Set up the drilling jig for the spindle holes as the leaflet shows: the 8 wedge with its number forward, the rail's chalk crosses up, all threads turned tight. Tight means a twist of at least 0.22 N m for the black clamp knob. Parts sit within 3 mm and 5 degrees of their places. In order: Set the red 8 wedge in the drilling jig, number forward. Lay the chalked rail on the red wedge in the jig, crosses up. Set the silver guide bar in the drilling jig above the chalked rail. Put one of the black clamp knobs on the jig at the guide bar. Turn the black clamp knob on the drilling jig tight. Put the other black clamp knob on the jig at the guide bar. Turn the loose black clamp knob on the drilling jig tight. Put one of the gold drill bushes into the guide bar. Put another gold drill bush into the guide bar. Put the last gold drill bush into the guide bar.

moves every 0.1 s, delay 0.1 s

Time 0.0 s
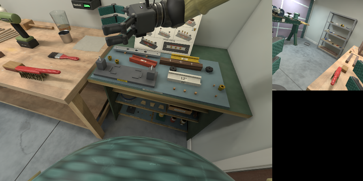C551 R475534336404508473473496596112e602463281

hold
R500498500
R500493500e500493500
R500487500e500486501
R499481500e500480501
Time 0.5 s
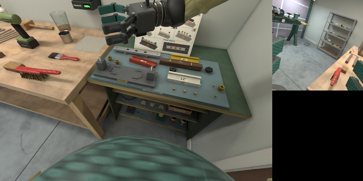C551 R476534336404508473473495596112e602464281

R499476500e500478498
R500473500e500477496
R500476499e501478498
R499479499e501479500
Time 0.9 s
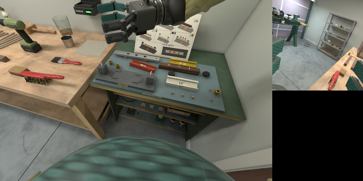C551 R476532337404508473473495596112e602463280

R499480500e500479501
R500479500e500479500
R500479500e500479500
R500480500e500480500
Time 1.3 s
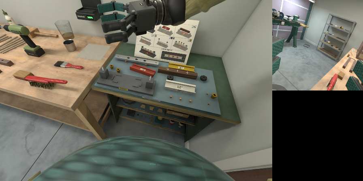C551 R476532336404508473473496596112e602463280

R499481500e500480501
R499479500e500479500
R500478500e500479500
R500479500e500479500
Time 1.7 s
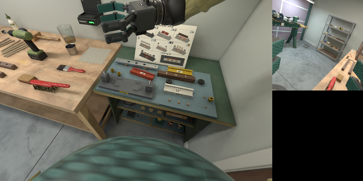C551 R475532336404508473473496596112e602462280

R500482500e500480502
R499487500e500482504
R499494500e500490503
hold
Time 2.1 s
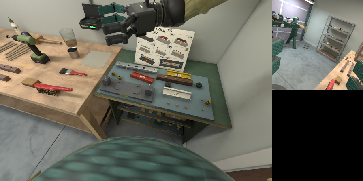C551 R475534336404508473473496596112e602463281

hold
hold
hold
hold
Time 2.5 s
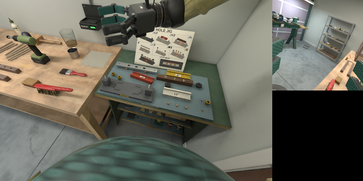C551 R475534336404508473473496596112e602463281

B500500505
B500500518
B500500533
B500500548
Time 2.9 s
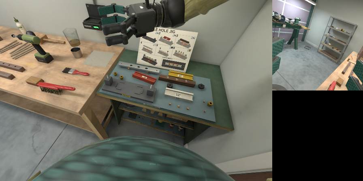C551 R475534336404508473473495596112e602463281

R497500500 B500500559
B500500566
B500500570
B500500570
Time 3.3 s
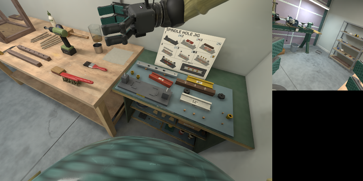C551 R475534336404508473473496596112e602463281

B500500566
B500500557
B500500545
B500500531
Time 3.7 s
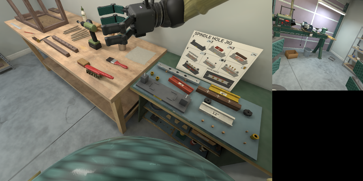C551 R475534336404508473473496596112e603463279

B500500515
R502500500
hold
hold
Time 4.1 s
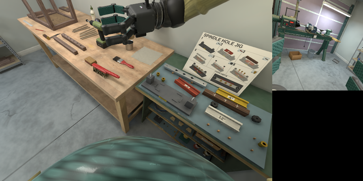C551 R475534336404508473473496596112e602463281

hold
hold
hold
R509506503509499498500
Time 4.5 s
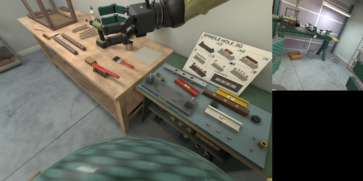C551 R475534336404508473473496596112e602463281

R519514507520498496500
R531521512529496495500
R539526515536494492500e509499488
R542529517538492490500e507497485
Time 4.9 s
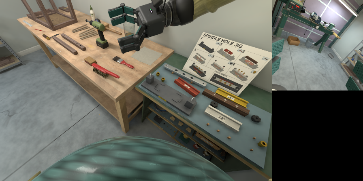C551 R486541340406522474467466588112e605463279

R541529516537492489500e506497485
R540530516534491488500e504496486
R541530517531491487500e502495487
R542531517529490486500e498495489
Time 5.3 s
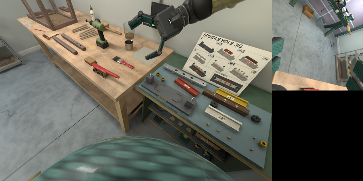C551 R504554347414548481450433555112e609463274

R542531516526489484490e495494490
R542531516523489483500e490493494
R542531517520489483481
R542531517516488482500
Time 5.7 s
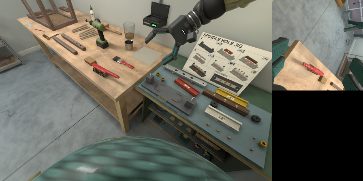C551 R522567355429570490430432520098e609462270

R542532517513488480492
R541532516510488480500
R539532515507487481493
R539532515504487481500
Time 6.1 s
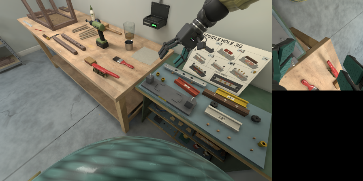C551 R541581362452587493413451494082e602459273

R540532515501487481500
R538531514498487481500
R536530514496487482500
R535530513494487483500
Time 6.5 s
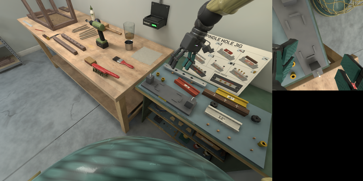C551 R557594368478596486406475475078e590460284

R534531513492488484500
R534532512491488484500
R532532512490488485500
R531532512489489486500
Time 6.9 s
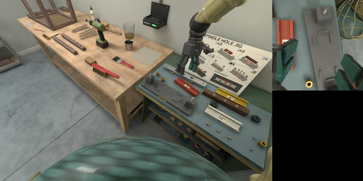C551 R573608373503596472409491460078e578466301

R531534511488489486500
R531538511487489487500
R528540510487490488500
R519537507489492490500
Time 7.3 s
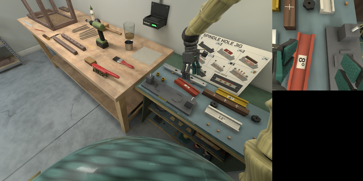C551 R588625378528585456416499445078e567485325

R510529504492494493500
R503516501
hold
hold
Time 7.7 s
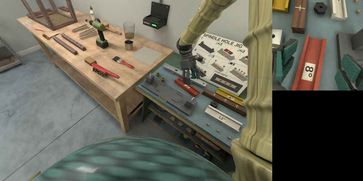C551 R591633379535580451419500441078e563493332

hold
hold
hold
hold
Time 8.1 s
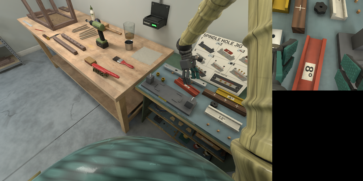C551 R591633379535580452419500441078e563493332

R499499500
hold
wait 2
R501511501500498500500
R503522503500497500500
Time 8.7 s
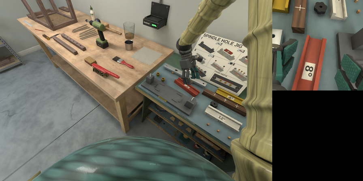C551 R590633380535580452420500441078e562494333

R503528503
R501527503500498500500
R500524500
R499519500
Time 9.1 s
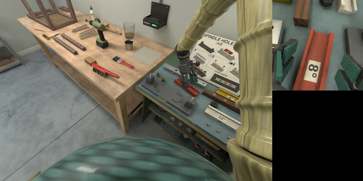C551 R591645381537580453422499438078e562502338

R500511500
R500504500
R500500499
R499499499500500500460
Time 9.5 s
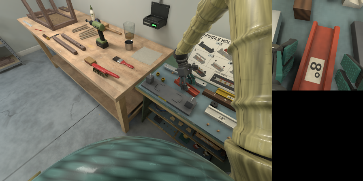C551 R591649381537580453422500438078e562504339

R500500500500500499460
R500500500500500500460
R500500500500500500460
R500500499500501500490
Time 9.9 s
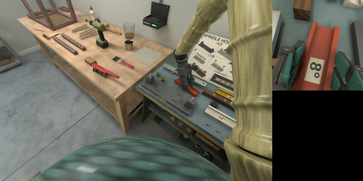C551 R591649381538580453422500438054e562504340

R500500499500500500490
R500500500500500500490
hold
hold
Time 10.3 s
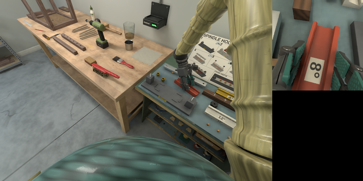C551 R591649381538580453422500438054e562504340

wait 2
R500489500
R499479499499503501500
R496475497497511501500
R494478496494518501500
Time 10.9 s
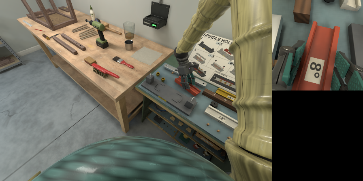C551 R591643380535580451419499441053e563500337

R492483496492521502500
R490487496491523501500
R489489494491524500500
R488490493492524500500
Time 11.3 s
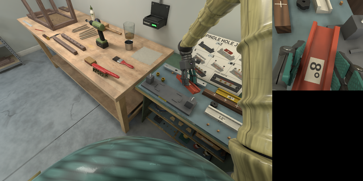C551 R588637379519575436406494465054e568502338

R487491493492524499500
R487492494491525498500
R486494493491526497500
R485494493492527497500
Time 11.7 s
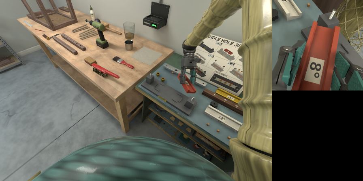C551 R582633375492565425400494506054e573506340

R485494493492529496500
R485494493492529494500
R484495492493530493500
R483496492494530492500
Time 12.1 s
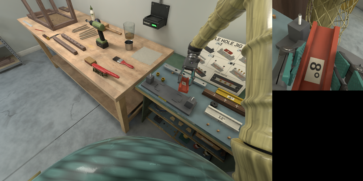C551 R576631373468559426409503542054e576505339

R484496492496530492500
R484498493497530491500
R485498494498529491500
R485499494499527491500
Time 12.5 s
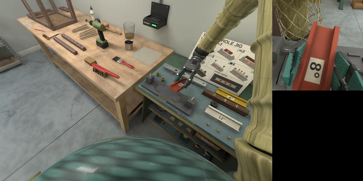C551 R569630369444561444441518579054e576497333

R486499494500526491500
R487499494501526492500
R488500494502525492500e490477482
R489501495503524492500e488478482
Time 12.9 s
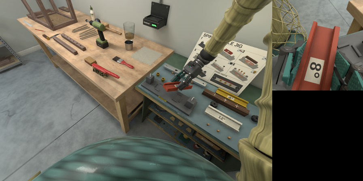C551 R563630366434569469479523595054e573487326

R489501495504523493500e491479481
R488501495504522494500
R489502495504522494500
R490502495505522494500
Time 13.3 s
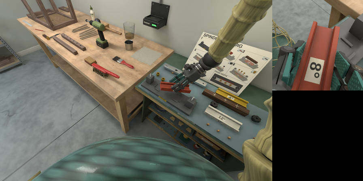C551 R558631365435576495514518597054e570478318

R490503495506522495500
R490504496506521495500e511487483
R492506496506521496500e516491486
R492507496506520496500e531496487
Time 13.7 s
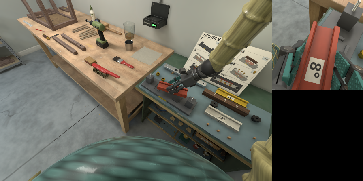C551 R554632363443580519542509590053e573474312

R494508496505517497500e528501492
R497508497503512499500e507503501
R498506500502507500500e496503505
R498502501e497501503
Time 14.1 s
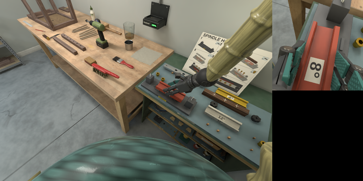C551 R551636361454580538564501576053e580473310

Re499500500
hold
hold
hold
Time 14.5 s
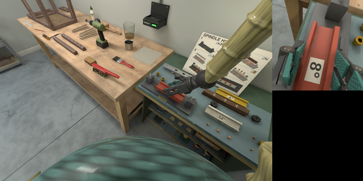C551 R551636362454580539565500576053e580473310

R500503510500500499500
R502507519
R502512519
R501515513
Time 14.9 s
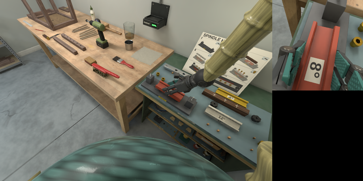C551 R552639367455580539565500576053e581477314

R500513506
R500509502
R500505499
hold
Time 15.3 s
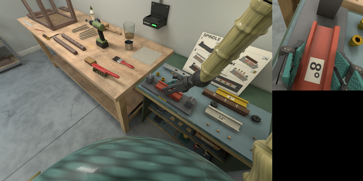C551 R552643369454580539565500576054e581480318

R500501500500499500500
hold
hold
R499502500500500500516
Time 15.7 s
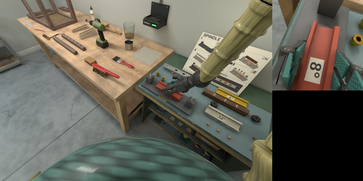C551 R552644369454580539565500576053e581481318

hold
hold
R500499500
hold
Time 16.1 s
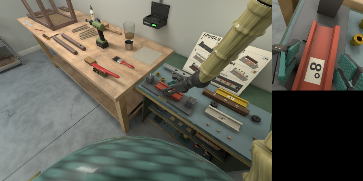C551 R552644369455580539565500576070e580481318

hold
hold
R500489500
R502477499
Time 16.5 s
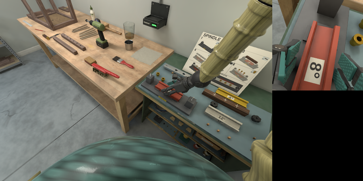C551 R552644369454580539565500576070e581481318

R513468496
R526465493e523476463
R538472492e522480466
R545481491e518488474
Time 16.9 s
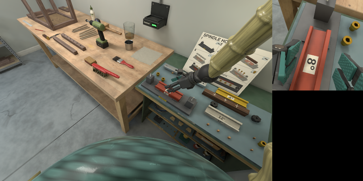C551 R558632368455580539565500576070e587472306

R549489490e516493481
R550493490499500500489e514496486
R551496489e513499491
R551499489500500499480e514501494
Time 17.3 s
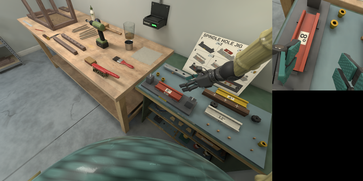C551 R578626363454580539565500576069e595468296

R551501490e515503495
R551502490500501499493e516506497
R550504489
R550506489
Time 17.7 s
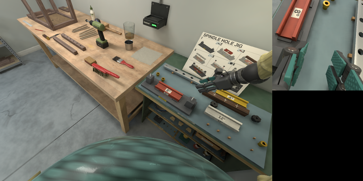C551 R600626359455580539565500576041e602470294

R550508489
R550510490e521514503
R549513490e522516505
R545515490
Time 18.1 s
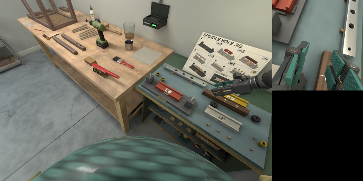C551 R622629354455580539566500575042e612474293

R534517492
R522517495
R509510498
R501503500
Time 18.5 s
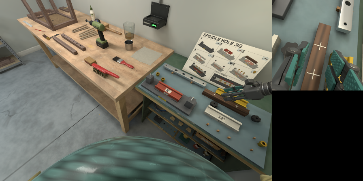C551 R637636351455580539566500576042e621482295

hold
hold
R500508499
R500518498
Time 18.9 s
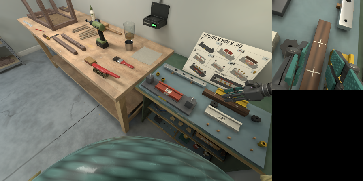C551 R638637351455580539566500575042e624483295

R499521498499500500500
R499518499
R499510500
hold
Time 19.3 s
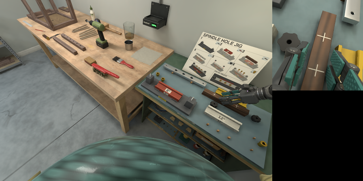C551 R638645350455581538566500576042e627488297

hold
R499499499500500500460
R499500500500500500460
R500500500500500500460
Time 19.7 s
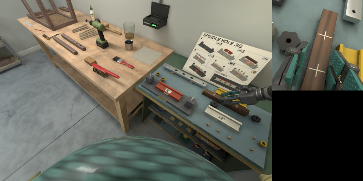C551 R638646350455581539566500575035e628488297

hold
hold
hold
R498489500e491492499
R494476501501500500500e482482496
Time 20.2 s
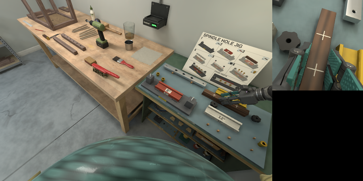C551 R638646350455581539566500576034e628488297

R482463504501500499500e471472491
R470457506501500499500e464466488
R460459507501499499500e462467487
R455465509502499499500e463470487
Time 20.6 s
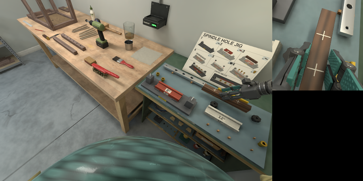C551 R631632352456581540566499575034e617477293

R453471510502500499500
R450474510502500499500
R448477510502499499500
R448480510502499499500e469483491
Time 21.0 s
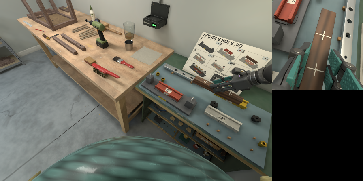C551 R611619356458581542566495575034e601466287

R447483511502500499500e470485493
R446486511e473488493
R445489510502500499500e477491494
R445493510e480494497
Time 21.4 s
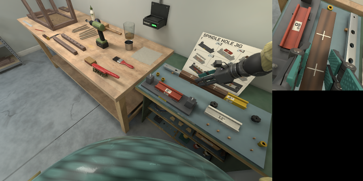C551 R588612360460580543565492575034e588459284

R445498511502500499500e483497502
R446503511503499499500e484501509
R449514510e481507521
R455523509502500500500e471512532
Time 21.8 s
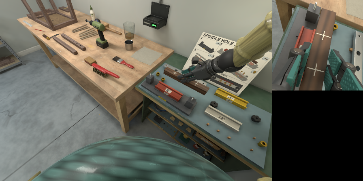C551 R565612365461580546565488575034e579458285

R471527507502500499500e470515535
R486525503e476515531
R496516500e488510519
hold
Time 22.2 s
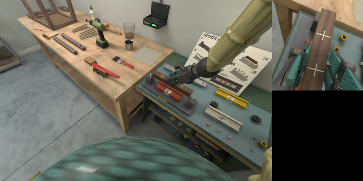C551 R551622367462580547565486575034e568463298

hold
hold
R498504498500500499500
R497508497499501499500
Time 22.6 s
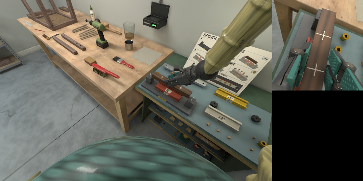C551 R551623368462579547565486575034e567464300

R498509498499501499500
R499506499
R500505500
R501505500
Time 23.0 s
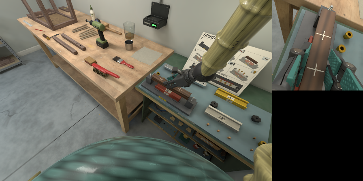C551 R550627367463580547565486575034e563466304

R501506501
R500505501
hold
R500500499
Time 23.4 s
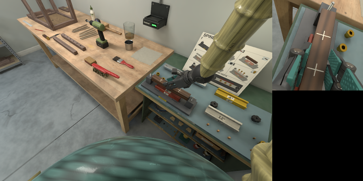C551 R551630367463580547565486575034e562468306

hold
hold
R500505501
R501510501
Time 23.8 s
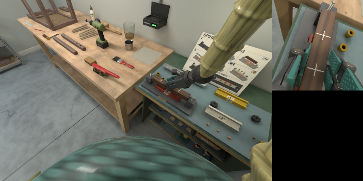C551 R551630367463580547565486575034e562469307

R501512501
R501512501
R501511501
R501510501
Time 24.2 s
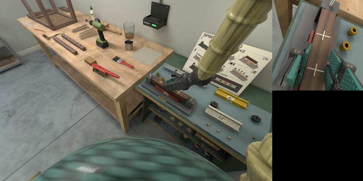C551 R551635368463580547565486575034e561473313

R501506501
hold
hold
hold
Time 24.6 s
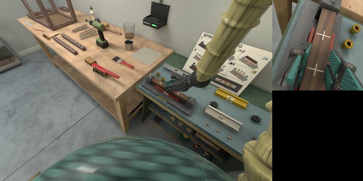C551 R551637368463580547565486575034e560474314

R499501500500500500516
hold
hold
R500499500
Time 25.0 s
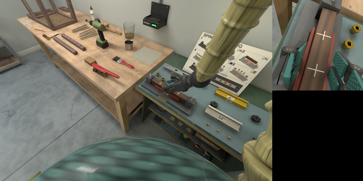C551 R551638368463580547565486575050e560475315

hold
hold
hold
R500489500
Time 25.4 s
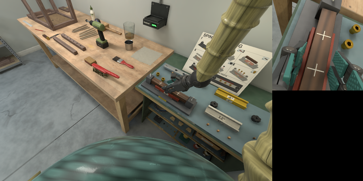C551 R551638368463580547565486575050e560474315

R502477503
R513473514499500501500
R524477527499500503500e555493480
R533486537498499504500e558504490
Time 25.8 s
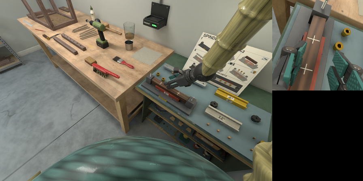C551 R557628374462580547565488575050e574469306

R536494541498499503509e543511502
R535499541498500503500e523515513
R534502540498500503512e508518520
R534506540498500503500e503522524
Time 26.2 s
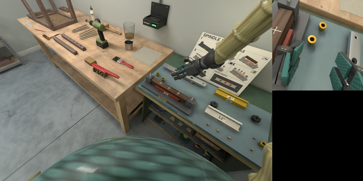C551 R572627392457579543565494576062e586475310

R535510540499500503500e505525527
R534515539499501503500e508529528
R531519536499501503500e511532528
R521521526499500502500
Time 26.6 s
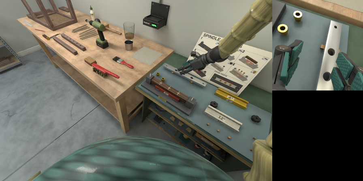C551 R585632406454579541565499576062e587484319

R513520515500500501500
R505512506
hold
hold
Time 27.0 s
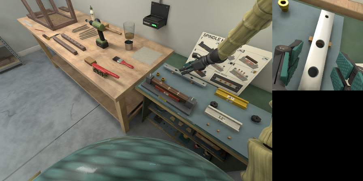C551 R590638412452578541565500576062e590494327

hold
R501510500
R502520500
R501523500
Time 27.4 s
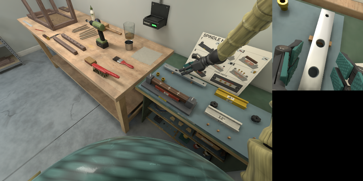C551 R590642412453578541565500576062e593496328

R500519500
R499511499
hold
hold
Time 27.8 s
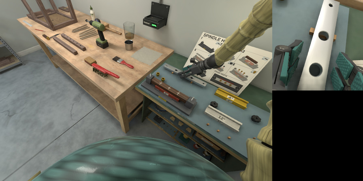C551 R590648412453578541565500576062e595500330

R500499500500501500460
R500499500500500500460e496500501
R499499500500500500460
R499500500500500500460
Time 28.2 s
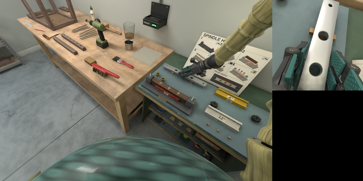C551 R590647412453578541565500576040e595500330

R499500500500500500490
R500500500500500500490
R500500500500500500490
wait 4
R499489499
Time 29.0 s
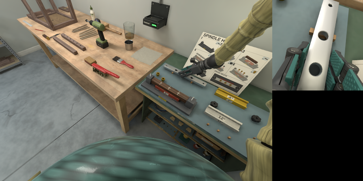C551 R590648412453578541565500576040e595500330

R497477497
R492463491
R486455483e482464477
R479456476e480462473
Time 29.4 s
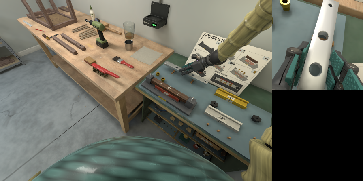C551 R588637409453578541566500575040e592493325

R474463471e483464471
R472471467e487468471
R471475464e489471471
R468479462500499501500e491474471
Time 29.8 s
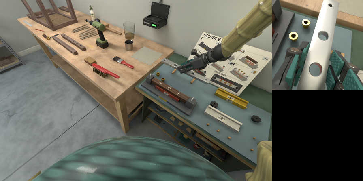C551 R578623397453578542566500575040e585478313

R467483461e492477472
R467488460e493480473
R467492460e497484476
R467497460500500501500e501488480
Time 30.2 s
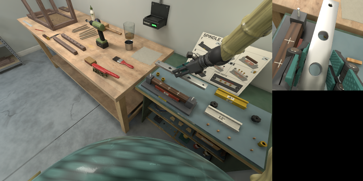C551 R562617378453578542566500575040e582466298

R468502462e502492486
R476509471e502500497
R485513482
R493510492
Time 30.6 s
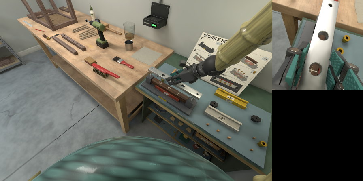C551 R552620366452577542566500575040e583464296

hold
hold
hold
R500502505500500499500
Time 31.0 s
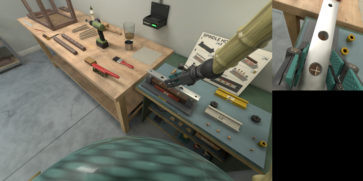C551 R551622365452577542566500575040e583465297

R501506510
R501507508499499499500
R500506502
R500505499
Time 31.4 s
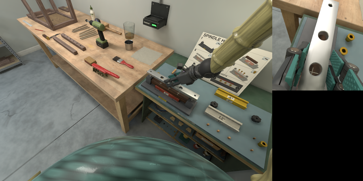C551 R552625368452578540565500576040e582467300

R500504499
hold
hold
hold
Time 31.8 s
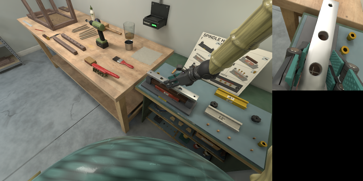C551 R552626368453578541565500576040e583469302

hold
R500504500
R500510500
R500512500
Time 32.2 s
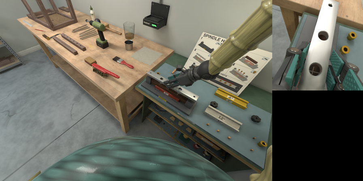C551 R552628368453578541565500576040e583469303

R500510499
R500505499
hold
hold
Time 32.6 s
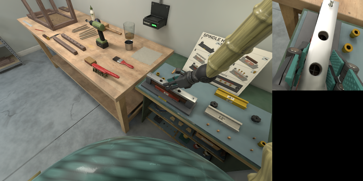C551 R552632368453578541565500576040e583472307

hold
R499501500500500500516
hold
hold
hold
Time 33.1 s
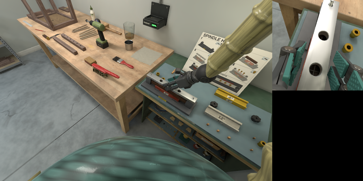C551 R552632368453578541565500576056e583472308

R500499499
R500499499
hold
hold
R500489500
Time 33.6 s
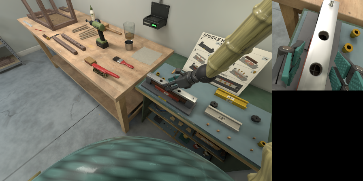C551 R552632368452578541565500576056e583472308

R503478499501498498500
R517474493502491491500e492479472
R533478487503482484500e480478473
R543485485504477481500e474482481
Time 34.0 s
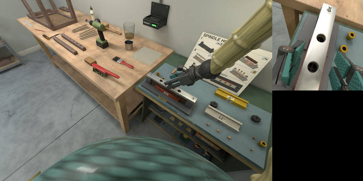C551 R557623366456581538558493581056e580464297

R548493485503475480500e472489490
R549498484502473480500e475495498
R550501483501472481500e479499502
R550504483500472482500e485502507
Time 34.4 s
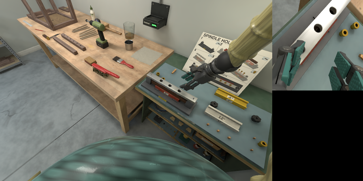C551 R577620359467590528519477596056e571461294

R550507483499472482503
R549510483498471483500
R549513483497471484500
R548516483496472485500
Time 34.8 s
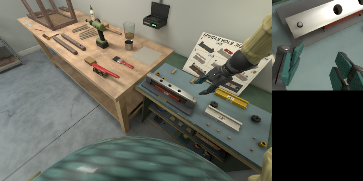C551 R598623352481597516472479594059e572463298

R546521484495472487500
R541528486494473488500e510520527
R536533487494476490500e510524530
R523532492495482492500e510523526
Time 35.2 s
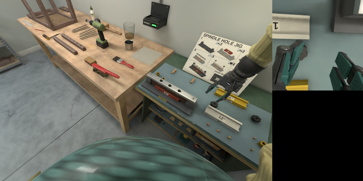C551 R615631347493600506439491578059e576468305

R512526496497489495500e508518520
R504515497499495497500
hold
hold
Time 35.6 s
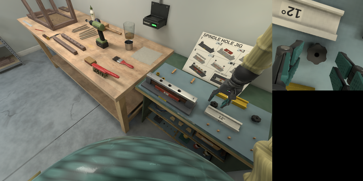C551 R622642344500600500425500566059e580476312

hold
R501508501499499500500
R502516501
R501519501
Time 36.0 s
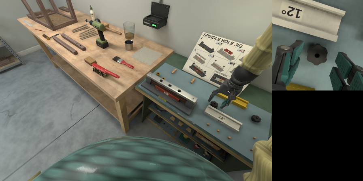C551 R623644344500600499424500565059e582478315

R500515500
R500508499
R500502500
hold
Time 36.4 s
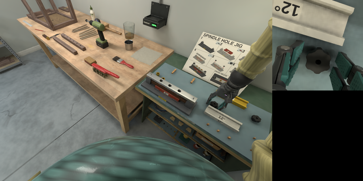C551 R623650344500600499424500565059e585481317

R499500500500500500460
R499499500500500500460
R500499500500500500460
R500499500500500500460
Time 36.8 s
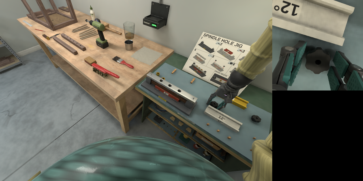C551 R623650344500600499424500565038e585481317

hold
hold
R499490499501495500500
R498478499501488500500
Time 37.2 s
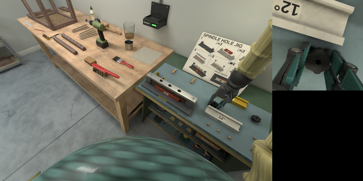C551 R623648344500600500422500563037e585480315

R493465499500477500500
R486457499500467500500
R478457499500460500500
R473461498500456500500
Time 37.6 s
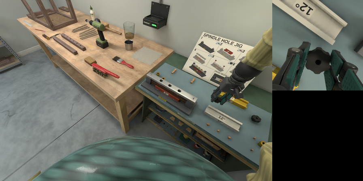C551 R619634344500600501405500530037e581471306

R469468498499453500500e488476467
R467474498499453500500
R466480499500453500500
R466484498500453500500
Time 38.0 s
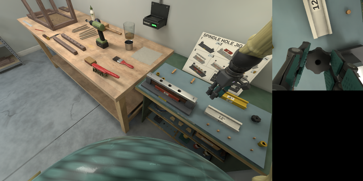C551 R604620343501600500411501454037e577459288

R466487498500453501500
R465491498500453501500
R465496498500453501500
R466502498500455501500e513501495
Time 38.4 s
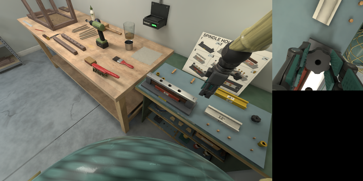C551 R590616343501600500455500411037e580456281

R474509499500464501500e510504504
R483513499500475500500e510507510
R492509500500487500500e508505507
Re504502502
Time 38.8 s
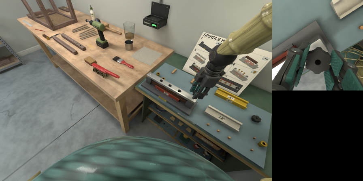C551 R581620342501600500502500400037e584457282

hold
hold
R500505500500492500500
R501510500500484501500
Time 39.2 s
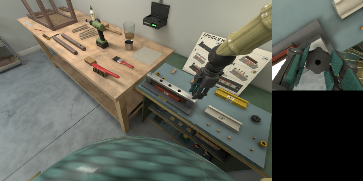C551 R581621342500600500507500400037e587458283

R501511500501488501500
R501509500501496500500
R499508499
R498508499
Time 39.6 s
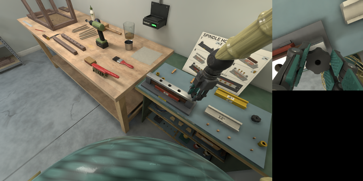C551 R581624342499600501518501402037e589460285

hold
R500503499
hold
hold
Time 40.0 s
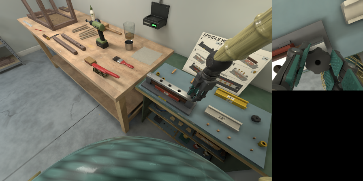C551 R581626342500600501518501402037e589461287

R499503499500522501500
R499503500499544501500e469497511
R499503500499553500500
R499503500499553500500
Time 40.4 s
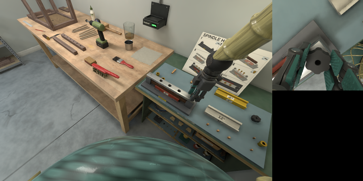C551 R581626343499600501477501403037e583460289

R500503500499553500500
R500503500499554500500
R500503500499554500500
R500503500499554501500
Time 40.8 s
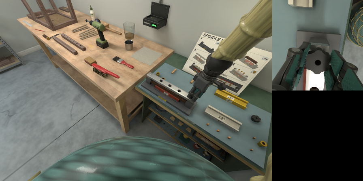C551 R581626343500600501415501447037e568459292

R500503500499554501500
R500503500499554501500e462507513
R500503500499554501500
R499503500499554501500
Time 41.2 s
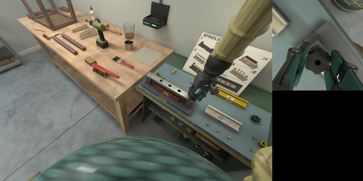C551 R582626343500600501406500533037e549462297

R500503500499554501500
R500503500499553501500
R499503500500551501500e477510509
R499503500500549501500e495504504
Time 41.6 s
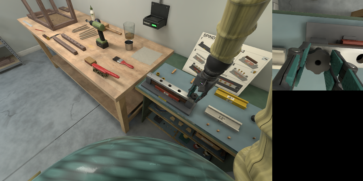C551 R582626342500600500456500590037e534466301

R499503500500547501500e503501502
R499503500500547501500e503501502
R499503500500547501500e504501502
R499503500500547501500e505500501
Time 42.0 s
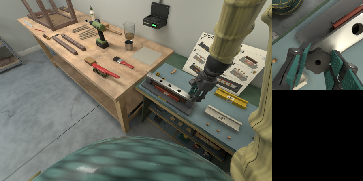C551 R582626342500600500515500599037e533466301

R499503500500547501500e507500501
R499503500500547501500e506500501
R499503500500547501500e503501502
R499503500500547501500e504501502
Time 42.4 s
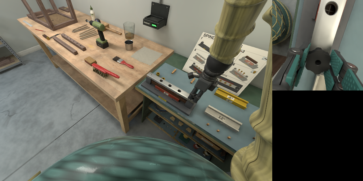C551 R582626342501600500580499560037e533466301

R498503500500547501500e505500502
R498503500500547502500e507500501
R498503500500547502500e506500502
R498503500500547502500e508500501
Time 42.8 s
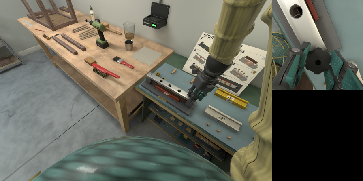C551 R581626342501600501600499504037e533466301

R498503500500547502500e508500502
R498503500500545502500e510499501
R499503500500529502500e512498501
R499503500500511502500
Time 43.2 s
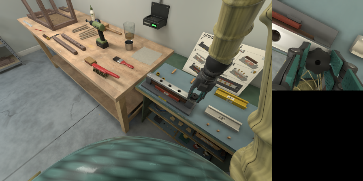C551 R581626342501600500581499441037e533466301

Re510499501
hold
R499503500500501501515
R499502500
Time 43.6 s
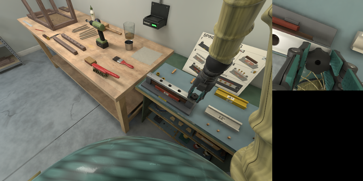C551 R581626342501600500580499440037e533466301

R499500500500498501500
R500498500500480501500e524491494
R501498501500459501500
R502499501501449501500
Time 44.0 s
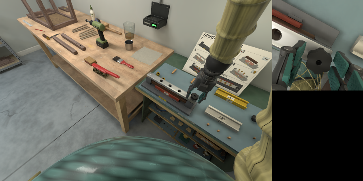C551 R581626342500600500590500457052e537465300

R501500500501447500500
R499500500501446499500
R499500500500446499500e538495491
R500500500500447500500
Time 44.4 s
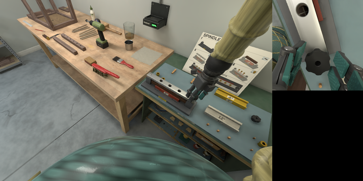C551 R581626342500600500594500535052e554461296

R501500500500447500500
R500499500500447500500
R498499500500447500500
R499500500500447500500
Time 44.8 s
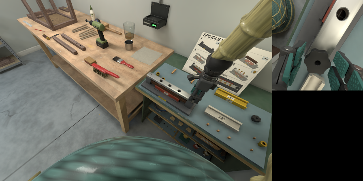C551 R581626342500600500530500595052e573459291

R501501499500447500500e536503492
R500500500500446500500
R500500500501447500500
R499500500501447500500e539507492
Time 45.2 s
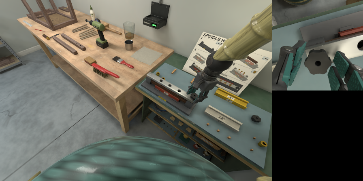C551 R581626342500600500452499588052e587461288

R499500499500447500500
R500500500500447500500e543512491
R500500500500447500500
R500500500500447500500e546517490
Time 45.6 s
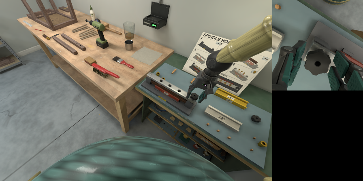C551 R581626342499600500407499536052e601464285

R500500500500446500500e547520490
R500500500501446500500e546523490
R500500500501447500500
R499500499500447500500e542526492
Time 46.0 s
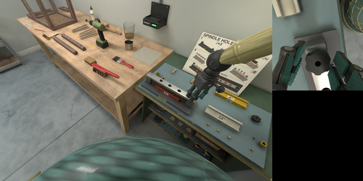C551 R581626342499600500414500448052e625475279

R499500500500447500500
R499500500501446500500e536527493
R499500500501449500460
R499500500500467500460e519517497
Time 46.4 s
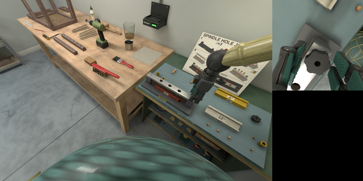C551 R581626342499600501477500403046e641487277

R499500500500488500460
R499500500500498500490
R499500500500503500490
R499500499500521500490
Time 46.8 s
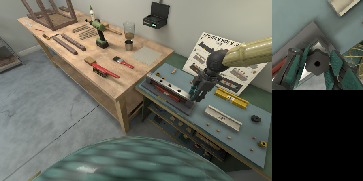C551 R581626342499600500486500401037e643488276

R499500500500541500500e477480505
R499500500499552500500
R499500500499554500500e464474508
R499500500499554500500e461474508
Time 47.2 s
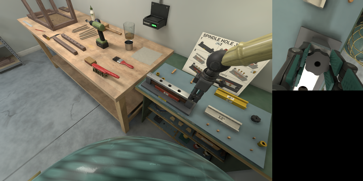C551 R581626342499600501433500425037e634482278

R499500500499554500500e459476509
R499500500499554500500
R499500500499554500500e456480510
R500500500499554500500
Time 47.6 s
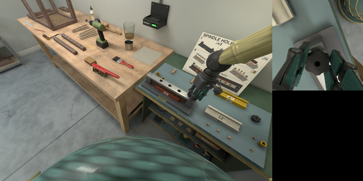C551 R581626342500600501400500507037e611468283

R500500500499553500500
R500500500499553500500
R500500500499554501500e462490510
R500500500500554500500e465492509
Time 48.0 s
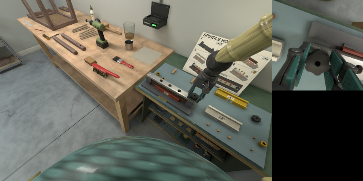C551 R581626342500600500428500570037e597463286

R500500500500553500500
R500500500500553500500
R500500500500554500500
R500500500499554500500
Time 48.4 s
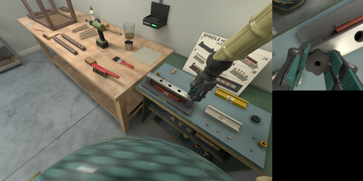C551 R581626342499600501501499600037e582460289

R500500500499553500500
R500500500499553500500e466501508
R500500500499553500500
R500500499499553500500
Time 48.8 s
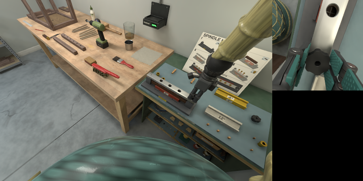C551 R581626342500600501573499568037e567459293

R500500499499554501500e465504510
R500501499498554501500e465506510
R499501499498553501500
R499501500499553501500
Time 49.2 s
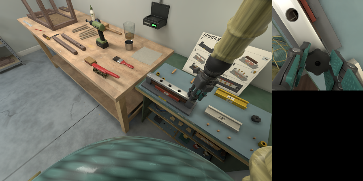C551 R581626342500600501599500485037e546462297

R499501500499551501500e463511511
R499500500499533501500
R499500500500512501500
hold
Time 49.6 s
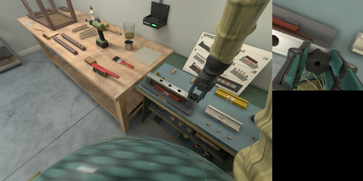C551 R582626342501600500580500439037e536465300

hold
R499500500500499501515
hold
hold
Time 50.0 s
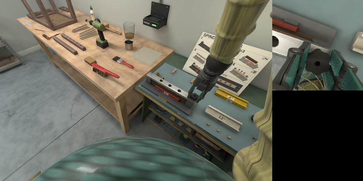C551 R581626342501600500579500439042e535465300

hold
R500500499500490500500
R500500499500469500500
R500500499500453500500
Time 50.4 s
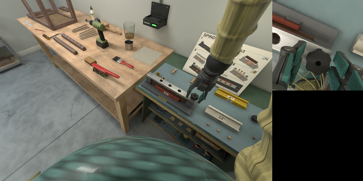C551 R581626342500600500586500449052e537465300

R500500500500447500500
R500500500500446500500
R499500500500446500500e541493491
R500500500501446500500
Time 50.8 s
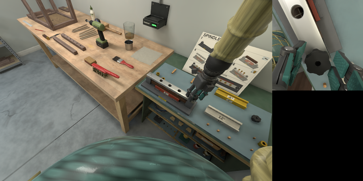C551 R581626342500600500597500526052e552461296

R501499500501447500500
R500499500500447500500
R499499500500447500500
R499500500500447500500e535501492
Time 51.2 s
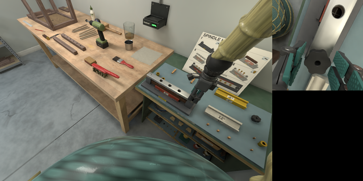C551 R581626342500600500548500588052e568460293

R500500499500447500500
R500500499500447500500
R500500500501447500500e537505492
R499500500501447500500
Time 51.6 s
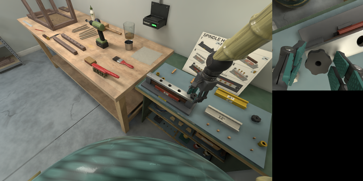C551 R581626342499600500461500592052e587461288

R500500500500447500500e540508492
R500500500500447499500e542511491
R500500500500447499500
R499500500500447500500
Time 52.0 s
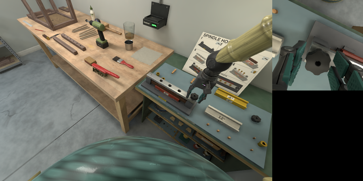C551 R581626342500600500411500545052e600464285

R499500500500446500500
R500500500500446500500e548522490
R500500500500447500500
R500500500501447500500
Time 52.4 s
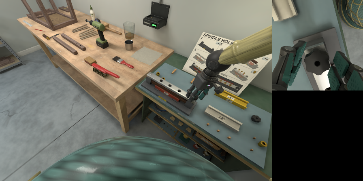C551 R581626342500600500406500466052e619472281

R499500500501447500500e541527491
R499500499500447500500
R500500499500447500500
R500500500500456500500e525522495
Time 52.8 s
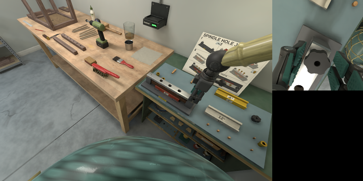C551 R581626342500600500458500409052e637483278

R499500500500477500500
R499500500
hold
R499500500500501500460
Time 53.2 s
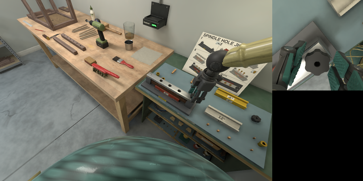C551 R581626342500600501488501401052e643489276

R500500500500500500460
R500500500500500500460
R500500500500500500490
R499500500500510500490
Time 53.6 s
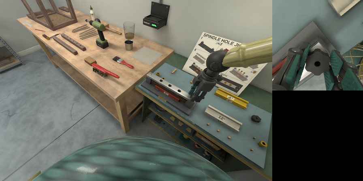C551 R581626342500600501488501401037e643489276

R499500500499531500490
R499500500499548500500e474478505
R499500500499554500500
R500500500499554500500e465475508
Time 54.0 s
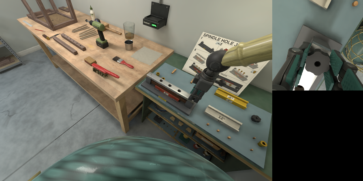C551 R581626342500600501433500426037e633480278

R500500500499554500500
R500500500499554500500e460476509
R500500500499554500500
R500500500499554501500e458481509
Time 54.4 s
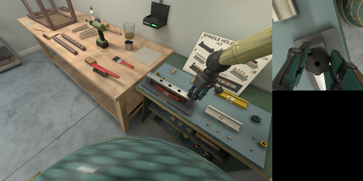C551 R581626342500600501401500487037e620472281

R500500500499553501500e459484509
R500500500499553500500e460486509
R500500500500554500500
R500500500500554500500
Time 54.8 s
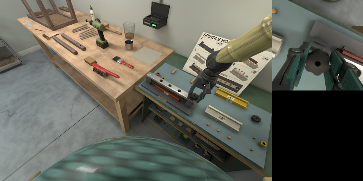C551 R581626342500600500428500570037e596463286

R500500500500554500500
R500500500500553500500e466494508
R500500500500553500500
R500500500500554500500
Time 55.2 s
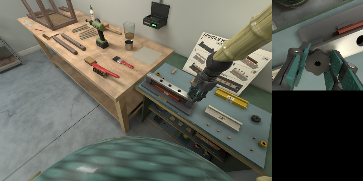C551 R581627342500600501501499600037e580460290

R500500500499554500500
R500500500499553500500
R500500500499553501500e469501508
R500500500499554501500e470502508
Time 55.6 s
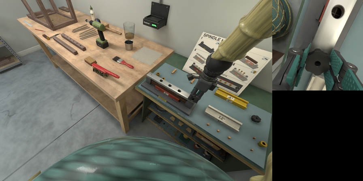C551 R581627342500600501565500576037e569460293

R500500500499554501500
R499500500499553501500e466504509
R499500500499553501500
R499500500499553501500e464508510
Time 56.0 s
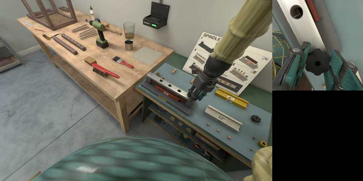C551 R581627342500600501600500505037e554461296

R499500500499554501500
R499500500499543501500
R499500500500522501500
R499500500500506501500
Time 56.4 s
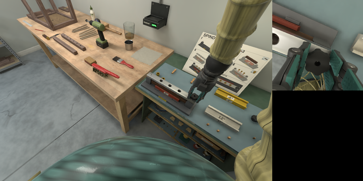C551 R582627342501600501581500441037e537465300

hold
hold
R499500500500499501515
hold
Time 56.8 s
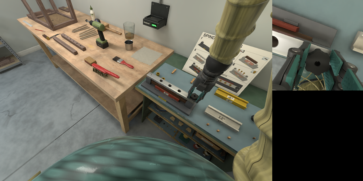C551 R581627342501600500579500439037e536465301

hold
hold
R500500500500490500500
R500500499500469500500
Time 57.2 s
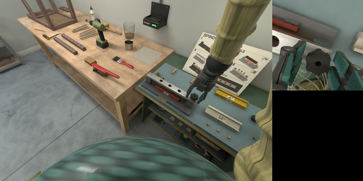C551 R581627342500600500583500444052e538465300

R500500499500452500500e540490490
R501500499500446500500
R501499500500446500500
R499499501501447500500
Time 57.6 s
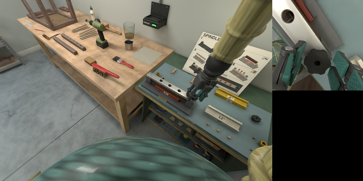C551 R581627342500600500600500506052e550462297

R498500500501447500500e538496491
R500500499500447500500
R500500500500447500500
R500499500500447500500e535500492
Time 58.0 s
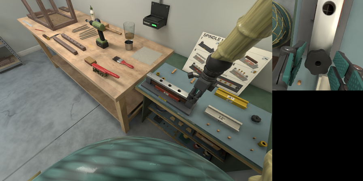C551 R581627342500600500565500576052e565460294

R499499500501447499500
R500500500501447500500
R500500499500447500500e537504493
R500500500500447500500
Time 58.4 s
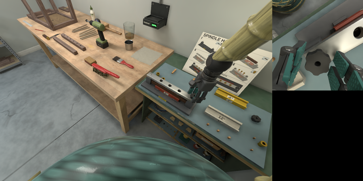C551 R581627342499600501490499600052e580460290

R500500500500446500500e538507492
R500500500500447499500e539510491
R499500500501447500500
R500500500500447500500
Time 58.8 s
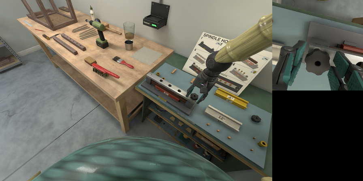C551 R581627342500600500421500562052e596463286

R500500500500447500500
R499500500500447500500e546519491
R499500499500447500500
R500500499501447500500e545525491
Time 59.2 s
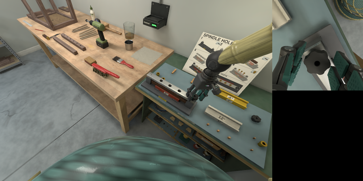C551 R581627342500600500401500486052e616470282

R500500500501446500500
R500500500500446500500e539527492
R499500500500447500500
R499500500500447500500e532527494
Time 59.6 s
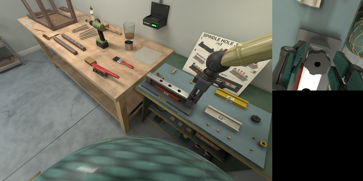C551 R581627342500600500441500419052e634481278

R499500500500457500500
R500500500500478500500
R499500500500494500500
hold
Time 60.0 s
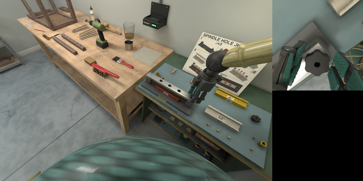C551 R581627342500600500487500401052e643490277

R499500500500500500460
R500500500500500500460
R500500500500500500460
R500499499500500500462
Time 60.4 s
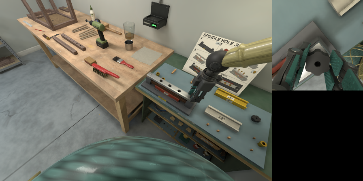C551 R581627342500600500488500401037e643490277

hold
hold
R499499500500510500500e496496500
R499499500500531500500e485486503
R499500500500548500500e475478505
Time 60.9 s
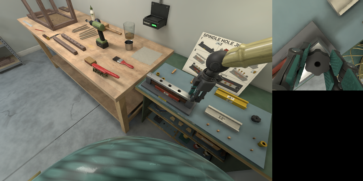C551 R581627342499600500482500402037e643489277

R499500500500554500500
R499500500500554500500e464474507
R500500500499554500500
R500500500499554500500e458475509
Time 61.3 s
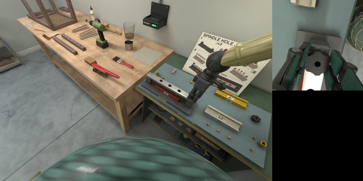C551 R581627342499600501420500441037e630479279

R500500500499554500500
R500500500499553500500e456480510
R500500500499554500500
R500500500499554500500e458485510
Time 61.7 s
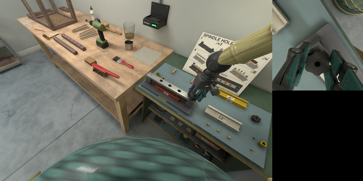C551 R581627342500600501401499516037e611468283

R500500500499554500500
R500500500499553500500
R500500500499553500500
R500500500499554500500e464494508
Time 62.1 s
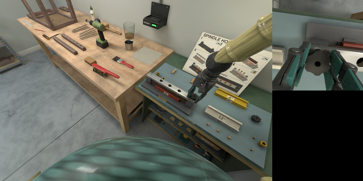C551 R581627342500600501444499583037e593462288

R500500500499554500500
R500500500499553500500
R500500500499553500500
R500500500499553500500e467499509
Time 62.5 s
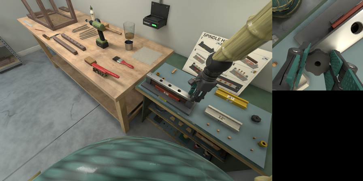C551 R581627342500600501521499598037e577460291

R500500500499554500500
R500500500499554501500
R500500500499553501500e467503509
R500500500498553501500
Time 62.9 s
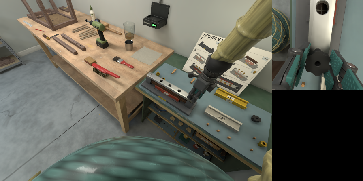C551 R581627342500600502585499552037e563460294

R499500500498553501500e465506509
R499500500499553501500
R499500500499554501500
R499500500499544501500
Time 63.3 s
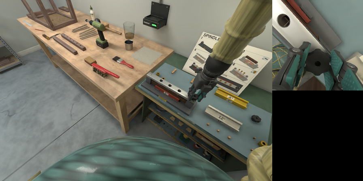C551 R581627342501600501597500475037e547462298

R499500500500522501500
hold
hold
R499500500500499501515
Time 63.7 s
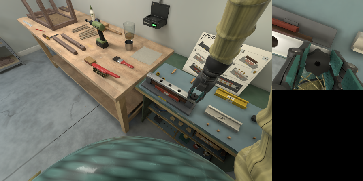C551 R581627342501600500579500439037e537465300

hold
hold
hold
R500500499500498500500
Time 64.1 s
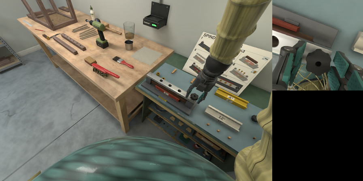C551 R581627342500600500580500440052e538465300

R500500499500479500500e520494496
R500499500500457500500
R501499500500446500500
R501500500501444500500e541492490
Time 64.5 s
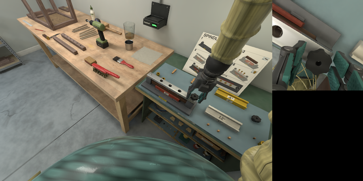C551 R581627342500600500594500467052e546463299

R499500500501444500500e542494490
R499500500500445500500
R500500500500445500500e536497492
R499499500500445500500
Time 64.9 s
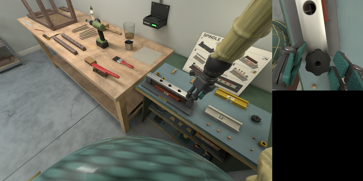C551 R581627342500600500582500557052e566460294

R500499499501445500500
R500500500501444500500e536501491
R500500500500444499500
R500500500500445499500e536504492
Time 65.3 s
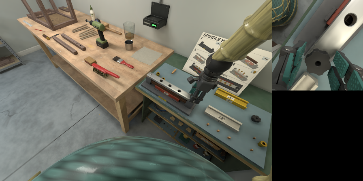C551 R581627342499600501512500599052e580461291

R499500500500445500500
R499500500500445500500
R501500499500445500500
R500500500500445500500e546513489
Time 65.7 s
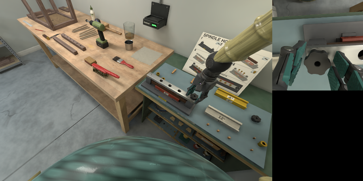C551 R581627342500600500443500582052e592463288

R499500500500444500500
R500500500500444500500e548519490
R500500500501445500500
R499500500501447500500e546523490
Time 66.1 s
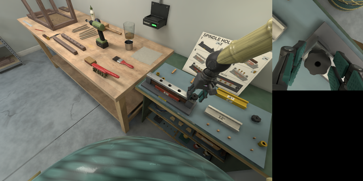C551 R581627342500600500400500502052e617471282

R499500499500465500500
R500500500
hold
R498499500500500500460
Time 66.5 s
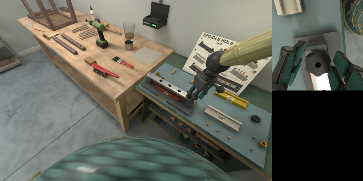C551 R581627342500600500408500461052e625476280

R499499499500500500460
R501500499500501500460
R500500500500501500463
R500500500500502500500
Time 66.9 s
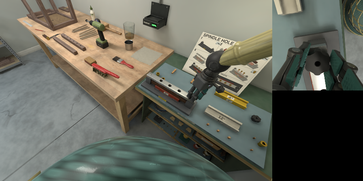C551 R581627342500600500408500461037e625476280

R500500500500519500500
R500501500500539500500e468482508
R499501500500549500500
R500501500499551500500
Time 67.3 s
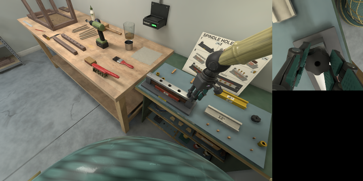C551 R581627342500600501401500488037e619472282

R500501500499552500500e457484509
R500501500499552500500
R500501500500551500500
R500501500500551500500e462490510
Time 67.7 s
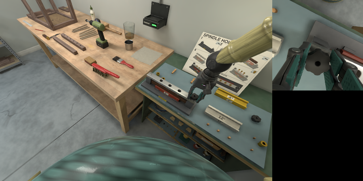C551 R581627342500600500426499568037e596463287

R500501500499551500500
R500501500499551500500
R500501500499551500500
R499501500499551500500e467497508
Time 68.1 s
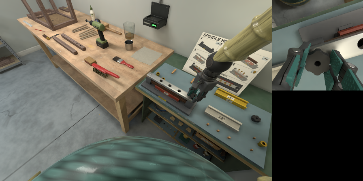C551 R581627342499600501484499599037e585461289

R499501500499551500500
R500501500499551500500
R499501500499550500500e469500509
R499501500499550500500
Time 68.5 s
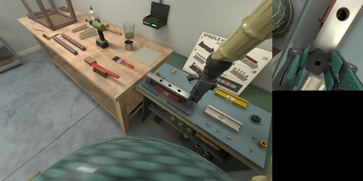C551 R581627342500600501557499582037e570460293

R499501500499551501500
R499501500499551501500
R499501500499550501500e469505510
R499501500499550501500
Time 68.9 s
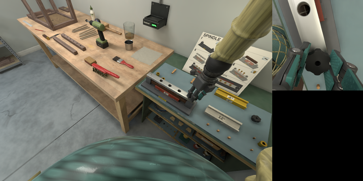C551 R581627342500600501598499521037e556461296

R499501500499543502500
R499501500499533502500
R499501500499525501500e487505505
R499501500500519501500
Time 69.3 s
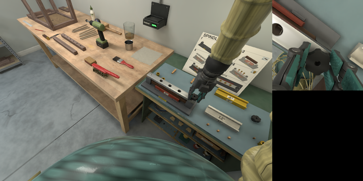C551 R582627342501600500589499455037e542464300

R499501500500513501500
R499501500500508501500
hold
R499501500500502501500
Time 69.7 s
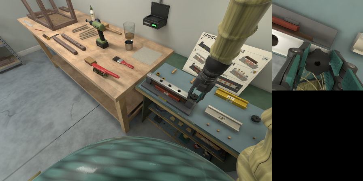C551 R582627342501600500580500441037e540465300

hold
hold
R499501500500500501519
hold
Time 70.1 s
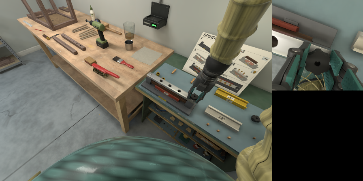C551 R581627342500600500579500439037e539465300

hold
hold
hold
hold
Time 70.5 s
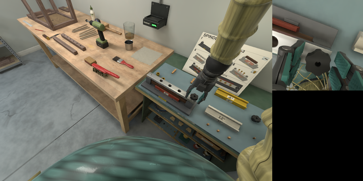C551 R581627342500600500579500439056e540465300

R500488500
R504478499500498500500
R521477495500493500500
R540484490500488500500e521493492
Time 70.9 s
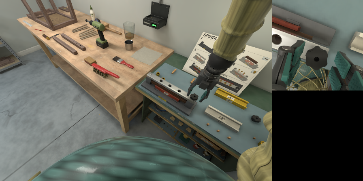C551 R585620341500600500582500443056e540462296

R552493489500485500500e530496499
R554499488500484500500
R552502488500484499500
R552505487500484499500
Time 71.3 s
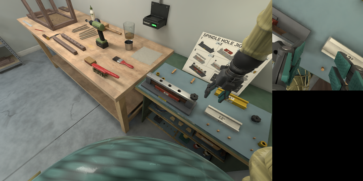C551 R607619336499600500593501463056e557460294

R553507487500484499500
R554509488500484499503e553505496
R553510488500484499500e553507495
R551511488500484499500e551509495
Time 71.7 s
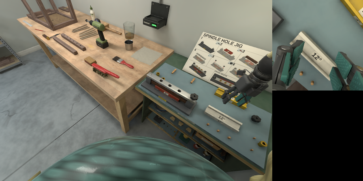C551 R630622331499600500599501486059e581462292

R551513488500484498500e550511494
R552514488500485498500
R551516488500485499500
R550518488500485499500
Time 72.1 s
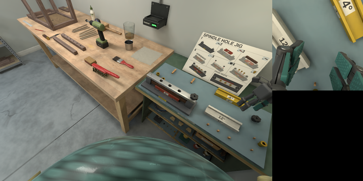C551 R649627326499600500600501507059e597465290

R548523489500485499500
R543526490500486499500e547523494
R531526493500489499500e538522497
R518523496500493499500e525518501
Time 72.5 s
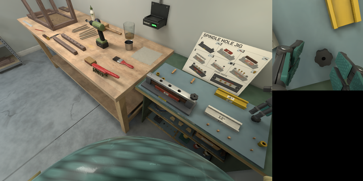C551 R669638321499600500596501528059e618474286

R506513499
R500503500
hold
hold
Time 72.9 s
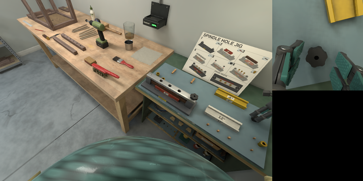C551 R672642321500600500595500532059e625479287

R499507498500501500500
R499515497500503500500
R499517497
R500514499
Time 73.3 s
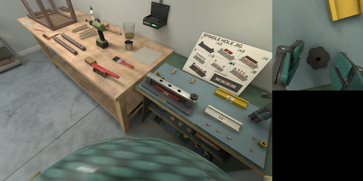C551 R671647320500600500596500529059e627482289

R500508499
R499502500
hold
R499499500500500500460
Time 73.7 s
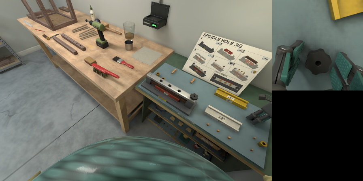C551 R671650320500600500596500529059e628484290

R500500500500500500460
R500500500500500500460
R499499500500500500460
R499499500500500500490
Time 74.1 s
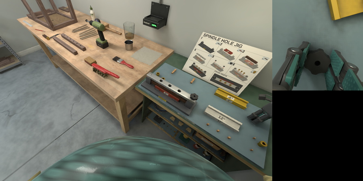C551 R671650320500600500596500529038e628484290

R499500500500500500490
R500500500500500500490
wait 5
R497489500500496500500
R493477503500490500500
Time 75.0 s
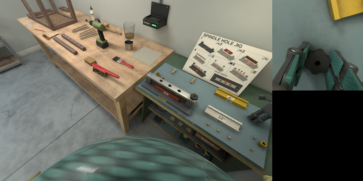C551 R671649320500600500595501530038e628483289

R481467508501478500500
R468465514501468500500e480474480
R460469519500461499500e480477482
R457475521500457500500e484482484
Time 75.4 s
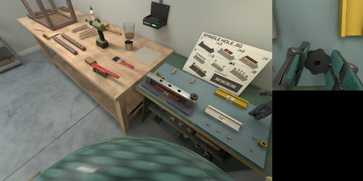C551 R664638323500600501583500556038e622475283

R455480522500456501500e488486486
R454482522500455501500e493489487
R452485522500455500500e496492488
R451486523501454500500
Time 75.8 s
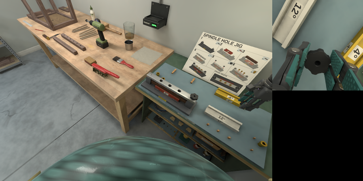C551 R645628332500600500531500595038e615468278

R451488523501454501500
R452489523501454501500
R452491523500454500500e508503498
R451491523500454500500e510506501
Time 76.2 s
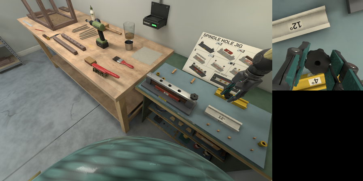C551 R622623344500600501455499589038e615466275

R451492524501454501500
R451493524501454501500
R452494523500454501500e513513511
R451494523500454500500e514516514
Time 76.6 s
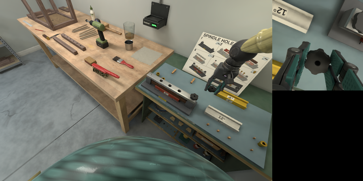C551 R603620353500600501412500548038e617469277

R451495523501453500500
R452495523501454501500
R451496524500454501500
R451497524500454501500e506522529
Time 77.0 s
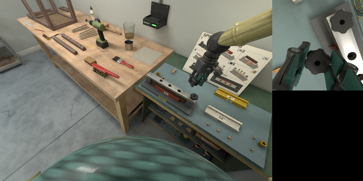C551 R583617362500600501402501480038e621475285

R451498524500453501500e504523531
R451498523500453501500e499523533
R451499523501454500500e494523534
R450500523501454500500
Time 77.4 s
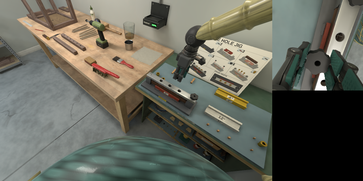C551 R561616373500600500439500421038e621484299

R450502523500453501500
R451503524500453501500
R452505524500454501500e484527537
R453507522500456501500e483528536
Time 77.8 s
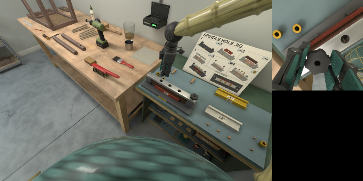C551 R538616384500600500513500401038e613496318

R463510517500465501500e484524529
R475512512500476501500e488519520
R488508506501487500500e495511510
Re499504503
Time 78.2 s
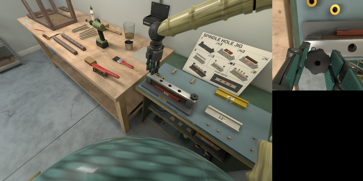C551 R525620390500600499554499416038e608504326

hold
hold
R500501500500491500500
R501502501500480500500
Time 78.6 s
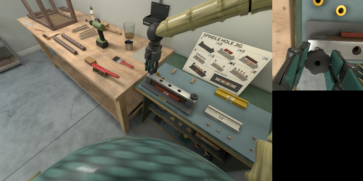C551 R524621391500600500559500419038e608505327

R502503502500473501500
R502503502500471501500
R501504502500472500500
R500506501500477500500e507514505
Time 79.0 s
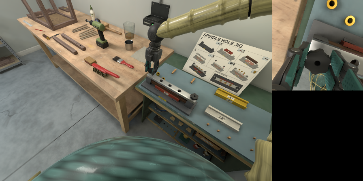C551 R524622392499600500586501448038e612510329

R500507501500486500500e505511504
R500508501e502507503
R500509500
R499508499
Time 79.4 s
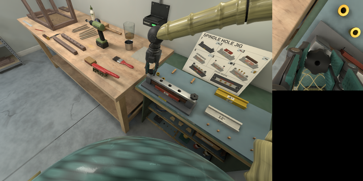C551 R524625392500600500593500464038e613513330

R500505498
hold
hold
R500505498500522500500
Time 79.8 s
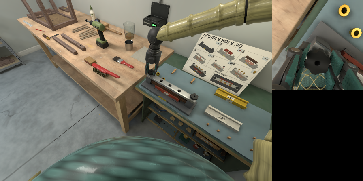C551 R524626392500600501593501464038e613514330

R499506498499544500500e487486499
R499506498499553500500e484484499
R499506498499554500500e481482498
R499506499499554500500e479480497
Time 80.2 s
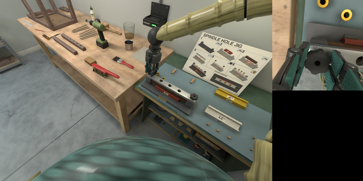C551 R524626393499600501556501417038e608509330

R499506499499554500500e477480497
R499506499499554500500e475480497
R499506499499554500500e472479497
R499506499499554500500e470479496
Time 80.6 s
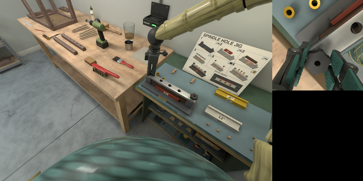C551 R524626393500600501472501404038e596497327

R499506499499555500500e468480496
R499505499499554500500
R499505499499554501500
R499505499499554501500
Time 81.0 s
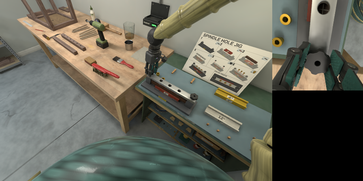C551 R524626392500600501412501453038e582487324

R499505499498555501500e463487496
R498505499499554501500e464489496
R498505499499554501500
R498505499499554501500
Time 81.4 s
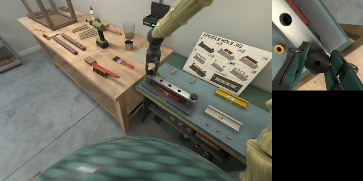C551 R524626392500600501402500520038e569482321

R498505499499554501500
R498505499499554501500e462495495
R498505499500554501500e462497495
R498505499500554501500e461499495
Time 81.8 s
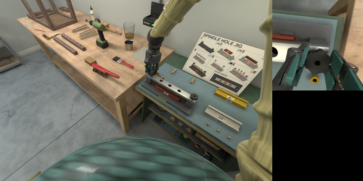C551 R525626392500600500454500589038e548477317

R498505499500554501500e460501495
R498505499500552501500e461502495
R498505499500549500500e467504497
R498505499499547500500e484503500
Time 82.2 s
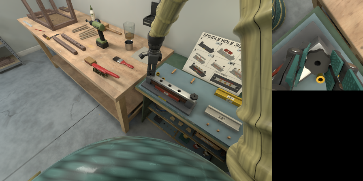C551 R525626392500600501528499596038e532477314

R498505499499547501500e495503502
R498505499499547501500e501502503
R498505499499547501500e502503503
R498505499499543501500e499503502
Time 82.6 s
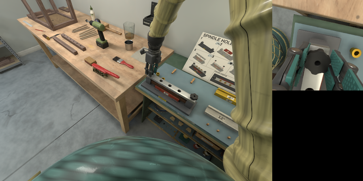C551 R525626392500600501577499563038e531477314

R498505499499526501500e498503502
R498505499500510501500e501502503
Re503502504
hold
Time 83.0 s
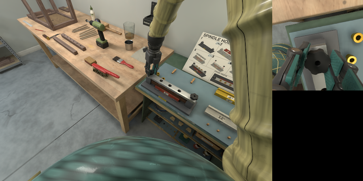C551 R525626392500600501593499536038e529477314

R498505499499500501514
R498503499
R499501500500495501500
R500498501500476500500
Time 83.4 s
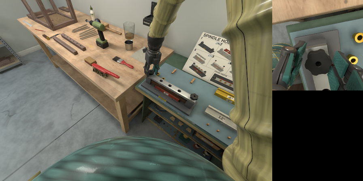C551 R524627392500600500593500537053e530477314

R501498500500457500500e536498506
R501500500500448501500
R501500500501446501500
R500500500501446500500e542503508
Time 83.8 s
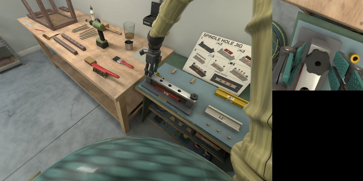C551 R525626392500600500553500585052e542477316

R499499499500447500500
R500500500500447500500e542509509
R500501500500447500500
R500500500500447500500e542513508
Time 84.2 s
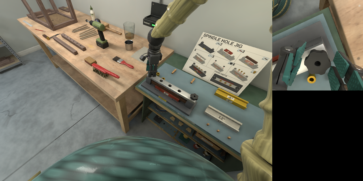C551 R524626392500600500466500594052e564480320

R499499500500446500500
R500500500501446500500e541518508
R500501500501447500500
R500501500500447500500
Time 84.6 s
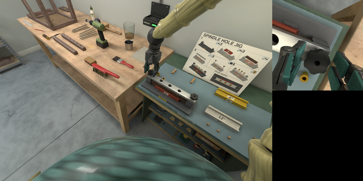C551 R525626392500600501413500549052e578485323

R500500500500447500500e537523509
R500500500500447500500
R500501500500446500500e532524507
R499500500500446500500
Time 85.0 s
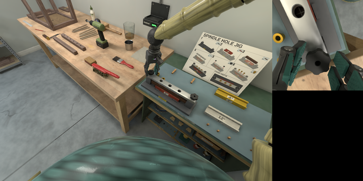C551 R524626392500600500408500462052e596497327

R499500500500447500500e527523505
R500500500500447500500
R500501499500446500500e523524505
R500500500500446500500
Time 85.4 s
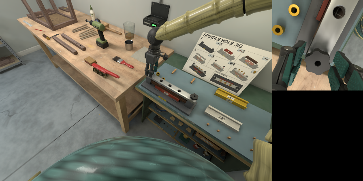C551 R524626392500600500463500407052e606507329

R500500500500446500500e519522504
R499500500500446501500
R499501500500447501500e516521503
R500500500500447500500
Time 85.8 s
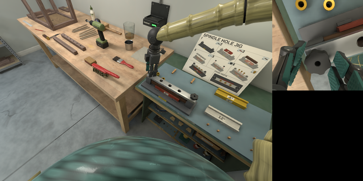C551 R524626392500600500533500405052e612514331

R500500500501451500500e511517503
R499500500501470500500
R500500499500490500500
hold
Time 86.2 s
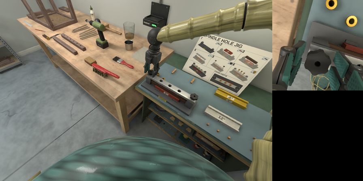C551 R524626392500600501578500438052e617520332

R499500500500501500460
R499500500500501500460
R500500500500500500460
R500500500500500500461
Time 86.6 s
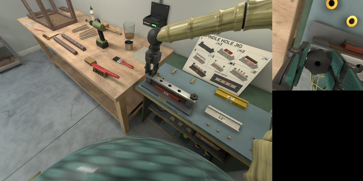C551 R524626392500600500578500437038e617520332

R500500500500505500500
R500500500500525500500e495493499
R500500500500544500500
R500500500500552500500e488483497
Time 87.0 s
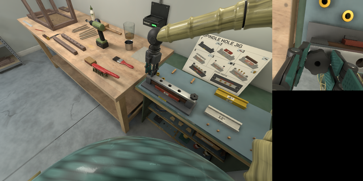C551 R524626392500600500552501415038e615517331

R500500500500554500500
R500500500500554500500e485481497
R500500500499554500500
R500500500499554500500e481479496
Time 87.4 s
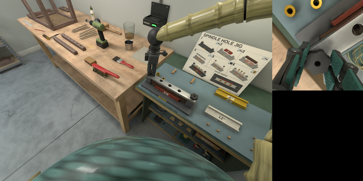C551 R524626392499600501485500401038e610511330

R499500500499554500500e480479496
R499500500499554500500
R500500500499554500500e476479496
R499500500499554500500
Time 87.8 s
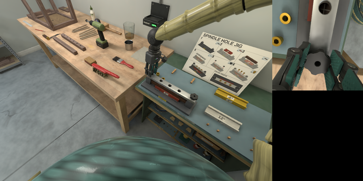C551 R524626392500600501418500443038e601501328

R500500500499554500500e472479494
R499500500499554500500
R499500500499554500500e469480494
R499500500500553500500
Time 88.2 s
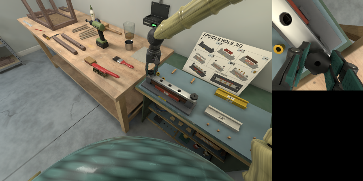C551 R524626392500600500404500530038e585489325

R499500500500553500500
R499500500500554500500e463483492
R499500500500554500500
R499500500500554500500
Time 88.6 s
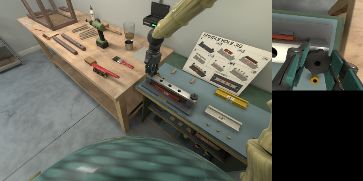C551 R525626392500600500446500584038e573483322

R499500500500553500500e460489492
R499500500499553500500
R499500500499554500500
R499500500499554500500e458495493
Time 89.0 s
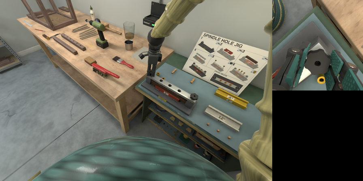C551 R524626392499600501534500594038e550477318

R499500500499553500500
R499500500499553500500e460499493
R499500500499548500500
R499500500499529500500
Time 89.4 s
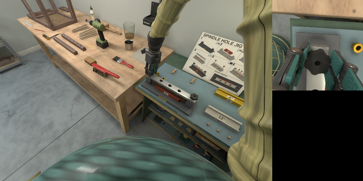C551 R525627392500600501586499551038e537477315

hold
hold
R499500500499500501514
hold
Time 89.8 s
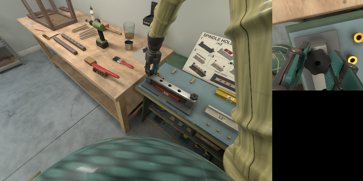C551 R525627392500600501594500535039e531477314

hold
R500500500500499500500
hold
R500499499500486500500
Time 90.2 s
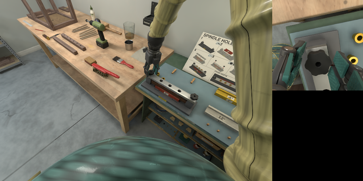C551 R524627392500600500593500536052e531477314

R500500499500464500500e530498505
R501500500500450500500
R501500500500446500500e543502508
R500500500500446500500
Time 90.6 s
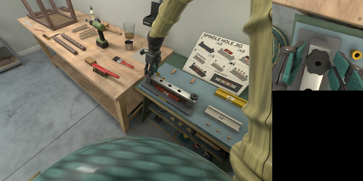C551 R524627392500600500561500579052e541477316

R499500500501447500500
R500499500501447500500e543507508
R500500500500447500500
R501501500500447500500
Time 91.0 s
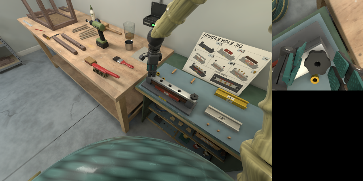C551 R525627392500600501475500597052e564480321

R500500500500446500500e542515508
R499499499500446500500
R500500500500447500500e541520509
R500501500500447500500
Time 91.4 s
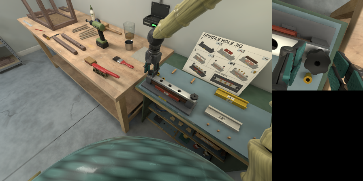C551 R525626392500600501418500557052e577485323

R499500500500447500500
R499500500500447500500e534523507
R500500500500446500500
R501500500500446500500e531525506
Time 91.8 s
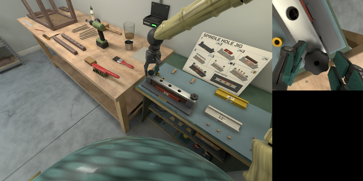C551 R524626392500600500402500481052e592494326

R500500500500447500500
R499501500500447500500e525524506
R499500500500446500500
R500500500500446500500e521522504
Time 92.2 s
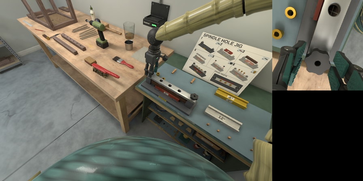C551 R524627392500600500445500416052e604504329

R500500500500446501500
R499500499500446501500e517522504
R499500500501447500500
R500501500501447500500e513519503
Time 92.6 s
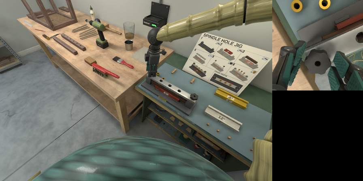C551 R524627392500600500532500405052e613515331

R500500500500446500500
R500500500500460500500e509515502
R499500500500482500500
hold
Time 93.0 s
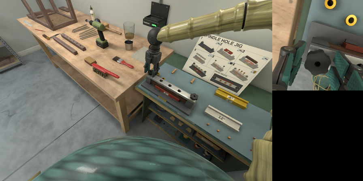C551 R524627392500600500577500437052e617520332

R499499500500500500460
R500499500500500500460
R500500500500500500460
R500500500500501500490
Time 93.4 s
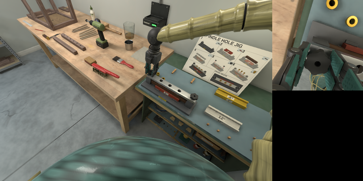C551 R524626392500600500578500438038e617521332

R500500500500501500490
R500500500500514500490
R500500500500535500500e494489498
R500500500500550500500
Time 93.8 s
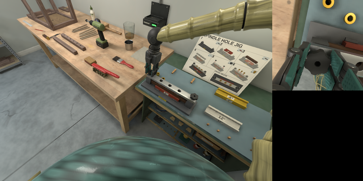C551 R524626392500600500568500426038e616520332

R499500500500554500500e488482497
R499500500500554500500
R500500500500554500500e485480497
R499500500499554500500
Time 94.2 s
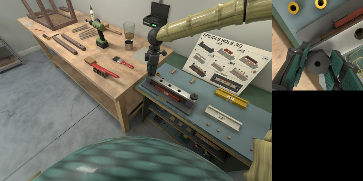C551 R524627392499600501484500401038e610510330

R500500500499553500500e481480496
R499500500499554500500e480480496
R499500500499554500500
R499500500499554500500e476478496
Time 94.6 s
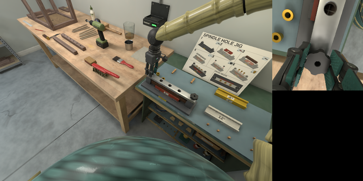C551 R524627392500600501424500435038e603503329

R499500500499554500500
R499500500499554500500e472479494
R499500500499553500500
R499500500499553500500e468480493
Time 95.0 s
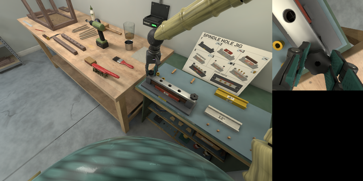C551 R524627392500600501400500510038e591493326

R499500500499554500500
R499500500500554500500e464482493
R499500500500554500500
R499500500500554500500
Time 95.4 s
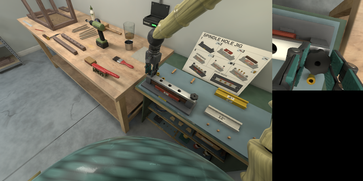C551 R525627392500600500438500578038e577485323

R499500500500553500500e459487492
R499500500499553500500
R499500500499554500500e459491493
R499500500499554500500
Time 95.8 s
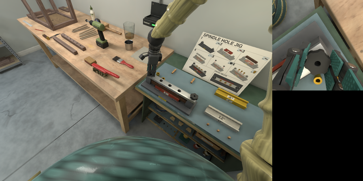C551 R524627392499600501524499597038e555478319

R499500500499554500500e459496493
R499500500499553500500
R499500500498553500500e460500493
R499500500499539500500
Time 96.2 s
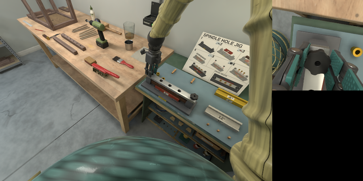C551 R525627392500600501581499559038e541477316

R499500500499518500500
hold
hold
R499500500499499501514
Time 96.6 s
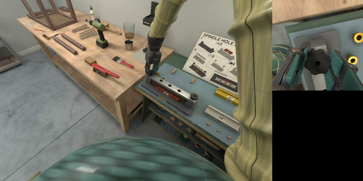C551 R525627392500600501593500536038e533477315

hold
hold
R500500500500500500500
R500500499500495500500
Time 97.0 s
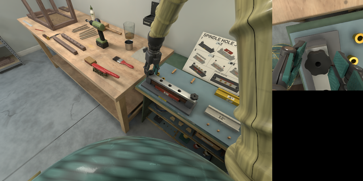C551 R525627392499600500593501536052e534477315

R500500499500475500500
R500500500500456500500e534499506
R501500500501448500500
R501500500501446500500e543503508
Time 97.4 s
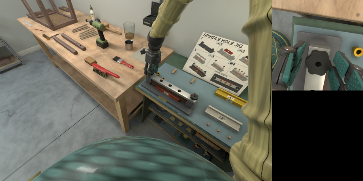C551 R525627392500600500561500579052e545477317

R499499500500446500500
R499499500500447500500e543508509
R500500500500447500500
R501500500501446500500e542512508
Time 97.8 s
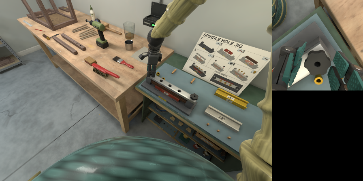C551 R524627392500600500495500600052e559479320

R500500500501447500500
R499500499500447500500e541517509
R499500500500446500500
R500501500500447500500e539521508
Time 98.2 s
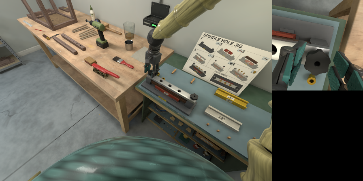C551 R524627392500600500424500566052e576485323

R500500500500447500500
R500500500500447500500e535523507
R500500500500446500500
R500501500500446500500e530524506
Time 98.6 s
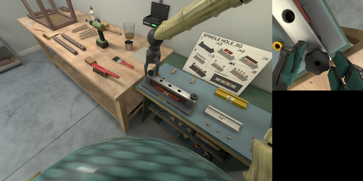C551 R524627392500600500400500491052e592494326

R500500500500446500500
R500500499500447500500e525523505
R499500500500447500500
R499500500500446500500e521523505
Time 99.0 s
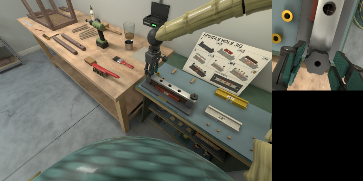C551 R524627392500600500437500422052e604504329

R499500500500446500500
R500501500500446501500e518521503
R500500500500447501500e517521503
R500500499500447500500
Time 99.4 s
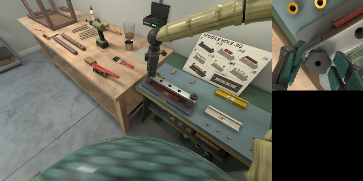C551 R524627392500600500513500401052e612513331

R500500500501446500500e511518503
R499500500501451500500
R500500500500471500500
R500500500500490500500
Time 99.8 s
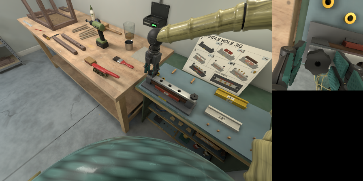C551 R524627392500600500577500436052e617521332

hold
R499500500500501500460
R500500500500501500460e502503500
R500500500500500500460
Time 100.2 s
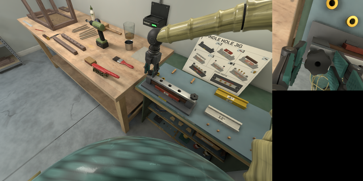C551 R524627392500600500578500437042e617521332

R500500500500500500461
R500500500500505500500
R499500500500525500500
R499500500500544500500e492486498
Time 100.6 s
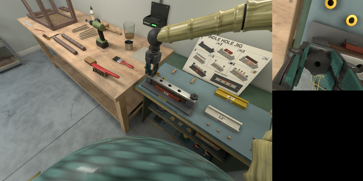C551 R524627392500600500573500432038e617522332

R499500500500552500500
R499500500500554500500e488482497
R499500500500554500500
R499500500499554500500e485480496
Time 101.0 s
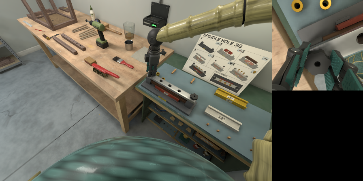C551 R524627392500600501504501400038e613515331

R499500500499554500500e484480496
R499500500499554500500
R499500500499554500500e480479496
R499500500499553500500
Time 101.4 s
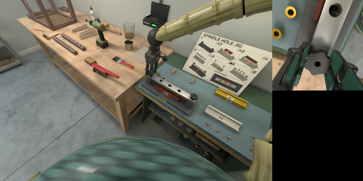C551 R524627392500600501431500428038e605505329

R499500500499553500500e477479495
R499500500499554500500
R499500500499554500500e472479494
R499500500499554500500
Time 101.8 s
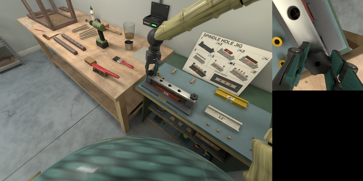C551 R524627392500600500400500499038e594496327

R499500500500554500500e468480494
R499500500500554500500
R499500500500554500500
R499500500500554500500e461483492
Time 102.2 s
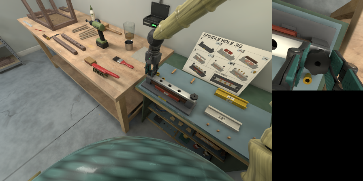C551 R524627392500600500430500572038e580487324

R499500500500553500500
R499500500499553500500
R499500500499554500500e458489492
R499500500499554500500
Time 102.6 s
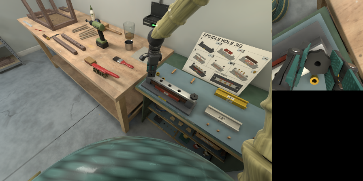C551 R524627392499600501504499600038e563480321

R499500500499553500500e460494493
R499500500499553500500
R499500500498554500500e460498493
R499500500498549500500
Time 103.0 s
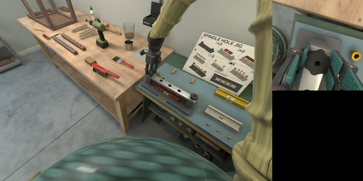C551 R525627392500600501581500558038e540477316

R499500500499529500500
hold
hold
R499500500499499501514
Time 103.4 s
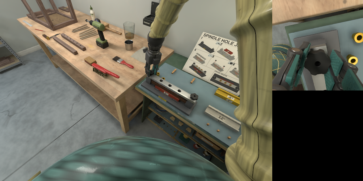C551 R525627392500600501593500535038e534477315

hold
hold
R500500499500500500500
hold
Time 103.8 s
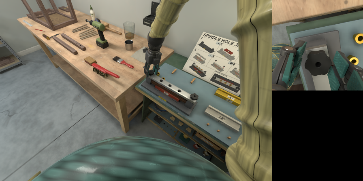C551 R525627392499600500593501536052e535477315

R500499500500485500500
R500500500500463500500e530500506
R501500500501449500500
R501500500501444500500e544503509
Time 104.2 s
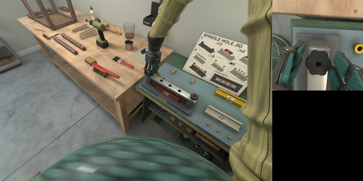C551 R525627392500600500575500566052e541477316

R500500500500444500500
R500500500500445500500e545509509
R500500500500444500500
R500499500501444500500e544513508
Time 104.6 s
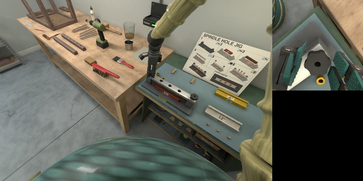C551 R525627392500600500490500599052e564480321

R499500500501445500500
R500501499500445500500e542518509
R500500500500444500500
R500500500500444500500e540522508
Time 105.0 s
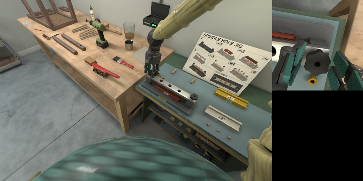C551 R525627392500600500419500559052e582488324

R500500500500445500500
R500500500500445500500e535524507
R499500500500444500500
R500501500500444500500e530525507
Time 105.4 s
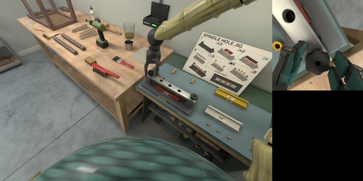C551 R524627392500600500400500490052e593495327

R500500500500444500500
R500500500500445501500e525524505
R499500500500445501500e523525505
R499500500501444500500
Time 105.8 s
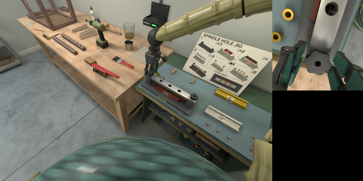C551 R525627392500600500440500420052e605505329

R500500500501458500500e514517503
R499500499500481500500
hold
R499500500500500500460
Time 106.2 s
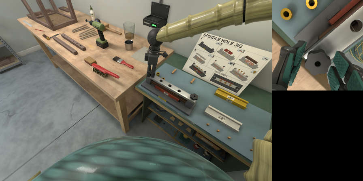C551 R524627392500600500485500401052e611513331

R500500500500501500460
R500500500500501500460
R500500500500500500490
R500500500500500500490
R500500500500514500490
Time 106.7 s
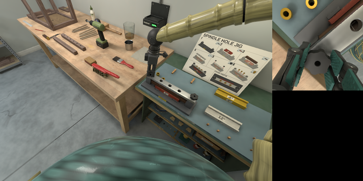C551 R524627392500600500485500401038e611512331

R500500500500534500500e489487498
R500500500500547500500
R500500500500551500500e482480496
R500500500499551500500
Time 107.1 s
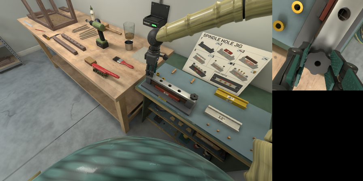C551 R524627392499600501438500422037e605505329

R500500500499550500500e478480496
R500500500499550500500
R500500500499551500500e475480495
R500500500499551500500
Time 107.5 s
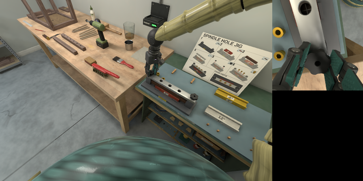C551 R524627392500600501403500476037e597498328

R500500500499551500500e472481494
R499500499499551500500
R499500500500551500500e468482494
R499500499500551500500
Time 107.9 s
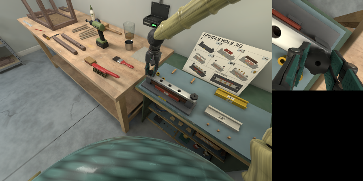C551 R524627392500600500414500550037e584489325

R499500500500551500500
R499500500499550500500e462485493
R499500500499550500500
R499500500499551500500e461489493
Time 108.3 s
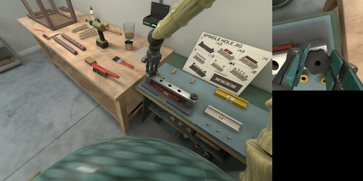C551 R525627392499600500472499596037e569482322

R499500500499551499500e462492493
R499500500499550499500
R499500500499550500500
R499500500499545500500e465497495
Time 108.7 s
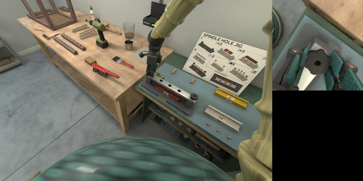C551 R525627392499600501546499589037e553478319

R499500500499536500500
R499500500499527500500
R499500500499521500500
R499500500499515500500
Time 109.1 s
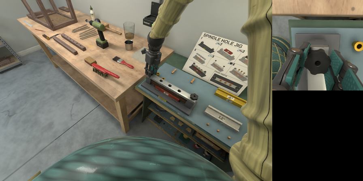C551 R525627392500600501586499551037e539477316

R499500500499510501500
R499500500499506501500
hold
hold
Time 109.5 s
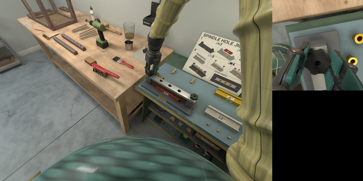C551 R525627392500600501593500537037e536477316

R499500500500501500518
hold
hold
hold
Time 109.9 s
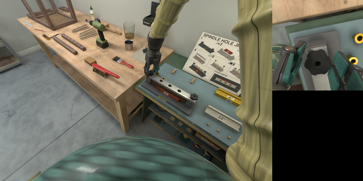C551 R525627392500600501593500536056e535477315

hold
hold
R500498500
R501489502503499502500
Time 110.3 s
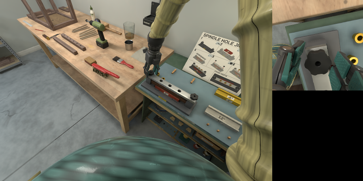C551 R525627392500600501593500536056e535477316

R504480506506497505500e513486487
R511476513511495507500e525485486
R516480520514495509494e539488490
R520489525516494510500
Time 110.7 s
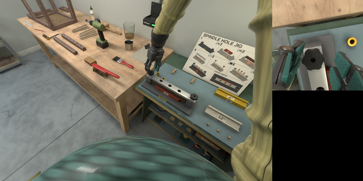C551 R528619397492599512591502541056e546471311

R521500526517494509489
R520512525517494509500
R519522524517494509500
R516535520517495508500
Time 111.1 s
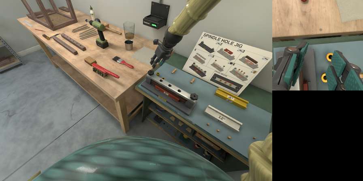C551 R536621407477591534587504550045e576477316

R514543516517496508500
R508540510514496506500
R503530504510497504500
R499516500506499502500
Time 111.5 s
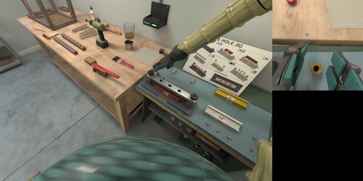C551 R540635413466581549583501555045e599493322

hold
hold
hold
hold
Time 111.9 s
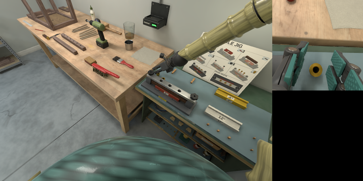C551 R541639413465577553583500556045e606499324

hold
R500505503
R502510505
R502513504
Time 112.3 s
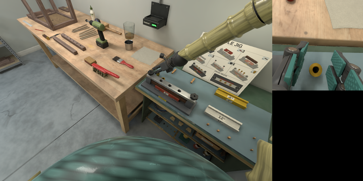C551 R541641414465577553583500556045e606501326

R501511502
R499506500
hold
hold
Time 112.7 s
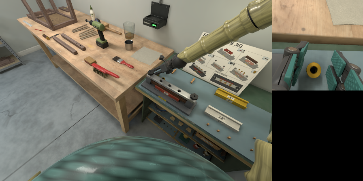C551 R541644415464577553583500556045e607504327

R500500500500500500460
R500500500500500500460
R500499500500500500460
hold
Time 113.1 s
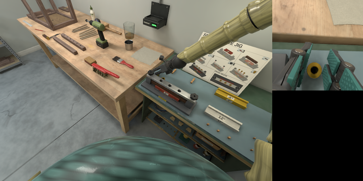C551 R541644415464577553583500556024e607504327

hold
hold
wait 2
R500490499
R500478497500501500500
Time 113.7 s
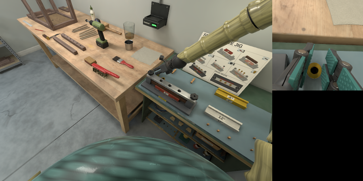C551 R541644415464577553583500556024e607503326

R499465491499503500500
R498457484500504500500
R498457476500505500500e480455469
R499462468499506500500e478455467
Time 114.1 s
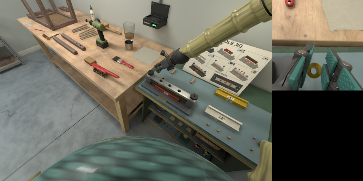C551 R541629410467577554585500552024e602487316

R498470462499507499500e480460467
R498477458500508499500e481465468
R498485454500508500500e482470471
R498493454500508500500
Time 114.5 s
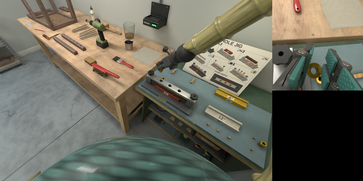C551 R541617393473577558590500543024e594472302

R499504464500506500500
R499511478499504500500
R500510490499502500500
hold
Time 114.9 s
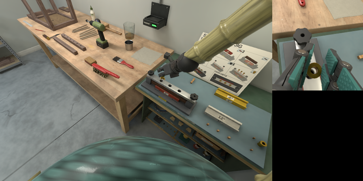C551 R540618381477577560593500536024e592470300

hold
hold
R499506500500500499500
R498511500
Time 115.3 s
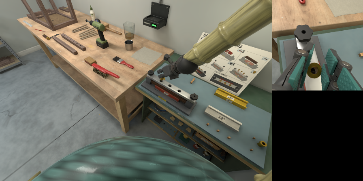C551 R540619380478577560594500535024e592470300

R498512500
R499510499
R500509499
R500509500
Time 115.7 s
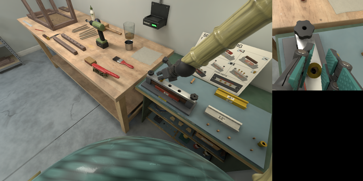C551 R540624380478577560594499535024e592474305

R499506500
hold
hold
R499501499500500500518
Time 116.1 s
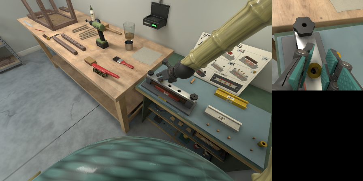C551 R540626380478577560594499535024e592475307

hold
hold
hold
hold
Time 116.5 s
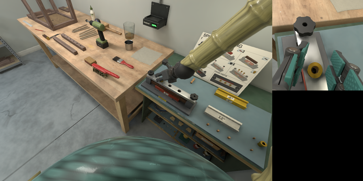C551 R540626379478577560594499535042e593475306

hold
R501491503498503500500
R503483508496507500500e470480485
R508483520494514500500e449478489
R513491532492520500500e434485500
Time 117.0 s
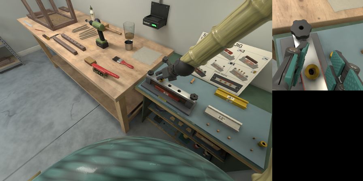C551 R540623381481579558595501530042e587470303

R514507538491523500500e430499515
R515522536492523499500e433513527
R513533529493521499500e439524534
R509537522495518498500
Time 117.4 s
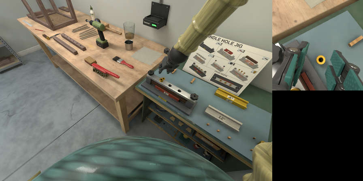C551 R547625395498586551600502499042e560470309

R505535512497513498500
R502527505499509499500e481520519
R502514501e495511510
R500505500e498504504
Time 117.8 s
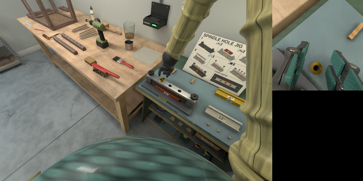C551 R550639401509588546598500479042e544480320

R499500500500500499500e499500501
hold
hold
hold
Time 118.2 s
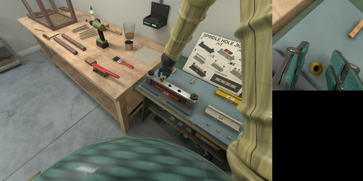C551 R550640402511588546598500478042e543481321

hold
hold
R503504499
R506510499
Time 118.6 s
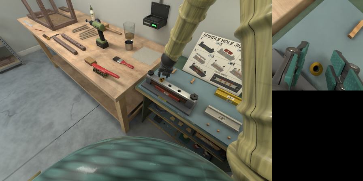C551 R550640402511588546598500478042e543481321

R504513499
R501511500
R499506500500501500500
hold
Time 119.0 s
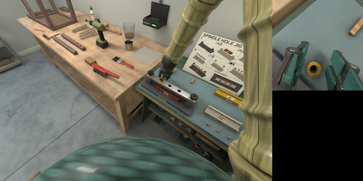C551 R551645401511588546598500478042e548484324

hold
R501500500500500500460
R500500500500500500460
R499499500500500500460
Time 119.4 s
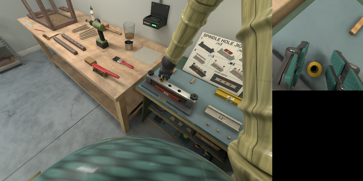C551 R551645401511588546597500477041e548485325

hold
R500500500
hold
hold
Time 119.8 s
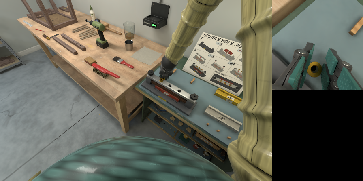C551 R551645401511588546597500477024e548485325

hold
hold
hold
R500490499500499501500
R500479498500498501500
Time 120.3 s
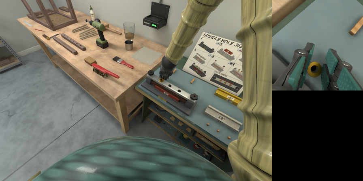C551 R551645401511588546597500477024e548485325

R500466493501497501500
R500459487501496501500
R501459479501494502500
R502463472501493502500
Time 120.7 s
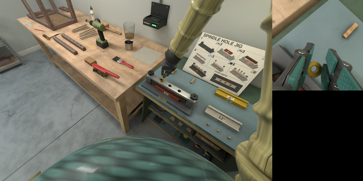C551 R552628396506588548599502484024e552472311

R502469466500493501500
R501475462500492500500
R500483458499492499500e520480466
R502491457498492498500e515485472
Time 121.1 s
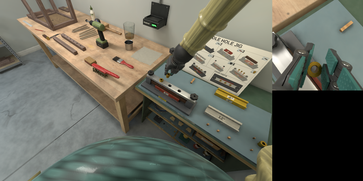C551 R552618383501587549600503494024e561463299

R502502467498494498500e514493486
R501509479499496498500e513501499
R500509491499498499500e507503503
R499504497e502501502
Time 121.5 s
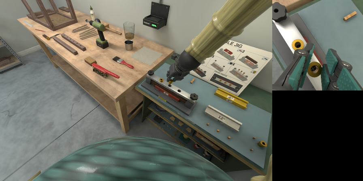C551 R552619370499588547600500501024e568459292

Re498500501
hold
R500500500
R501505500500500499500
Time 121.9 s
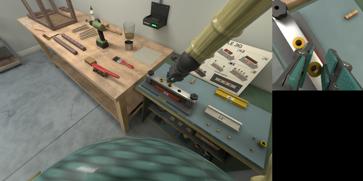C551 R552619370499588547600500502024e568460293

R502509499
R501510499500500499500
R501509499
R500508499
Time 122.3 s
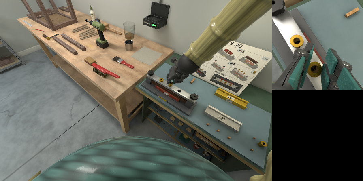C551 R553623370500588547600499502024e570462295

R499508499
R499507499
R499506499
R499504499
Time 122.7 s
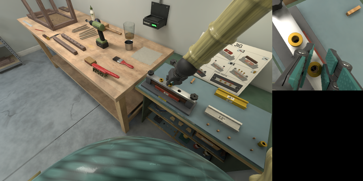C551 R553626370500588547600499502024e573465299

hold
hold
R500502499499500500518
hold
hold
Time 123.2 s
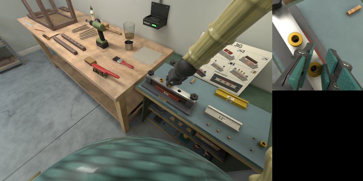C551 R553626370501588547600498502030e572465300

hold
R500500500
hold
hold
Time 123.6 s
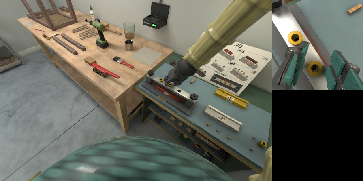C551 R553627369500589546600499502042e572465300

R505491496499494496500
R512482491498486491500
R523478480495474484500
R534481471491464478500
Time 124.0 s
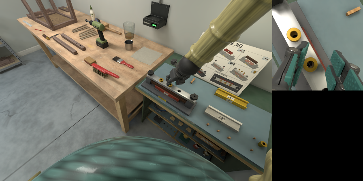C551 R556623367501589545599493512042e567461295

R542487467489459476500
R545492466488458476500
R546495466487456478500
R545496465485455479500
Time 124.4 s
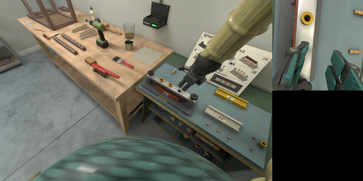C551 R575617352510594533562468571042e557454282

R545499464484456480500
R546501465484455481500
R545502466482455483500e511499497
R545503465481455484500e513500499
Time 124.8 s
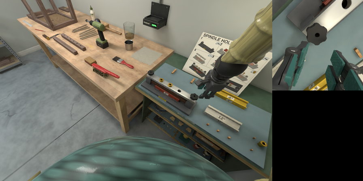C551 R592616339517596523504477597042e559452279

R546504465480455486500e516501501
R545505465479454488500e518503503
R544506466478455490500
R545507466477455491500
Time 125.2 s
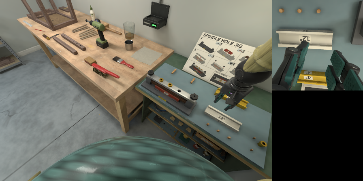C551 R611617324525596509439508579042e568453278

R545508465476455493500
R544510465476456495500
R544512466475457497500e536510505
R544513466474457498500e537512506
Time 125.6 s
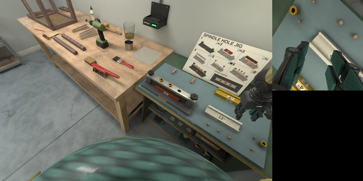C551 R630621309532595496407533517042e581455278

R543515467473457499500e536515510
R542518467473459501500e533518516
R540523469473461503500e531524525
R536527472475464503500e527528534
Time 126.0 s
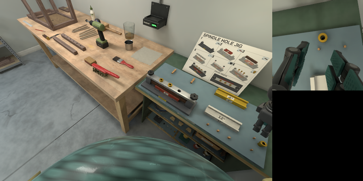C551 R649627295539590483419525447042e598461280

R525528480481473503500e520528536
R514525489487483502500e513525532
R505514495493492500500
R500504498
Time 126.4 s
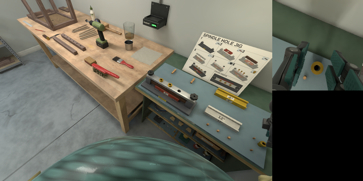C551 R660640286544586473448500415042e608473295

hold
hold
R498505498
R497509497
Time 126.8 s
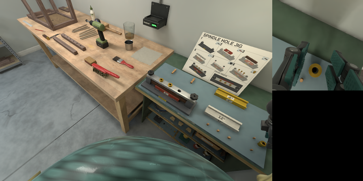C551 R660640286544585473448500414042e608473295

R498511497
R499509499
R499506500
hold
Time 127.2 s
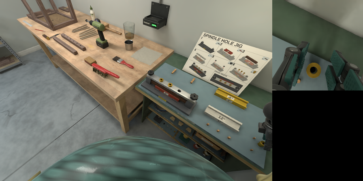C551 R660644285544585473448500414042e611476297

hold
R500499500501500500460
R500499500501500500460
R500500500500500500461
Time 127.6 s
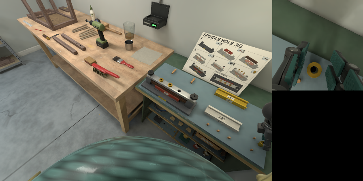C551 R660644285544586474448501414030e612477297

hold
hold
hold
hold
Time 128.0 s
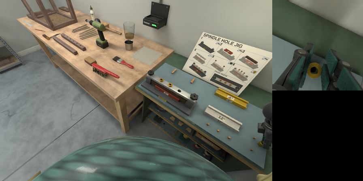C551 R660644285544586474448500414024e611477297

hold
R498488501500498501500
R496475503499495502500
R487463509498489504500e464469479
R477458516498484506500e467463462
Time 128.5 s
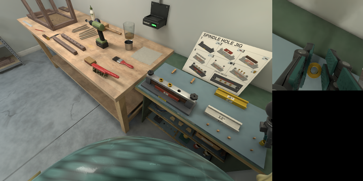C551 R659640285544586475452499413024e605473295

R469461523497481507500e477464450
R464468527497478507500e487471449
R460475531497476507500e483479463
R458480533498475507500e488484468
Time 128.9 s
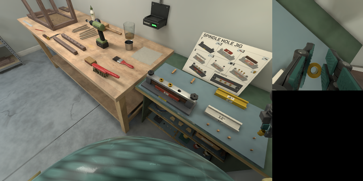C551 R645622296542590485482492402024e592456275

R456484535498475507500e501489467
R456486535499474507500
R457489534500473507500
R455491535500473506500
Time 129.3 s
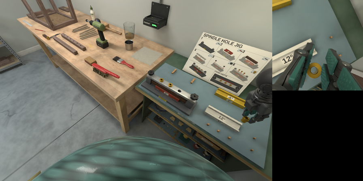C551 R629616309538592495516489402024e591453265

R454493536501473505500
R454495537503472505500e515503493
R455496536504472504500e513504498
R455497536505472503500e505503505
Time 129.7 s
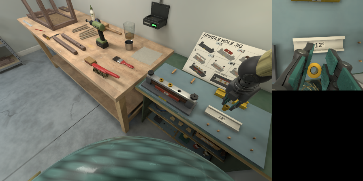C551 R607612326529595512558493419024e596453260

R453499537506472503500
R453500537506472502500e491502518
R454502536508473500500e494504521
R454504535509473500500e506510523
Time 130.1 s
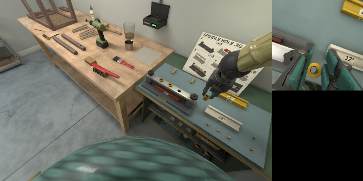C551 R590612340520594527583498444024e593453265

R456507535510474499500e527519525
R458509534510475498500e544528528
R467512527509480498500
R477514519507486499500
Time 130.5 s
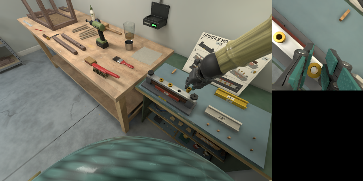C551 R570615356508588546599500483024e603463280

R487509510505492500500
R495503503
hold
hold
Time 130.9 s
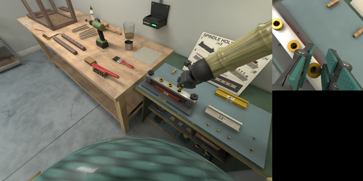C551 R565619359504586551600500493024e611468284

R499505500
R499510500
R500511500
R500509500
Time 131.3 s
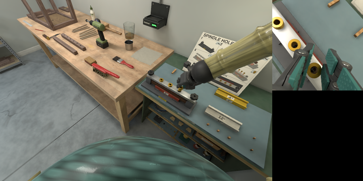C551 R565621359504586551600500492024e612470286

R499507499
R499507499
R500507500
R500507500
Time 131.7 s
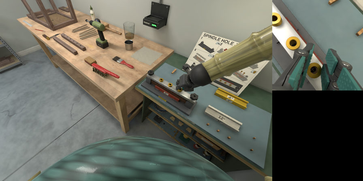C551 R565625359504585552600500492024e616475290

hold
R499502499
hold
hold
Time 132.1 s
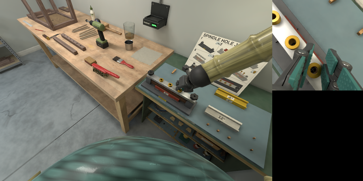C551 R565626359504586552600500492024e616475291

R499502499500500500518
hold
hold
R500500500
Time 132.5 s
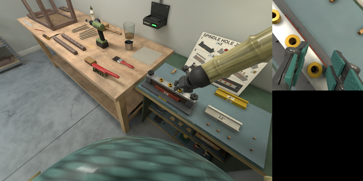C551 R565626359504586551600500492042e616476291

hold
hold
R500490500
R500479500500500500507
R499467497
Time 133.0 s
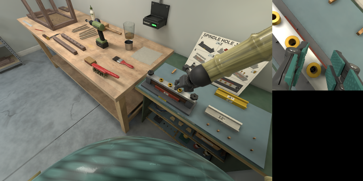C551 R565622359504586552600500493043e613472287

R498459494500500500520
R498457491
R498460490500501500509
R498468491
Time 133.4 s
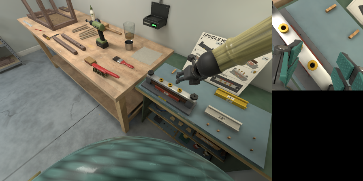C551 R565605356504585552600500492070e597456268

R499478494
R500489497
hold
hold
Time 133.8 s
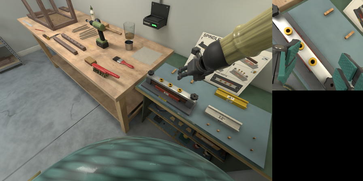C551 R565599354504585552600500492070e586450260

hold
hold
hold
hold
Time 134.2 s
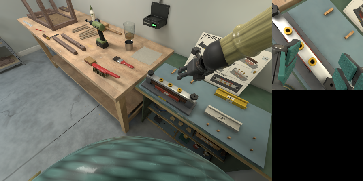C551 R565599354504586552600500492070e585450260

hold
hold
hold
hold
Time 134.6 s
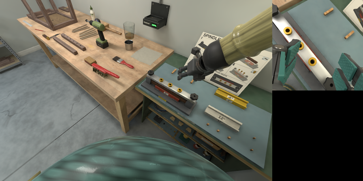C551 R565599354504586552600500492070e585450260

hold
hold
hold
hold
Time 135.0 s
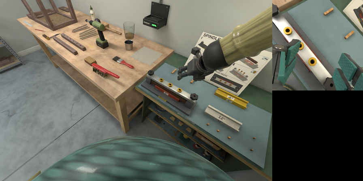C551 R565599354504586552600500492070e585450260

done
